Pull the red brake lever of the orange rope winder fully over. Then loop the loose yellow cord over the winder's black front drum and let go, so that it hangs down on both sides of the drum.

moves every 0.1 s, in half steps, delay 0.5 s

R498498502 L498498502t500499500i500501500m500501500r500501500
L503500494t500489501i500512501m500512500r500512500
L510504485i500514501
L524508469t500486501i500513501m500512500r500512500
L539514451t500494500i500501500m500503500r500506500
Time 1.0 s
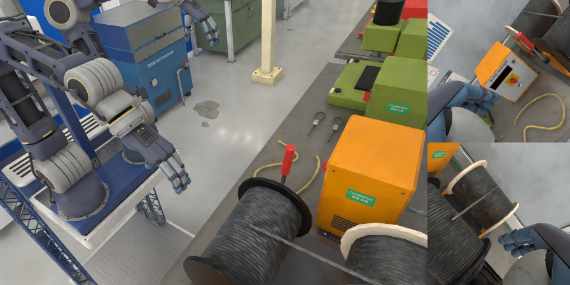C540 R464600349500600500583500445081t513490603i518589604m503590605r489590602e370540397 L480577466500600500417500555080t513510603i518411604m503411605r489410602e381550475

L553518434t500488500i500505500m500503500r500506500
L560520425498500502500t500496500i500503500m500505500r500505500
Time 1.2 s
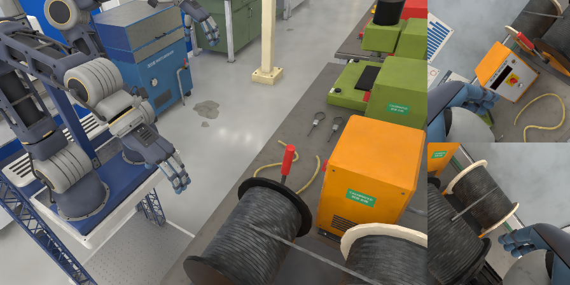C540 R464600349500600500583500445081t513490603i518589604m503590605r489590602e370540397 L480577465500600500417500555080t513508604i518414605m503413605r489413602e382550475

L563522422t500497500
L563524422t500498500m500501500
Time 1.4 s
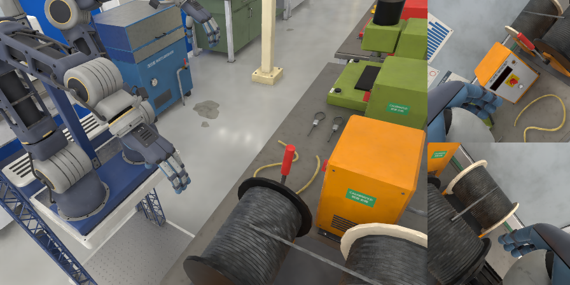C540 R464600349500600500583500445081t513490603i518589604m503590605r489590602e370540397 L483578462500600500417500555063t513499605i518424606m503422605r489422602e384549474

L564526424t501484498i500508499m500503499
L564526424498502500500t500499500i500500499m500501500
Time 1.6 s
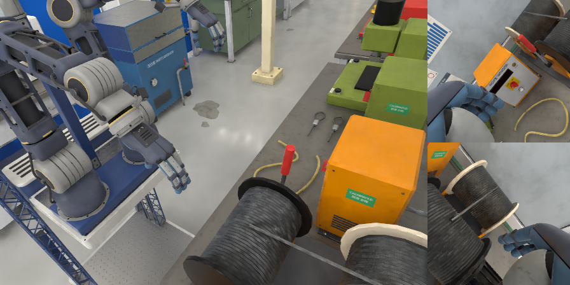C540 R464600349500600500583500445081t513490603i518589604m503590605r489590602e370540397 L488580455500600500417500555058t513495605i518425606m503423605r490425602e389546471

L562526427493504505500t500504500i500499500m500502500
L561526431488504513500i500497500
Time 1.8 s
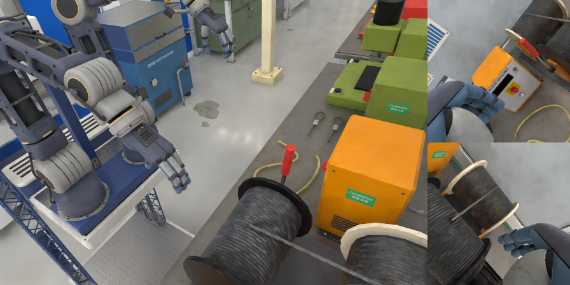C540 R464600349500600500583500445081t513490603i518589604m503590605r489590602e370540397 L496583447498600499417499555051t513492605i518428606m503427605r490428602e396543468

L559528437484506518500
L558528441479508523500
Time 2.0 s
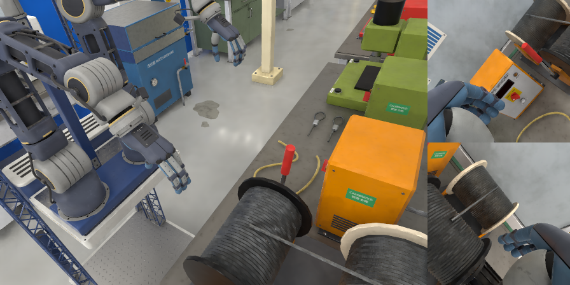C540 R464600349500600500583500445081t513490603i518589604m503590605r489590602e370540397 L501585440499600499417499555050t513491605i518428606m503427605r490428602e399542466

L557528447477510525500
L555530447477510525500
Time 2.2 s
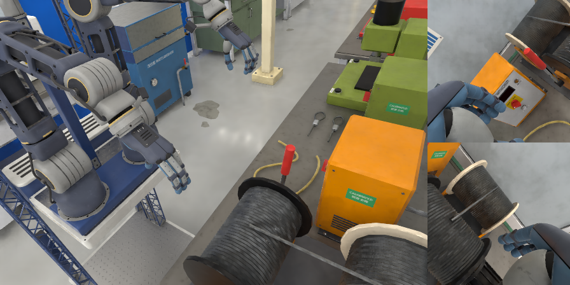C540 R464600349500600500583500445081t513490603i518589604m503590605r489590602e370540397 L510589430497600497417499556045t513487604i518430605m503429605r490428602e411540457

L558532443477508523500
L561536437477508523500
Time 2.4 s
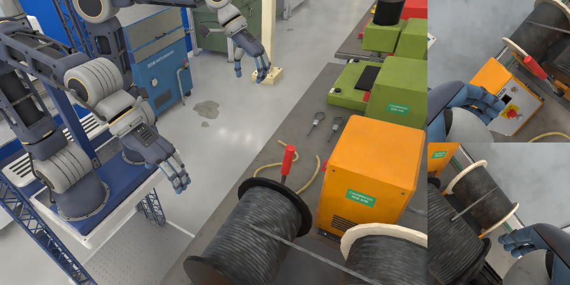C540 R464600349500600500583500445081t513490603i518589604m503590605r489590602e370540397 L517592423489599492419496558049t513491605i518430605m504429605r490428602e421539449

L559540433477508523500
L555544433477508525500
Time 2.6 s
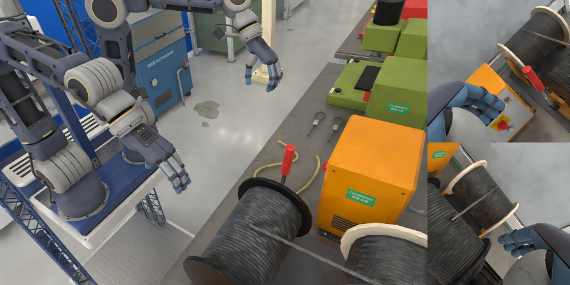C540 R464600349500600500583500445081t513490603i518589604m503590605r489590602e370540397 L521594418482597486421494561050t513492605i518430605m503429605r490428602e427540444

L544542439479508525500
L531538452479508521500
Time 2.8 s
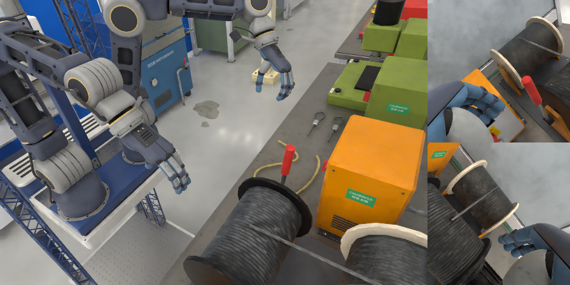C540 R464600349500600500583500445081t513490603i518589604m503590605r489590602e370540397 L529598410470593477424492565050t513492605i518430605m503429605r490428602e445546433

L517528464484506516500
L507518477491504511500
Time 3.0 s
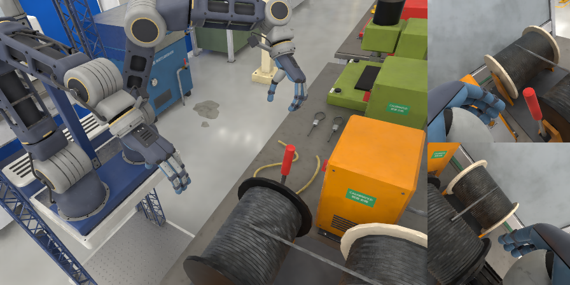C540 R465600349500600500583500445081t513490603i518589604m503590605r489590602e370540397 L534602404463589472427491568050t513492605i518430605m503429605r490428602e451549431

L502508488493502505500
hold
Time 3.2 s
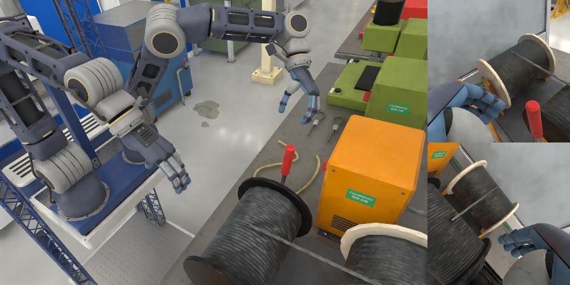C540 R465600349500600500583500445081t513490603i518589604m503590605r489590602e370540397 L541608395452580465431489571050t513492605i518430605m503429605r490428602e467559427

hold
hold
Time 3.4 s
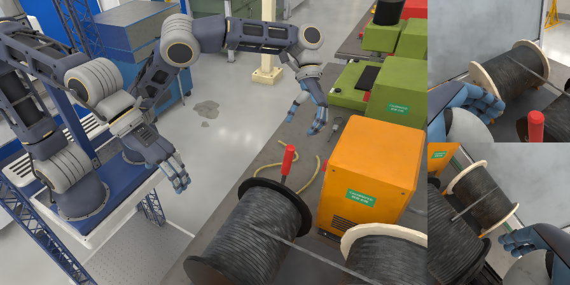C540 R465600349500600500583500445081t513490603i518589604m503590605r489590602e369540397 L543611391445574461433490574050t513492605i518430605m503429605r490428602e473564426

hold
hold
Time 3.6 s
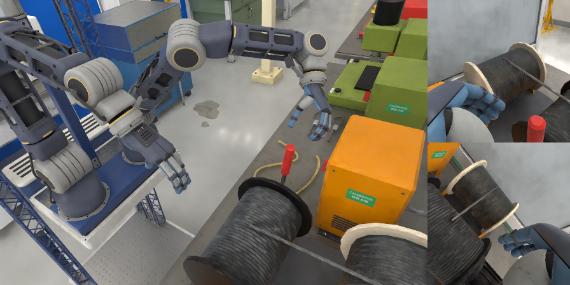C540 R464600349500600500583500445081t513490603i518589604m503590605r489590602e369540397 L544612389443572460435490575050t513492605i518430605m503429605r490428602e475566426

L496496501
hold
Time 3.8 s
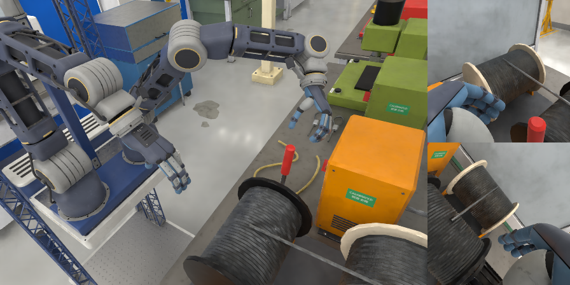C540 R464600349500600500583500445081t513490603i518589604m503590605r489590602e369540397 L544612389443572460434490575050t513492605i518430605m503429605r490428602e475566426

L496496501
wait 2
L492506497t500495500i500505500m500505500r500505500
L483518492
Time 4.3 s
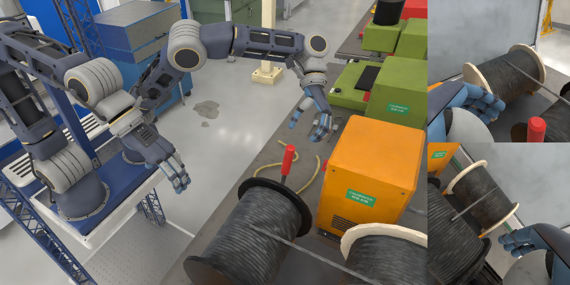C540 R464600349500600500583500445081t513490603i518589604m503590605r489590602e370540397 L544612389443572460434490575050t513492605i518430605m503429605r490428602e474565426

L472530482t500495500i500505500m500505500r500505500
L467540477t500496500i500505500m500505500r500505500
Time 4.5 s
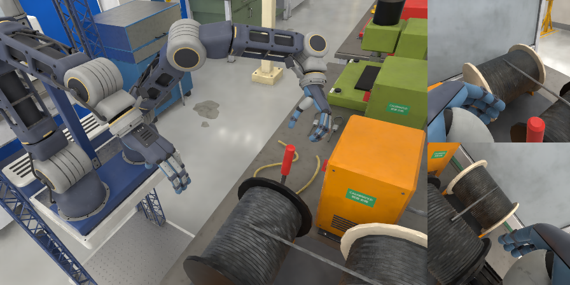C540 R464600349500600500583500445081t513490603i518589604m503590605r489590602e370540397 L543612389443572460434490575050t513492605i518430605m503429605r490428602e474565426

L467540477t500496500i500505500m500505500r500505500
L470534482t500496500i500505500m500505500r500505500
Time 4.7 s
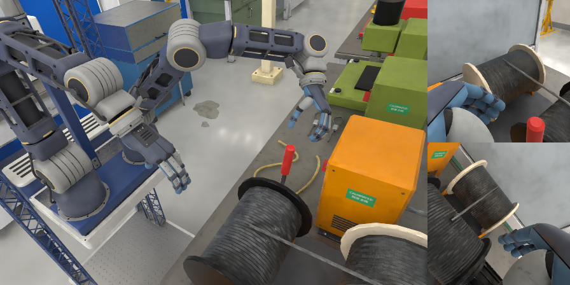C540 R464600349500600500583500445081t513490603i518589604m503590605r489590602e370540397 L543612389444572460434490575050t513492605i518430605m503429605r490429602e474565426

L478524487t500496500i500504500m500505500r500505500
L487512492t500496500i500504500m500505500r500505500
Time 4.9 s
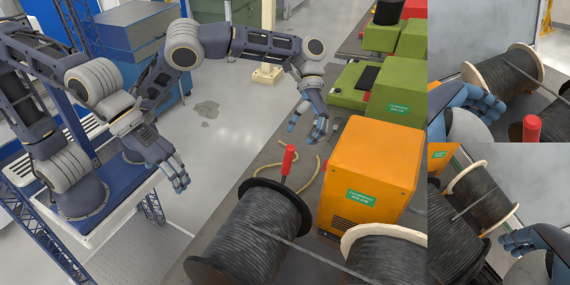C540 R464600349500600500583500445081t513490603i518589604m503590605r489590602e370540397 L540616387443572460434490575041t513488605i518434605m504434605r490433602e472564425

L492504497t500496500i500504500m500505500r500505500
Lt500495500i500504500m500505500r500505500e499502492
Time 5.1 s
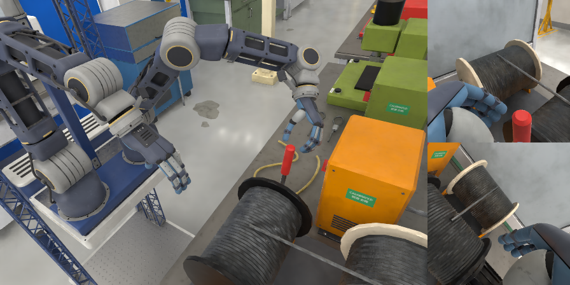C540 R464600349500600500583500445081t513490603i518589604m503590605r489590602e370540397 L537621384443572460434490575036t513486605i518437605m504437605r490436602e470563423

Lt500495500i500500501m500499500r500505500
Lt500495500i500499500m500499500r500505500
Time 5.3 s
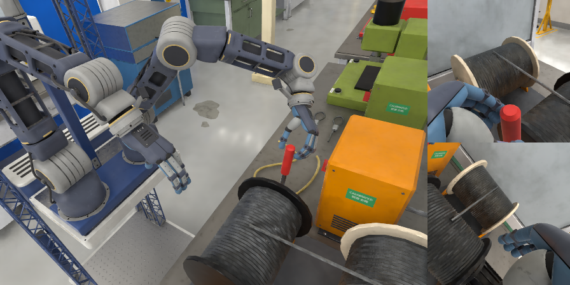C540 R464600349500600500583500445081t513490603i518589604m503590605r489590602e370540397 L535623383443572460434490575032t513484605i518439605m504439605r490438602e470562423

Lt499495500r500505500
L496498503t499495500r500505500
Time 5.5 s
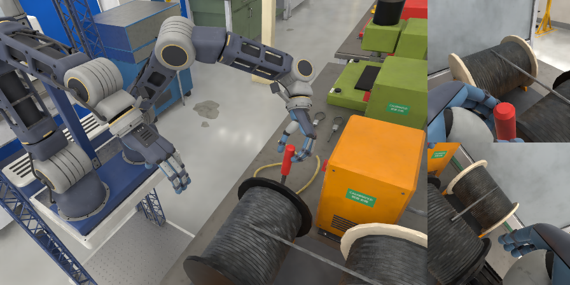C540 R464600349500600500583500445081t513490603i518589604m503590605r489590602e370540397 L534624382443572460434490575028t513482605i518441605m504442605r490441602e469562422

L489498507499500496500t500495500r500505500
L480496514495500491500t500495500r500501500
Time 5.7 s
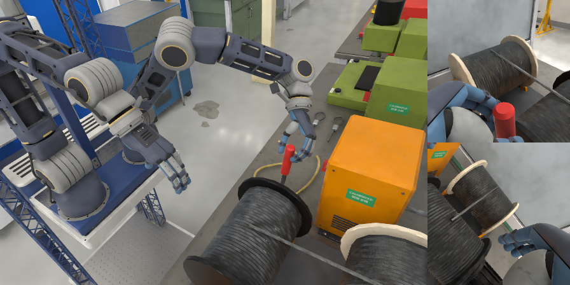C540 R464600349500600500583500445081t513490603i518589604m503590605r489590602e370540397 L534624382444572460434490575023t513479605i518443606m503442606r490445602e469562421

L465496524490500485500t500498499i500502499m500502499r500498499
L451500532484500480500t501488496i500509498m500506498r500499499
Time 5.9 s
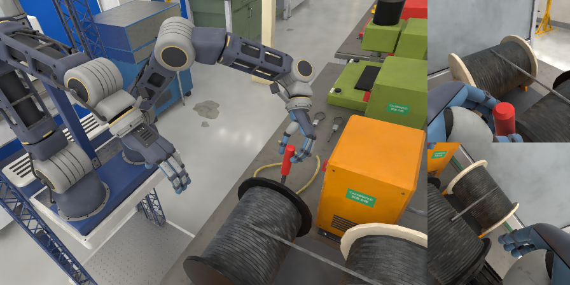C540 R464600349500600500583500445081t513490603i518589604m503590605r489590602e369540397 L534624382444572460434490575022t513476605i518442606m503441606r490448602e469562421

L443504537481500473500t502479491i499515496m500510497
L438508540482500471500t503474488i499517495m500511496r501503499
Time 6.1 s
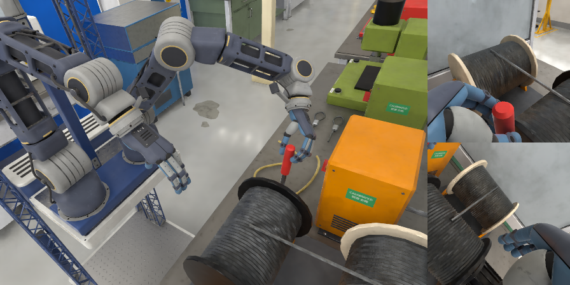C540 R464600349500600500583500445081t513490603i518589604m503590605r489590602e369540397 L533624383444573459434491575020t513474605i518441606m503440606r489449603e468561422

L438514542482500471500r501505498
L440520543480502471500t503476489r501506498
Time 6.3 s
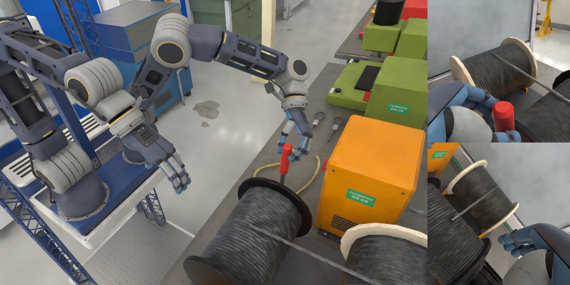C540 R465600349500600500583500445081t513490603i518589604m503590605r489590602e370540397 L531624385448574457434498575020t513472605i518440605m503440606r489448603e465558424

L442526541480502471500r501507498
L445530537482500471500m501510497
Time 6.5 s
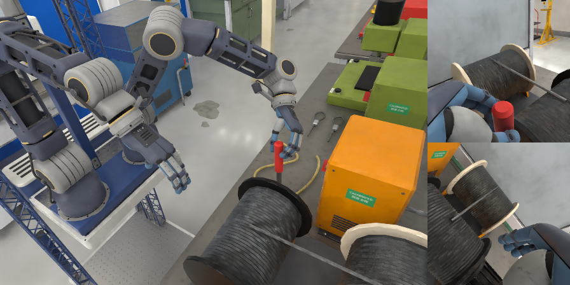C540 R464600349500600500583500445081t513490603i518589604m503590605r489590602e369540397 L527625387454575453434506575018t513471604i518441605m503440606r489447602e463556426

L451532534483500476500
L458530529486502480500
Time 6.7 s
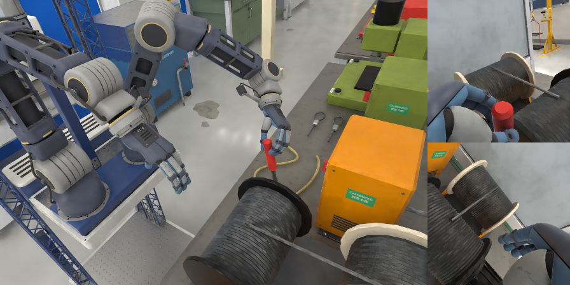C540 R464600349500600500583500445081t513490603i518589604m503590605r489590602e370540397 L519627392464576446435522573016t512471604i518443605m503441605r489446602e456551431

L467526524488502484500
L473522519492500487500t504474488i499513496e523512497
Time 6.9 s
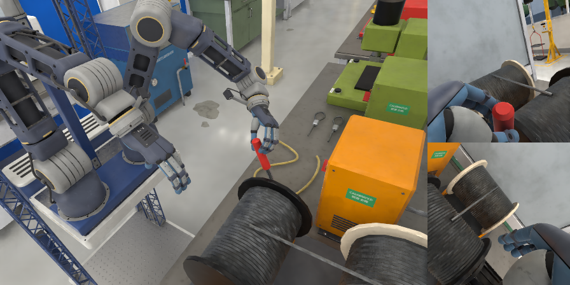C540 R464600349500600500583500445081t513490603i518589604m503590605r489590602e370540397 L513629396473575440439535571017t512471604i518443605m503441605r489446602e454549434

L482514514495500493500
L489508509496502497500
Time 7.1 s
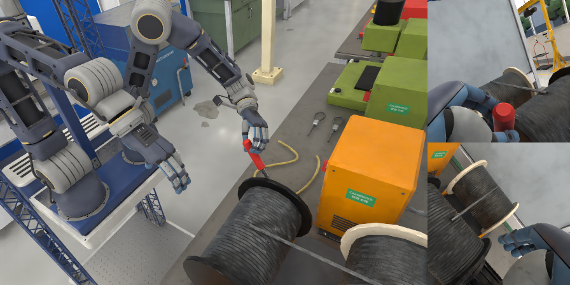C540 R464600349500600500583500445081t513490603i518589604m503590605r489590602e370540397 L508633399481574435443545569017t512472604i518444605m503441605r489446602e455549436

hold
hold
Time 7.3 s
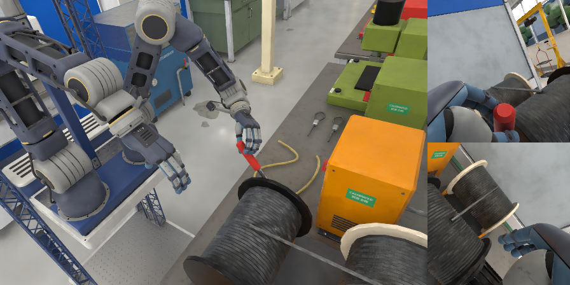C540 R464600349500600500583500445081t513490603i518589604m503590605r489590602e370540397 L505636401486572432447552566017t512472604i518444605m504441605r489446602e457551437

Lt504478489r501506498
Lt504480492i500510498m500509498r501507498
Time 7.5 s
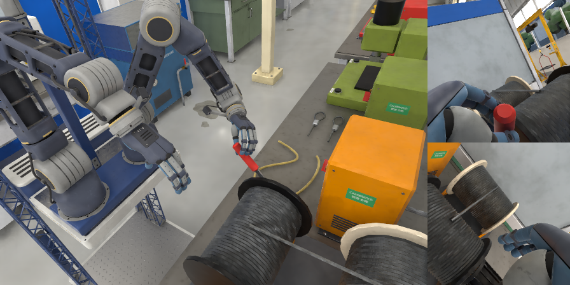C540 R464600349500600500583500445081t513490603i518589604m503590605r489590602e370539397 L504638402489571430448556565017t511472604i517444605m504441605r489446602e459552436

Lt503492498i500498502m500502500r501511494
Lt502512502i501481502m501489502r502520482
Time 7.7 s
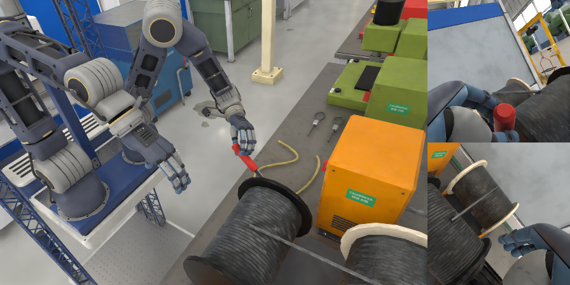C540 R464600349500600500583500445081t513490603i518589604m503590605r489590602e370539397 L504638402490570429449557564017t511472604i517443605m504441605r489446602e460552436

L496500503502500502500t499530501i501475500m501477500r503524464
Lt499534500i502477499m501478500r502516462
Lt500529498i501485498m501483500r501503473
L498498502t501516497i501491498m501489499
Li500495498r500500496
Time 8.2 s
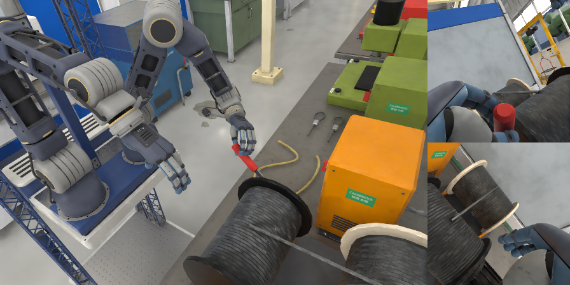C540 R464600349500600500583500445081t513490603i518589604m503590605r489590602e370539397 L504638402489570429449557564019t512472604i518442607m503439606r489447601e460552436

Lt500499500i501500500m500499499r500499496
L503494508t500486501i500511500m500510499
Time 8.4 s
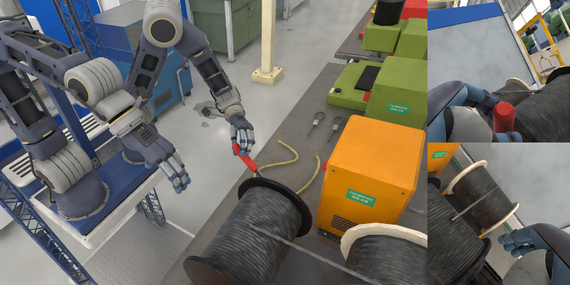C540 R464600349500600500583500445081t513490603i518589604m503590605r489590602e370539397 L503638403489570430449557565050t512488607i519424607m504426607r491468577e460552436

L512490520t500485501m500511500
L527484540502502498500t500488500i500509499m500511500
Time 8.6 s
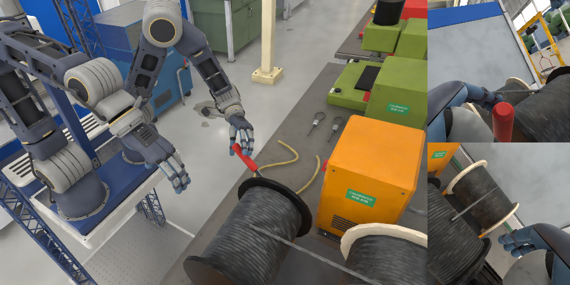C540 R464600349500600500583500445081t513490603i518589604m503590605r489590602e370539397 L503638403489570430449556565077t512505605i520415606m505416607r492468560e460552436

L543480560506502497500t500491499i500509499m500512500
L552486567515504496500t500489500i500512500m500512500
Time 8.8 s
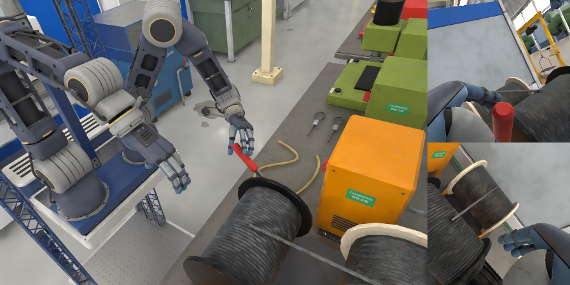C540 R464600349500600500583500445081t513490603i518589604m503590605r489590602e370539397 L503638403489570430449556565080t513509604i520413605m505411606r492468558e460552436

L556500564523508495500t500494500i500511500m500512500
L557528546529508492500t500495500i500505500m500505500
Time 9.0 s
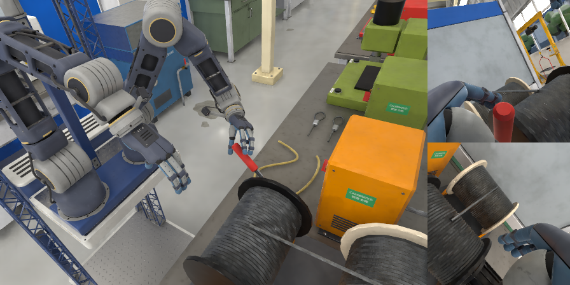C540 R464600349500600500583500445081t513490603i518589604m503590605r489590602e370539397 L504637404489570430449556565070t513502605i520420606m505417605r492467556e460552437

L553556525532508490500t500497500i500503500m500504500
L546578506528510490500t500495499i500502500m500502499
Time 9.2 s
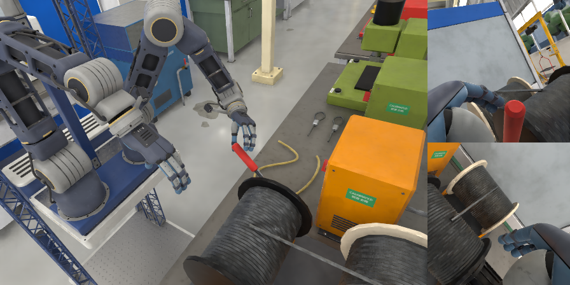C540 R464600349500600500583500445081t513490603i518589604m503590605r489590602e370539397 L508636409489571431450556566058t513494605i520425605m505423605r492467555e461552439

L539590493525508491500t500501500i500501500m500502500e553550469
L534594486525508491500t500494499i500503500m500504499
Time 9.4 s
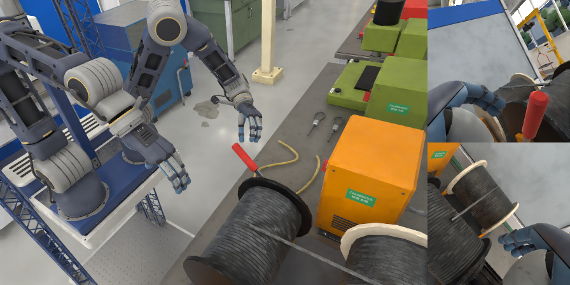C540 R464600349500600500583500445081t513490603i518589604m503590605r489590602e370539397 L514635416488576436452552571044t513488605i520433605m505431605r492467555e464554441

L533594482525508491500t500501500i501500500m500501500
L531596480527508491500i500499500
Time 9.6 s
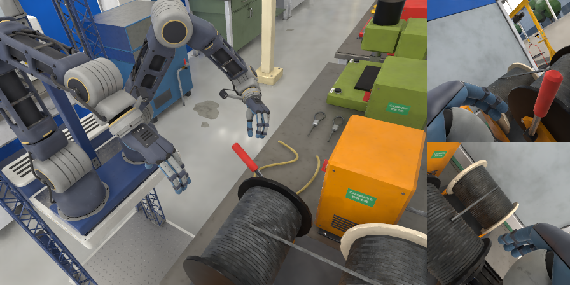C540 R464600349500600500583500445081t513490603i518589604m503590605r489590602e370539397 L519638420489581443455547576039t513487605i520436605m505435605r492467555e466555440

L531596480528508490500i500499500
L531596478528508490500m500499500e534558454
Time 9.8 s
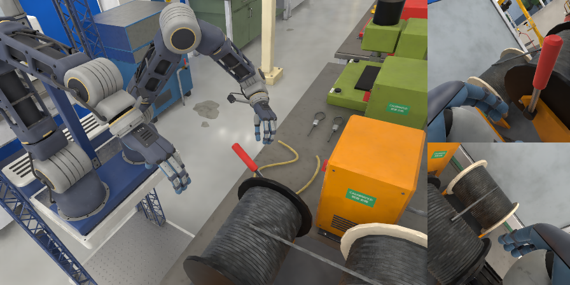C540 R465600349500600500583500445081t513490603i518589604m503590605r489590602e370540397 L525649421490589455460538584034t513484604i520437605m505437605r492467555e474563436

L531596480527506491500e531562452
L527586481525506491500e526558459
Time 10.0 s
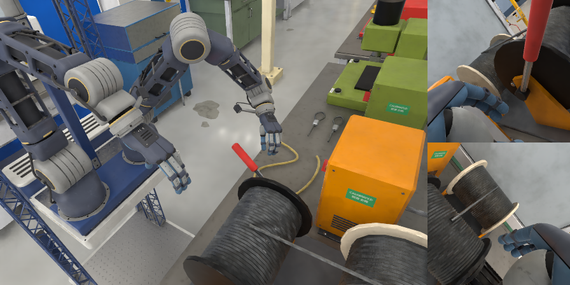C540 R465600349500600500583500445081t513490603i518589604m503590605r489590602e370540397 L529660420491593464464531588032t513483604i520438605m505438605r492467555e479568433

L524574485521506493500e521552466
L518554488515506494500
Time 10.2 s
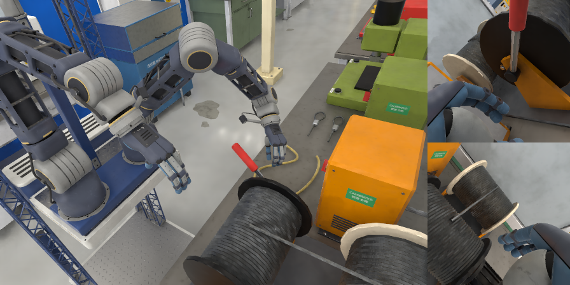C540 R465600349500600500583500445081t513490603i518589604m503590605r489590602e370540397 L533671418493596474468522592033t513484604i520437605m505438605r492467555e483574429

L511534493511504495500
L504516497
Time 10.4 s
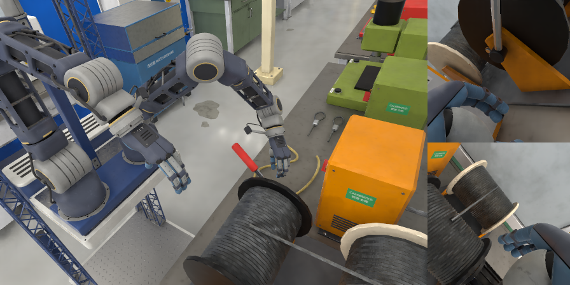C540 R464600349500600500583500445081t513490603i518589604m503590605r489590602e369540397 L536679417495598482470516594034t513484604i520437605m505438605r492467555e485577426

hold
hold
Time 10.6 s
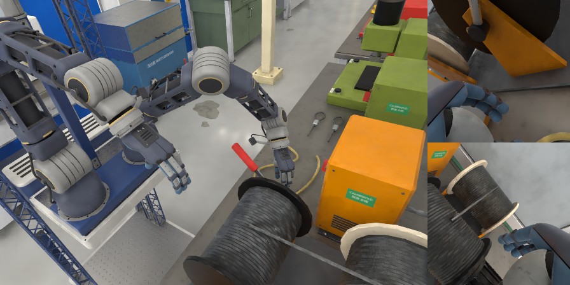C540 R464600349500600500583500445081t513490603i518589604m503590605r489590602e370539397 L540691415498600493474506596034t513484604i520437605m505438605r492467555e489587420

L499516504500498500500t500498500i500502500m500502500
L501538506t500496500i500505500m500504500
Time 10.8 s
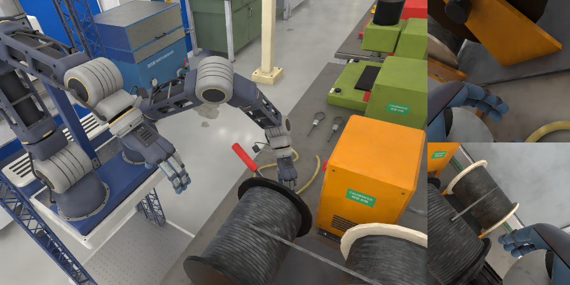C540 R464600349500600500583500445081t513490603i518589604m503590605r489590602e370539397 L542697414499600498476501597034t513484604i520437605m505438605r492467555e490590418

L501546508500498500500
L501542506t500499500i500501500m500501500
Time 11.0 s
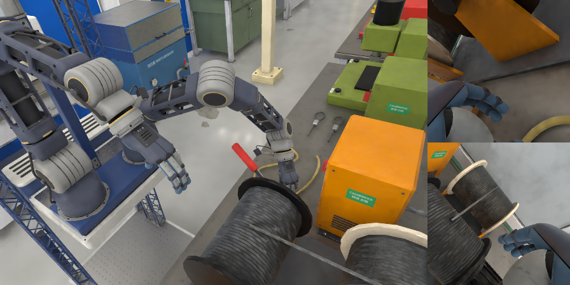C540 R464600349500600500583500445081t513490603i518589604m503590605r489590602e370539397 L542698413500600500476500597034t513484604i520437605m505438605r492467555e491590418

L499530504500498500500t500494499i500503499m500503499
L498516502t500498500i500501500m500501500
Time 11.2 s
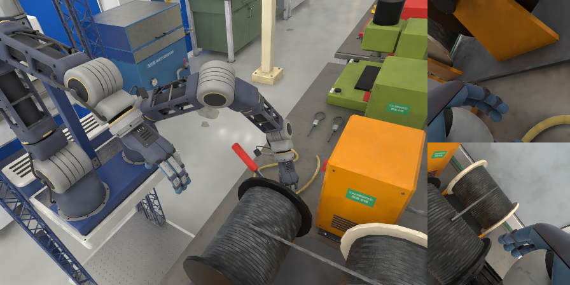C540 R464600349500600500583500445081t513490603i518589604m503590605r489590602e370539397 L542698413500600500476500597034t513484604i520437605m505438605r492467555e491591418

L498506500t500491498i499505499m500504499
Lt501483495i499509498m500508498r500500498
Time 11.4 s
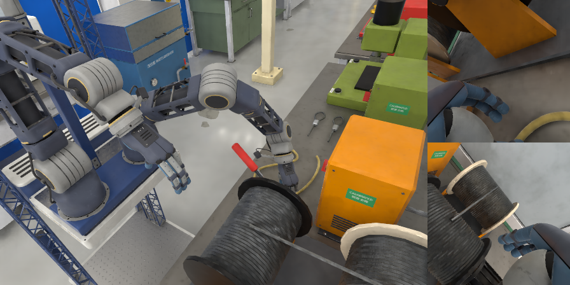C540 R464600349500600500583500445081t513490603i518589604m503590605r489590602e370539397 L543704414500600500475500597029t513482604i520440605m505440605r492467555e493595419

Lt502478493i499511497m500511496
Lt500506502i501496501m500497501r500500501
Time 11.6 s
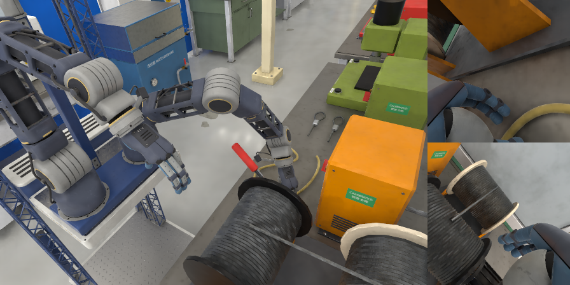C540 R464600349500600500583500445081t513490603i518589604m503590605r489590602e370539397 L543707415500600500475500597027t513481604i520442605m505441605r492467555e494597419

Lt499513504i501493502
L498498502t499508503i500496502m500497502
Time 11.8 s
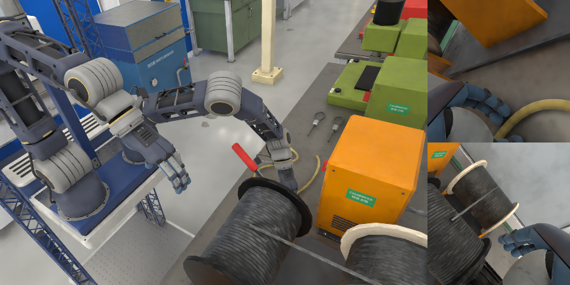C540 R464600349500600500583500445081t513490603i518589604m503590605r489590602e370539397 L543710415500600500474500597023t513478604i520443605m505442604r492467555e495599419

L498502502t500498500i500501500m500502500r500499499
L498504502t500492498i499504499m500505499r500500497
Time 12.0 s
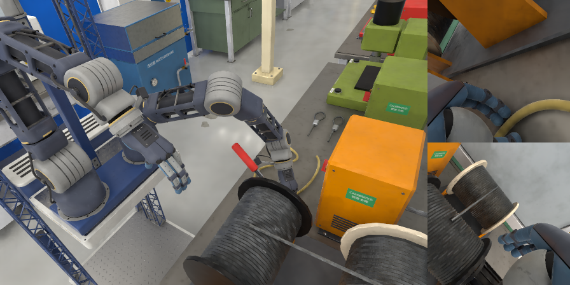C540 R464600349500600500583500445081t513490603i518589604m503590605r489590602e370539397 L543710414500600500474500597015t513473602i519446604m505445604r492467555e495599419

L498506502i500505499m500505499
Lr500500498
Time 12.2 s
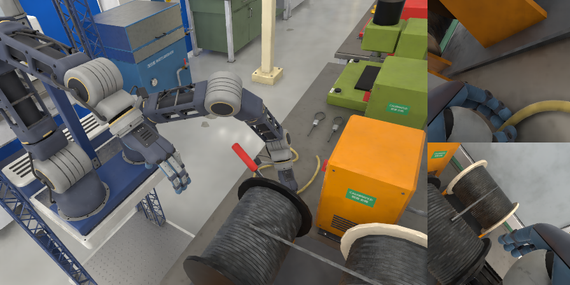C540 R464600349500600500583500445081t513490603i518589604m503590605r489590602e370539397 L543710415500600500474500597011t513470602i520447604m505446604r492467554e495599419

Lr500500498
Lt500497500i500501500r500500498
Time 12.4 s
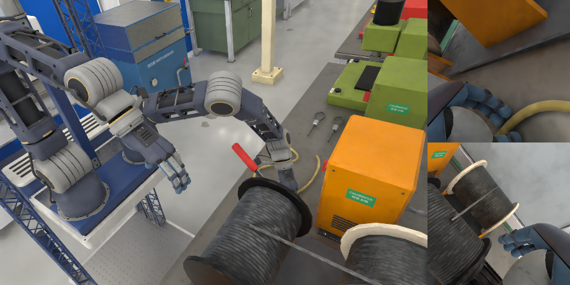C540 R464600349500600500583500445081t513490603i518589604m503590605r489590602e370539397 L543709414500600500474500597019t513476604i520444605m505443605r492467556e495599419

Lm500501500r500500498
Li500501500m500502500r500500498
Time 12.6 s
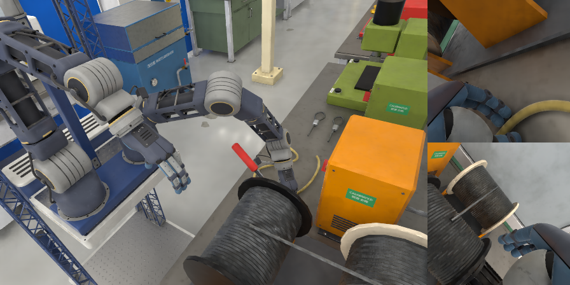C540 R464600349500600500583500445081t513490603i518589604m503590605r489590602e370539397 L543710415500600500474500597013t513473603i519447605m505447604r492466554e495599419

Lt500497499i500502500r500500498
Lt500497499i500503500m500503499r500500498
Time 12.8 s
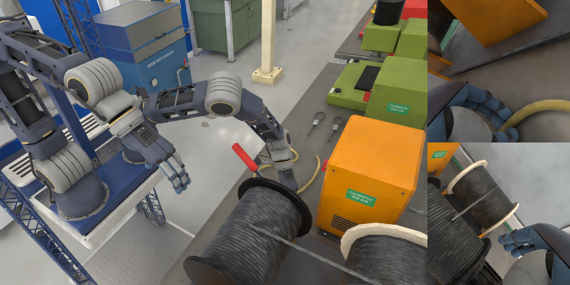C540 R464600349500600500583500445081t513490603i518589604m503590605r489590602e370539397 L543710414500600500474500597008t513470603i520449604m505448604r492466552e495599419

Lt500496499r500499498
hold
R496498499 L497502504
R492498497 L496490503m500503499r500499499
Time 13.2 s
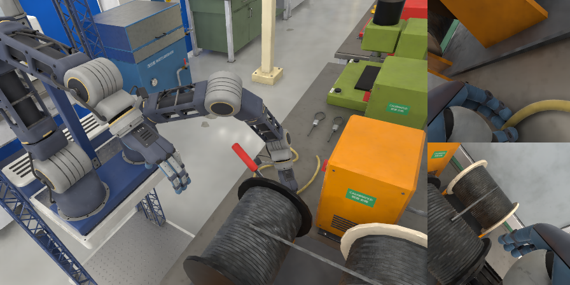C540 R464600349500600500583500445081t513490603i518589604m503590605r489590602e370539397 L543710414500600500474500597008t513469603i520448605m505449604r492466550e495599419

R487498492 L496474503e491484493
R478498483 L496454503500502498500i499503499
R469498476 L491438507499506496500t500495499r500499499
R460498467 L482418514497510494500
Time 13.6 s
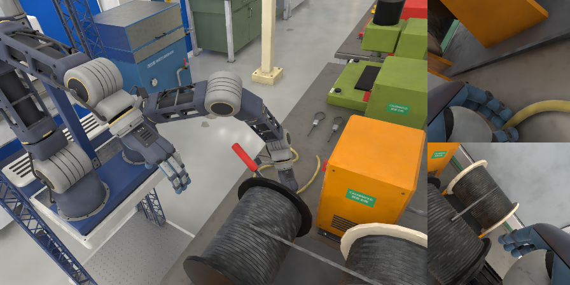C540 R464600349500600500583500445081t513490603i518589604m503590605r489590602e370539397 L543710414500600500474500597007t513469603i520449605m505449604r492465548e495599419

R453500462 L475404519495514491500i500503499
R451500459 L471396520493518489500m500504499e457424517
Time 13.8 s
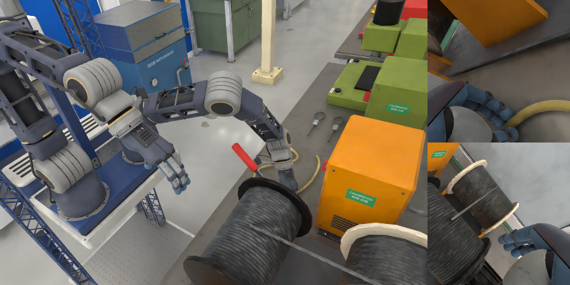C540 R464600348500600500583500445081t513490603i518589604m503590605r489590602e369540397 L543708415500600500474500597007t513469603i520449605m505449605r492465548e494597419

R453498460 L469392522494518487500e453426518
R458498464 L469392522494518487500t500494498e449426523
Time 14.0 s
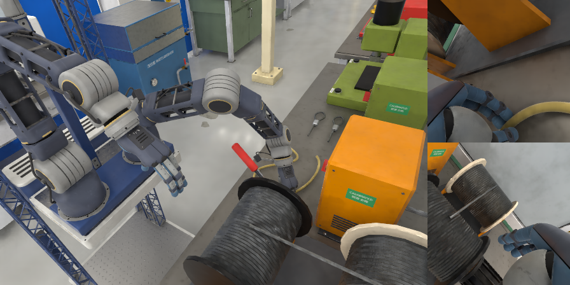C540 R461600346500600500583500445081t513490603i518589604m503590605r489590602e368540397 L542703415501600500475500597007t513469603i520449605m505449605r492465547e492592419

R465498473 L469392522493518489500i499504499e448430527
R476500483 L469392522493518489500e446436527
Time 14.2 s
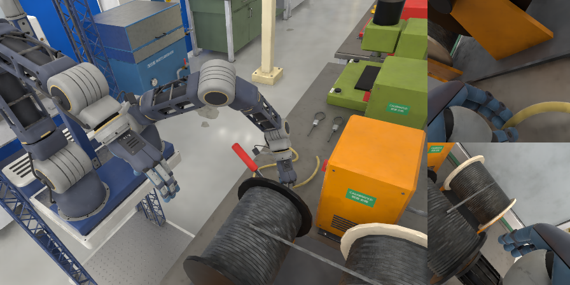C540 R457600342500600500583500445081t513490603i518589604m503590605r489590602e366540398 L540694417504600498480502598007t513469604i519449605m505449605r492464547e488584421

R485500490 L471392524493518489500
L471394522493518489500
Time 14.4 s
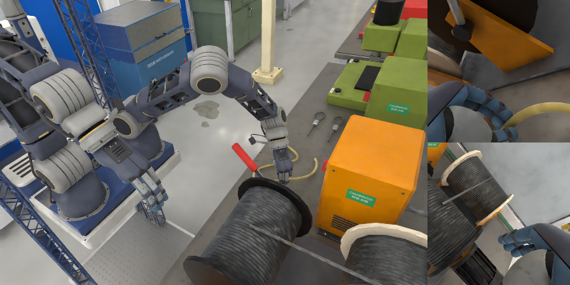C540 R453601338500600500583500445081t513490603i518589604m503590605r489590602e365540398 L538685418507600496485505599007t513469604i520449605m505449605r492464546e486580422

R496498499 L469392522493518489500
L465392520493518489500
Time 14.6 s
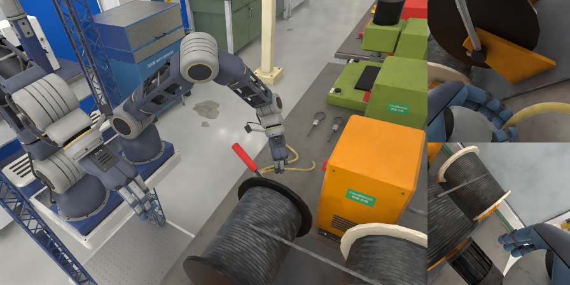C540 R449600334500600500583500445081t513490603i518589604m503590605r489590602e364540397 L535673420512599493492508599007t513469604i520449605m506449605r492464546e480571424

L463394517495516489500i500503499
L460396515495516489500
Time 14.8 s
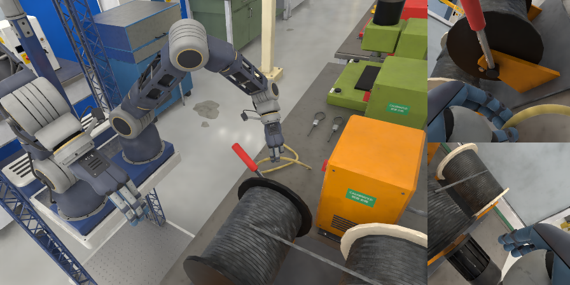C540 R446601332500600500583500445081t513490603i518589604m503590605r489590602e363540397 L531659423517598489501511599007t513469604i519450605m506449605r492464546e470561429

L456396510493518489500
L451398506491520489500
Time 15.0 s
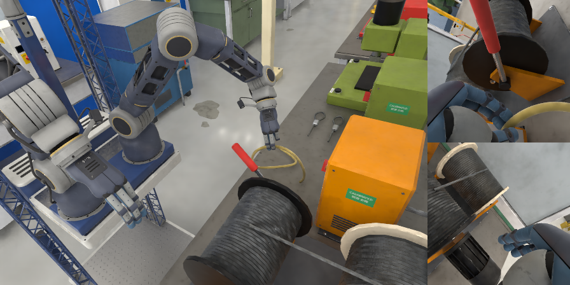C540 R446601332500600500583500445081t513490603i518589604m503590605r489590602e363540397 L529650425519597486506513599007t513469604i519450605m506449605r492464546e467558431

L444402499492520487500m499504499
L436406494494520487500
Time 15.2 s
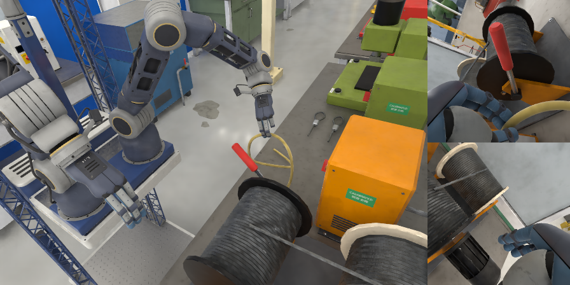C540 R445601331500600500583500445081t513490603i518589604m503590605r489590602e363540397 L525635427523596482515515598007t513469604i519450605m506449605r492464546e455550436

L431412487494522487500
L426418478492522487500
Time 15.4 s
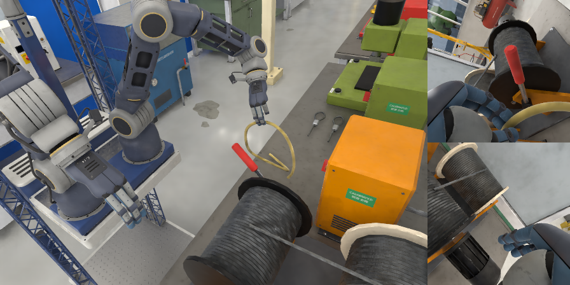C540 R445601331500600500583500445081t513490603i518589604m503590605r489590602e363540397 L520624428526594479522516596007t513469604i520450605m506449605r492464546e447545440

L424424468492520487500
L421436455494520487500
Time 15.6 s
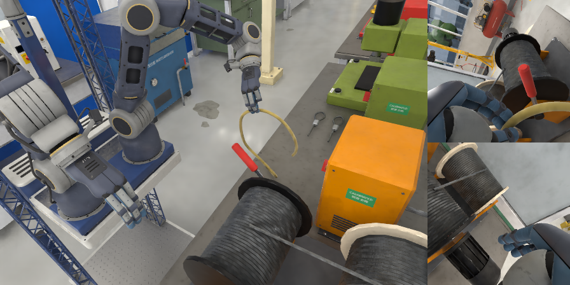C540 R445601331500600500583500445081t513490603i518589604m503590605r489590602e363540397 L515613429529592474530517594007t513469604i520450605m506450605r492464546e439542443

L421450441494520487500e423504546
L425466430492520487500
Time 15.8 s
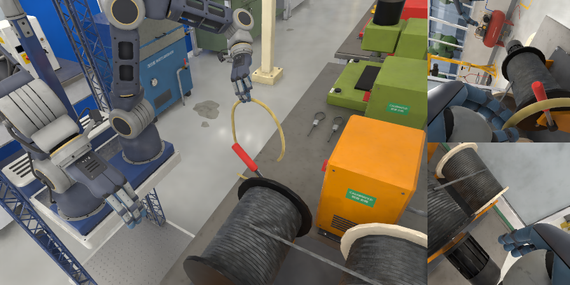C540 R445601331500600500583500445081t513490603i518589604m503590605r489590602e363540397 L508603427531590470538518591007t513470604i520450605m505450605r492464546e429540447

L428478422491520489500
L434490417493518489500
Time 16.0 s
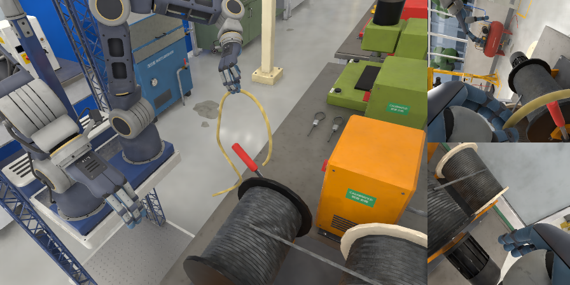C540 R445601331500600500583500445081t513490603i518589604m503590605r489590602e363540397 L500594424533587464546518587007t513470604i520450605m505450605r492464546e419539451

L442496418493514489500
L456498424495514491500
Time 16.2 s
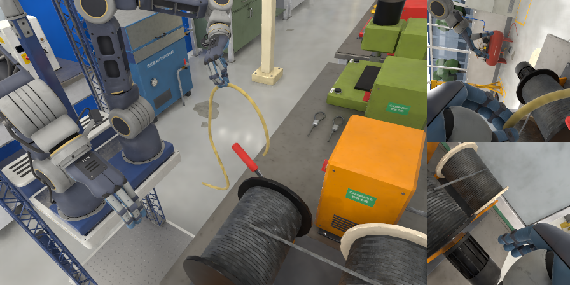C540 R445601331500600500583500445081t513490603i518589604m503590605r489590602e363540397 L494589420534585461551518584007t513470604i520450605m505451605r492464546e415539453

L470498434495512493500
L488496450495510493500
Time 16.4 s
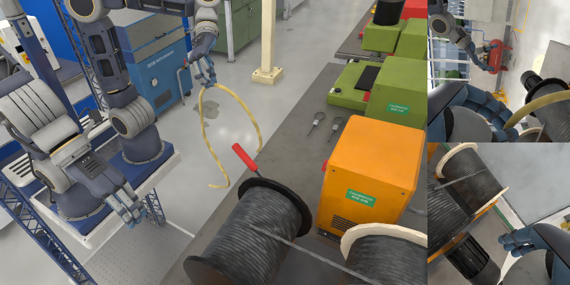C540 R445601331500600500583500445081t513490603i518589604m503590605r489590602e363540397 L486585412536582456558517579007t513470604i520450605m505451605r492464546e407540458

L500496466497506496500
L507496479
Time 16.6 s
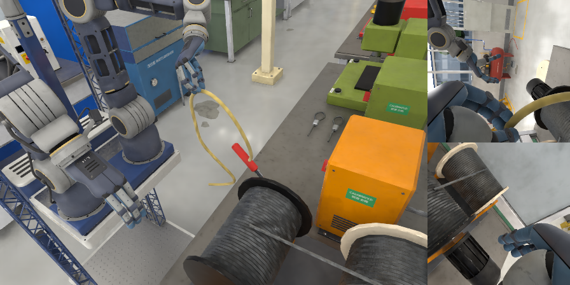C540 R445601331500600500583500445081t513490603i518589604m503590605r489590602e363540397 L478584400536579451565516574007t513470604i520450605m505451605r492464546e402541462

L505496491
L502498498
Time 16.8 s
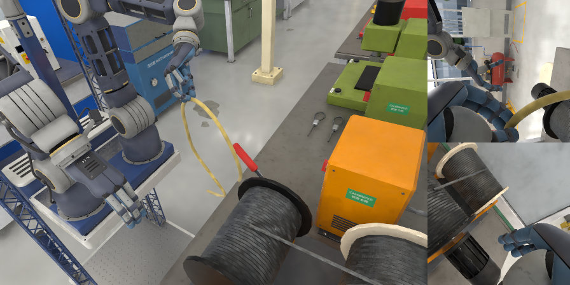C540 R445600331500600500583500445081t513490603i518589604m503590605r489590602e363540397 L474584394536578449568515571007t513470604i520450605m505451605r492464546e402541462

L500498500
hold
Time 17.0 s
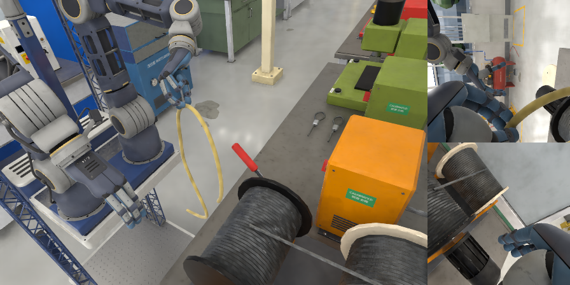C540 R445601331500600500583500445081t513490603i518589604m503590605r489590602e363540397 L473584387536576446572515568007t513470604i520450605m505451605r492464546e404541461

hold
hold
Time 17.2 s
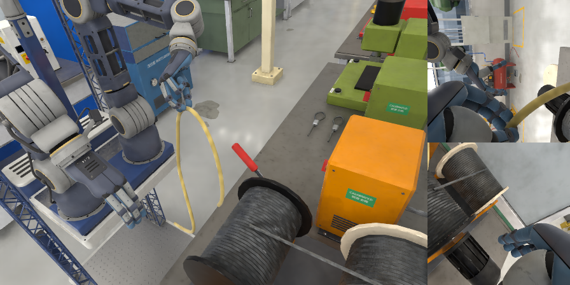C540 R445601331500600500583500445081t513490603i518589604m503590605r489590602e363540397 L474583385536576445572514568007t513470604i520450605m505451605r492464546e405540460

hold
R497498504
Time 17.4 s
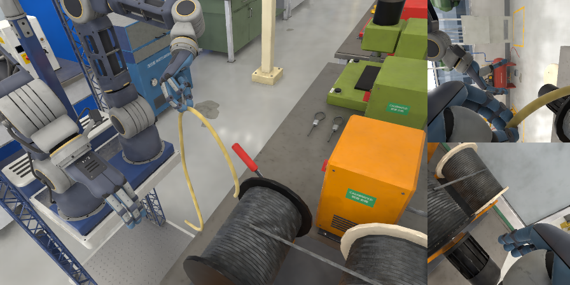C540 R445601331500600500583500445081t513490603i518589604m503590605r489590602e363540397 L474584385536576445572515568007t513470604i520450605m505451605r492464546e405540460

R496496503
hold
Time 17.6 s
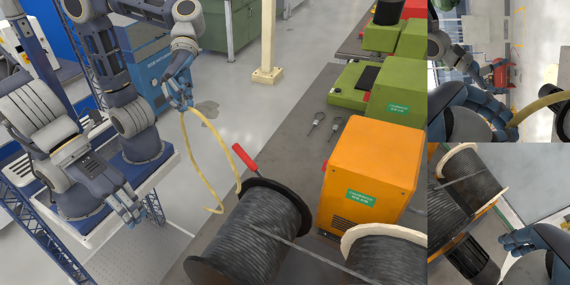C540 R445601331500600500583500445081t513490603i518589604m503590605r489590602e363540397 L475583384536576445572515568007t513470604i520450605m505451605r492464546e405540460

hold
hold
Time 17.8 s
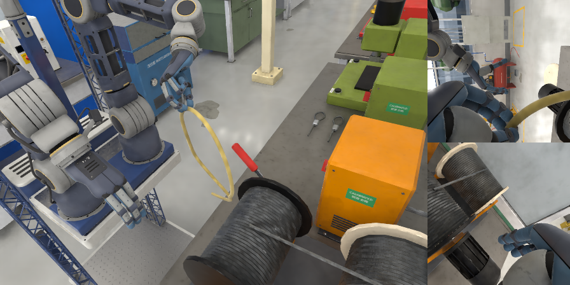C540 R445601331500600500583500445081t513490603i518589604m503590605r489590602e363540397 L475583384536576445572515568007t513470604i520450605m505451605r492464546e405540460

hold
hold
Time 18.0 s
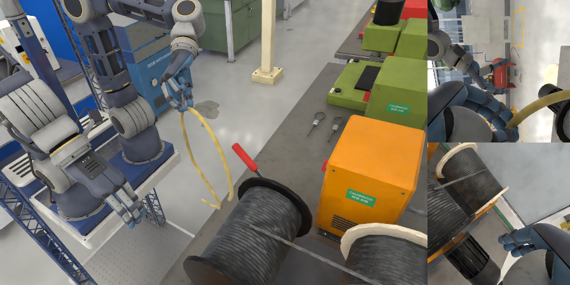C540 R445600332500600500583500445081t513490603i518589604m503590605r489590602e363540397 L475583384536576445572515568007t513470604i520450605m505451605r492464546e405540460

hold
hold
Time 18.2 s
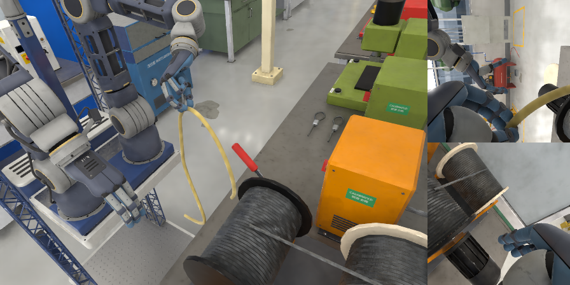C540 R445600332500600500583500445081t513490603i518589604m503590605r489590602e363540398 L475583385536576445572515568007t513470604i520450605m505451605r492464546e405540460

hold
L504498501
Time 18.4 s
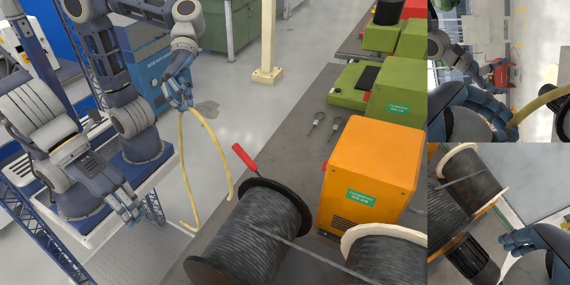C540 R445600332500600500583500445081t513490603i518589604m503590605r489590602e363540398 L475583385536576445572515568007t513470604i520450605m505451605r492464546e405540460

L510496497
L521494495
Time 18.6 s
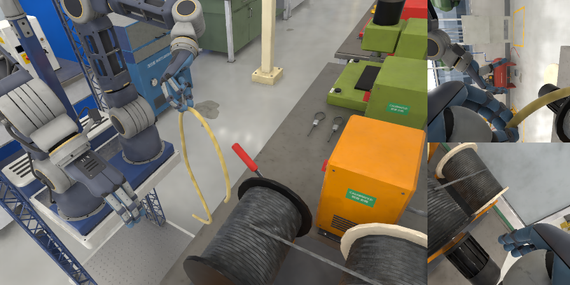C540 R445600332500600500583500445081t513490603i518589604m503590605r489590602e363540398 L475583385536576445572515568007t513470604i520450605m505451605r492464546e405540460

L531490492
L546488486
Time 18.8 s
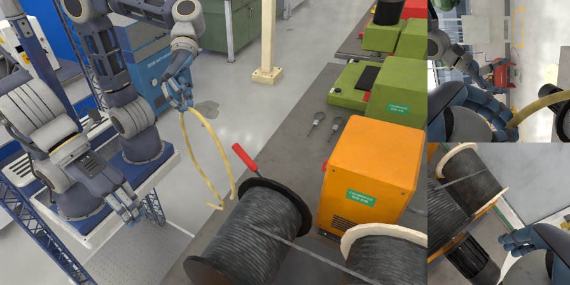C540 R445600332500600500583500445081t513490603i518589604m503590605r489590602e363540397 L475583385536576445572515568007t513470604i520450605m505451605r492464546e405540460

L559484483
L571482479
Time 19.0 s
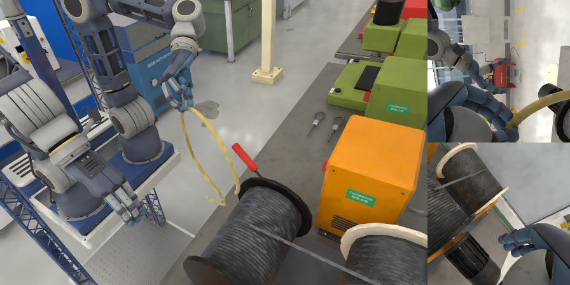C540 R445600332500600500583500445081t513490603i518589604m503590605r489590602e363540398 L475583384536576445572515568007t513470604i520450605m505451605r492464546e406540459

L582482474
L589486469
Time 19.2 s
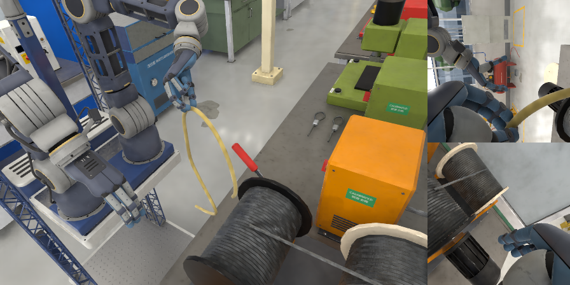C540 R445600332500600500583500445081t513490603i518589604m503590605r489590602e363540398 L478583383536576445572515568007t513470604i520450605m505451605r492464546e409540456

L592492464
L588504457
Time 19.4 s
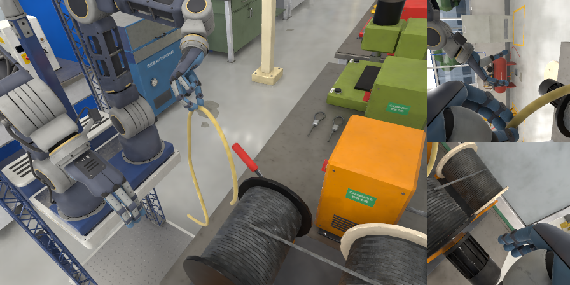C540 R445600332500600500583500445081t513490603i518589604m503590605r489590602e363540398 L484581382536576445572515568007t513470604i520450605m505451605r492464546e415539452

L583518452
L575536453502498502500
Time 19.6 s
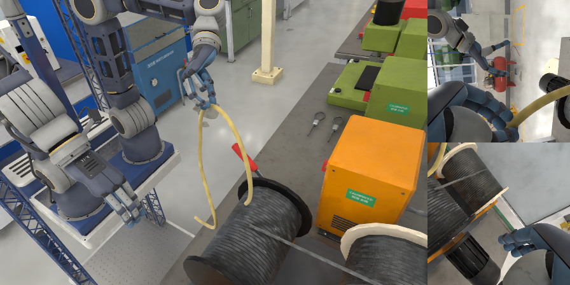C540 R445600332500600500583500445081t513490603i518589604m503590605r489590602e363540398 L492580379536576445572515568007t513470604i520450605m505451605r492464546e423539445

L564552456503496506500
L549570464508490515500
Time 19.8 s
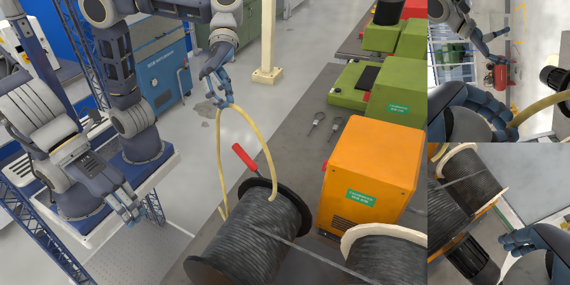C540 R445600332500600500583500445081t513490603i518589604m503590605r489590602e363540398 L503578376536576446572514568007t513470604i520450605m505451605r492464546e432541438

L536584472515486522500
L523592481519486527500
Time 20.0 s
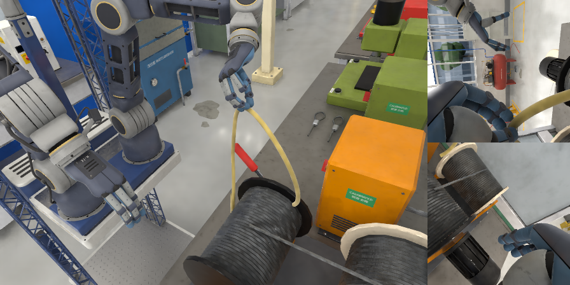C540 R445600332500600500583500445081t513490603i518589604m503590605r489590602e362540398 L513580370536576446572514568003t512468603i520450605m505453604r492464546e441544431

L510596483519484527500i499504499
L496596483517484526500
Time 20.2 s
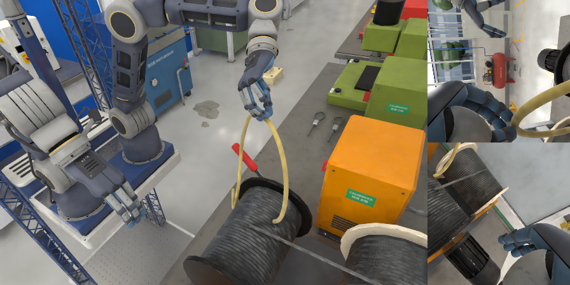C540 R445600332500600500583500445081t513490603i518589604m503590605r489590602e363540398 L519583366535577446572515568003t512467603i520450605m505453604r492464546e445546429

L486596484517484526500
L478594485519484527500e511526463
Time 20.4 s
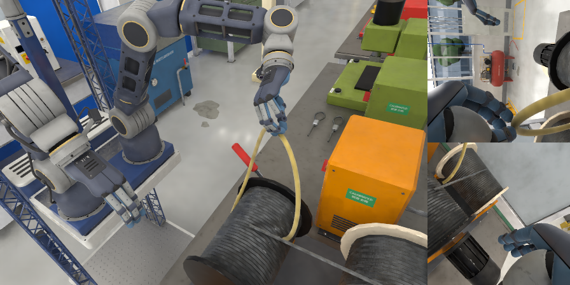C540 R445600332500600500583500445081t513490603i518589604m503590605r489590602e362540398 L526593362531582451568517572002t512467603i520450605m505453604r492464546e455552422

L470590484519486525500t502495499
L468582486517488522500m500501500
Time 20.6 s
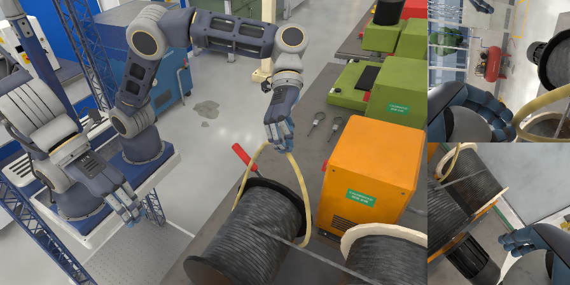C540 R445600332500600500583500445081t513490603i518589604m503590605r489590602e362540398 L528604360525588459562518577002t512467603i520450605m505453604r492464546e458556418

L473572492514488520500
L480560497510490517500i500504499
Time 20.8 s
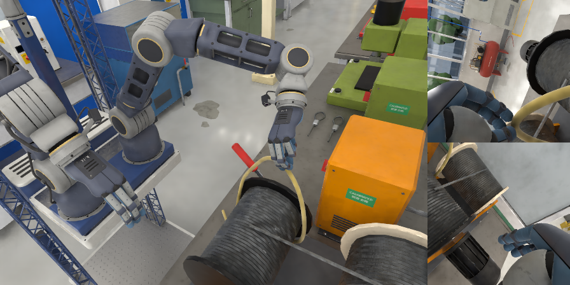C540 R445600332500600500583500445081t513490603i518589604m503590605r489590602e362540398 L527615358518592466555519581002t512467603i519451605m505453604r492464546e461559415

L486546500508494513500
L492530501507496509500i500505499m500501500
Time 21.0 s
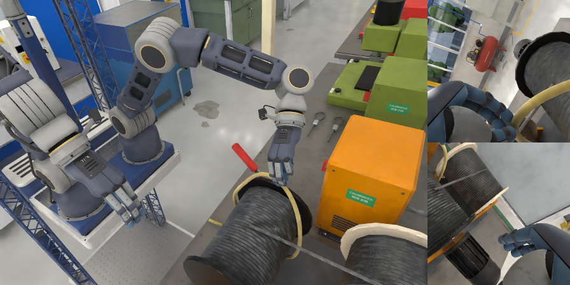C540 R445600332500600500583500445081t513490603i518589604m503590605r489590602e362541398 L524626356510596474548519586002t512467603i519451605m505453604r492464546e461561411

L496516501503498504500
L498506502t501495499
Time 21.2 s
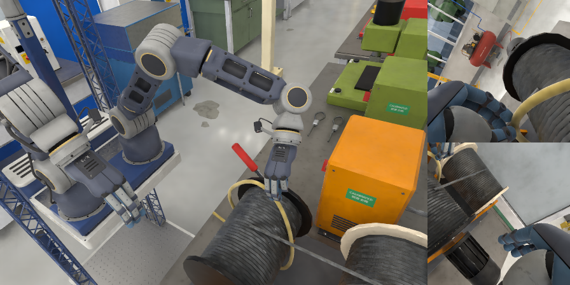C540 R445600332500600500583500445081t513490603i518589604m503590605r489590602e362541398 L522632355504598478544518588002t512466603i519450605m505454604r492464546e462562410

hold
Li499504499m500501500
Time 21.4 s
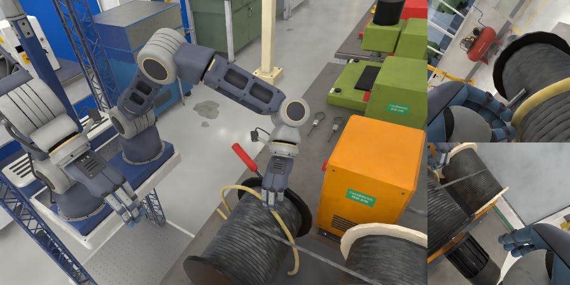C540 R445600332500600500583500445081t513490603i518589604m503590605r489590602e362541398 L519640355498598482539517590001t512466603i519450605m505454604r492464546e463564408

Lt501495499
Lt501495498
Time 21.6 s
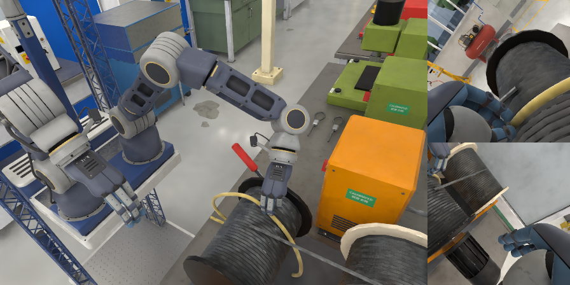C540 R445600332500600500583500445081t513490603i518589604m503590605r489590602e362541398 L519643355495599485537516592001t512466603i520451605m505454604r492464546e464566407

Li499505498m500502499
hold
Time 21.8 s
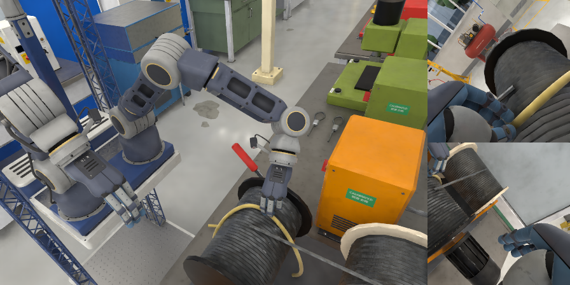C540 R445600332500600500583500445081t513490603i518589604m503590605r489590602e362541398 L518644355494599485537516592000t513465603i520452605m505455604r492464546e464566407

hold
Lt501498499i499503499m501499500r500500501
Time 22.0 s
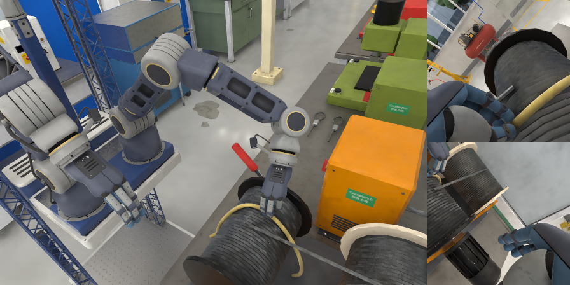C540 R445600332500600500583500445081t513490603i518589604m503590605r489590602e362541398 L518644355495599485537516592000t513464603i520452605m505455604r492464546e464566407

L498498502t500508501i500495500m501491501r500501504
Lt500518502i500487501m501483502r500503506
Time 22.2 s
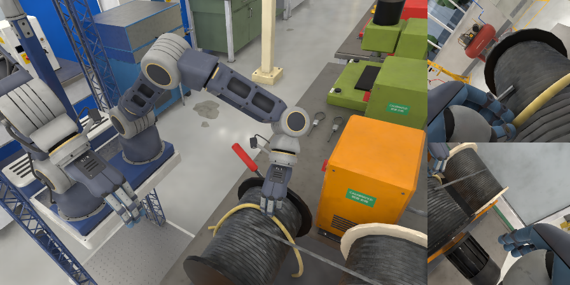C540 R445600332500600500583500445081t513490603i518589604m503590605r489590602e362541398 L518644355495599485537516592000t513464603i520452605m505455604r492464546e464566407

Lt500521502i500485500m500482502r500501505
Li500486500m500486501r500501505
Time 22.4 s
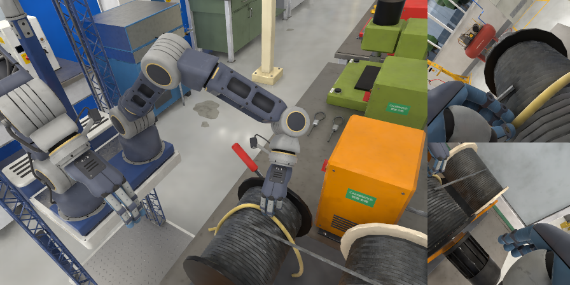C540 R445600332500600500583500445081t513490603i518589604m503590605r489590602e362541398 L518644355495599485537516592000t513464603i520452605m505456604r492464546e464566407

Lt500508500i500494499m500494500r500500504
Lt500505500i500498500
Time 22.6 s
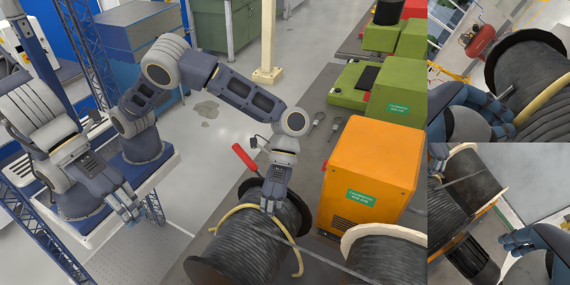C540 R445600332500600500583500445081t513490603i518589604m503590605r489590602e362541398 L518644355495599485537516592000t513464603i520452605m505456603r492464547e464566407

Lt501505500i500501500
hold
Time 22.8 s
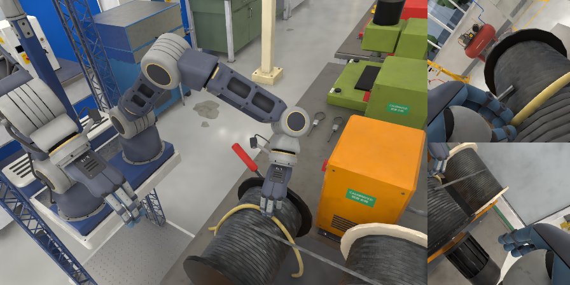C540 R445600332500600500583500445081t513490603i518589604m503590605r489590602e362541398 L518644355494599485537516592016t513473604i520445606m506445605r492466551e464566407

hold
L498498502t501504500
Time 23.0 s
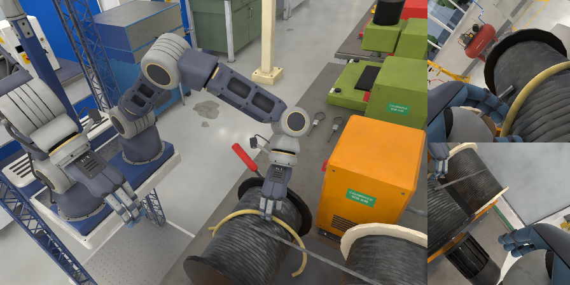C540 R445600332500600500583500445081t513490603i518589604m503590605r489590602e362541398 L518644355494599485537516592032t512482605i520436605m505437605r492466553e464566407

hold
L498494502
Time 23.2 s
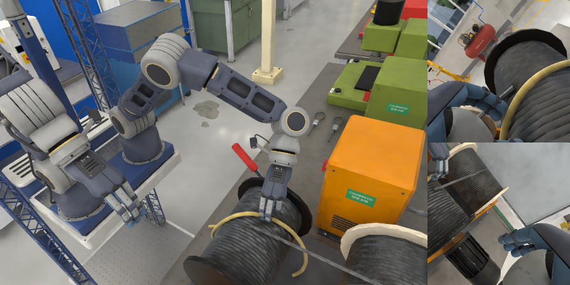C540 R445600332500600500583500445081t513490603i518589604m503590605r489590602e362541398 L518644355495599485537516592034t512483604i520436605m506436605r492466555e464566407

L498492502500498500500
L500480502500496500500t500499500
L498462502500494500500t500498500
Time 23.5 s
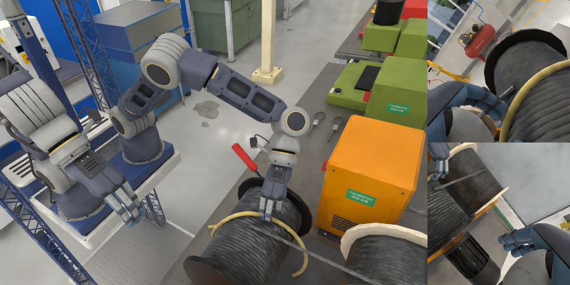C540 R445600332500600500583500445081t513490603i518589604m503590605r489590602e362541398 L518644355495599485537516592037t513486604i520436605m506436605r492466556e464566407

L497440504500492500500e477478507
L497422508500488500500
L493412521500484500500
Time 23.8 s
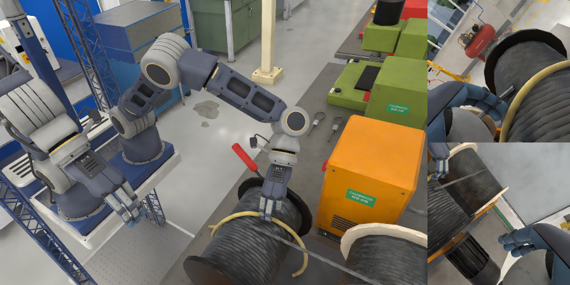C540 R445600332500600500583500445081t513490603i518589604m503590605r489590602e362541398 L518644355494599485537516592038t513487604i520436605m506436605r492466556e464566407

L487410541500484500500
L482416558500484500500
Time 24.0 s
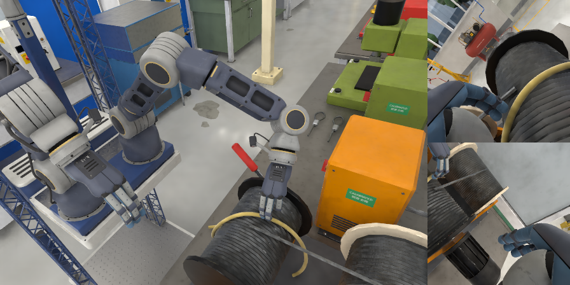C540 R445600332500600500583500445081t513490603i518589604m503590605r489590602e362541398 L519641355495599485535515592038t513487604i520436605m506436605r492466556e463564408

L479424568500484500500
L479436568500486500500
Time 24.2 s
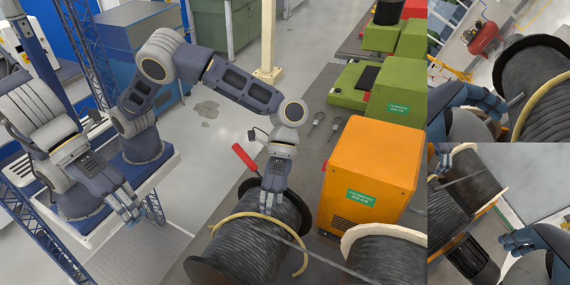C540 R445600332500600500583500445081t513490603i518589604m503590605r489590602e362541398 L518636355495599485533515593037t513486604i520436605m506436605r492466556e461563408

L482446560500490500500
L488460545500492500500
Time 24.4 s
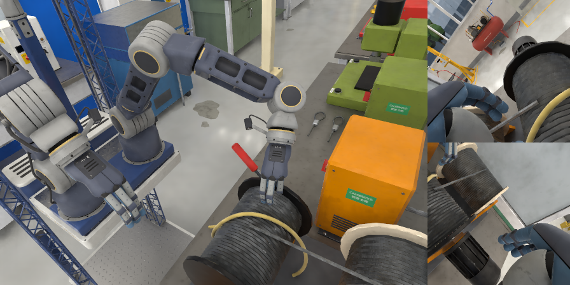C540 R445600332500600500583500445081t513490603i518589604m503590605r489590602e362541398 L518627357496599485527515595037t513486604i520436605m506436605r492466556e457558411

L490474529500494500500
L494486515
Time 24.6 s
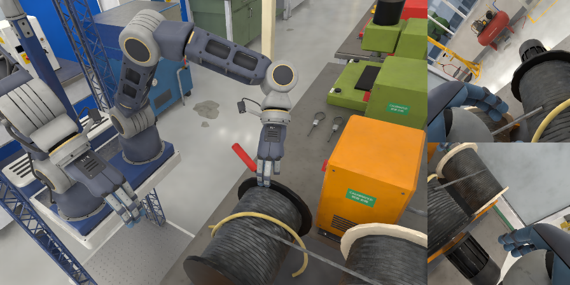C540 R445600332500600500583500445081t513490603i518589604m503590605r489590602e362541398 L516618363497599485521516596037t513486604i520436605m506436605r492466556e452553416

hold
L498496502
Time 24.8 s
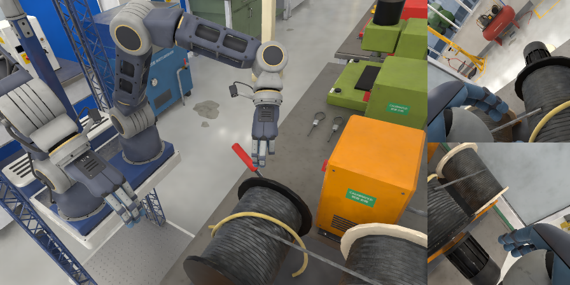C540 R445600332500600500583500445081t513490603i518589604m503590605r489590602e362541398 L514609372498599484515516598037t513486604i520436605m506436605r492466556e444547424

hold
hold
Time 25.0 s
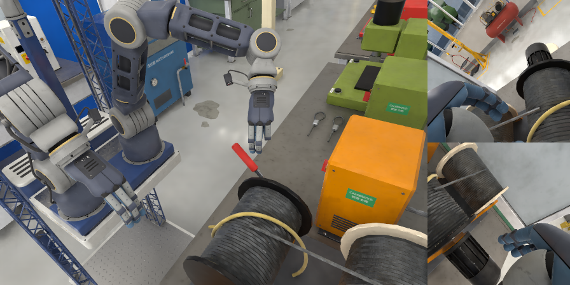C540 R445600332500600500583500445081t513490603i518589604m503590605r489590602e363541398 L513606376499599484512516598037t513486604i520436605m506436605r492466556e442546427

hold
hold
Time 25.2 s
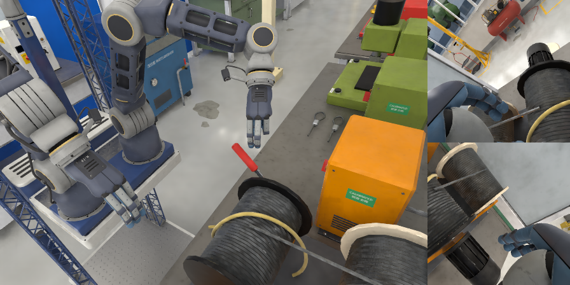C540 R445600332500600500583500445081t513490603i518589604m503590605r489590602e363541398 L512605377498599484511516598037t513486604i520436605m506436605r492466556e442546427

hold
hold
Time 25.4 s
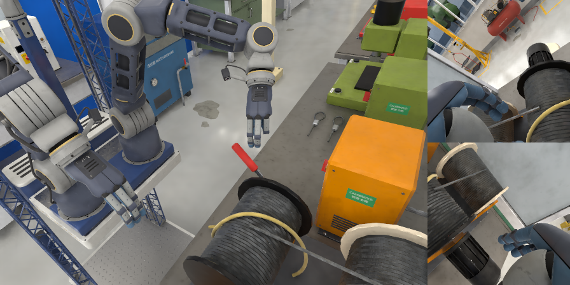C540 R445600332500600500583500445081t513490603i518589604m503590605r489590602e362541398 L512604377498599484511516598037t513486604i520436605m506436605r492466556e442546427

hold
hold
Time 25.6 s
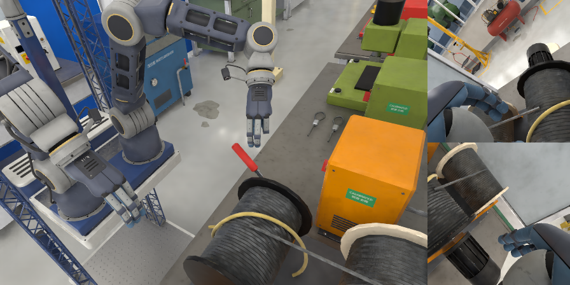C540 R445600332500600500583500445081t513490603i518589604m503590605r489590602e362541398 L512604377498599484512516598037t513486604i520436605m506436605r492466556e442546427

hold
hold
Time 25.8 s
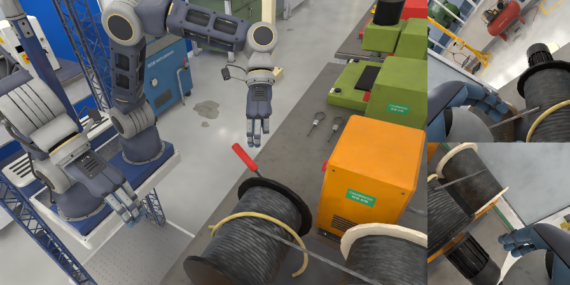C540 R445600332500600500583500445081t513490603i518589604m503590605r489590602e362541398 L512604377498599484512516598037t513486604i520436605m506436605r492466556e442546427

hold
hold
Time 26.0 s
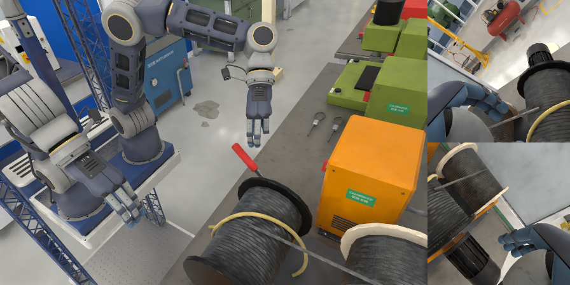C540 R445600332500600500583500445081t513490603i518589604m503590605r489590602e362541398 L512604377498599484512516598037t513486604i520436605m506436605r492466556e442546427

hold
hold
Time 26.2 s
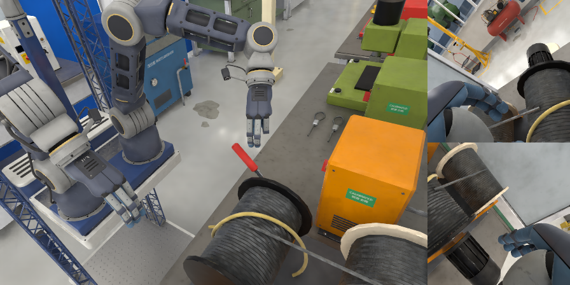C540 R445600332500600500583500445081t513490603i518589604m503590605r489590602e362541398 L512604377498599484512516598037t513486604i520436605m506436605r492466556e442546427

done
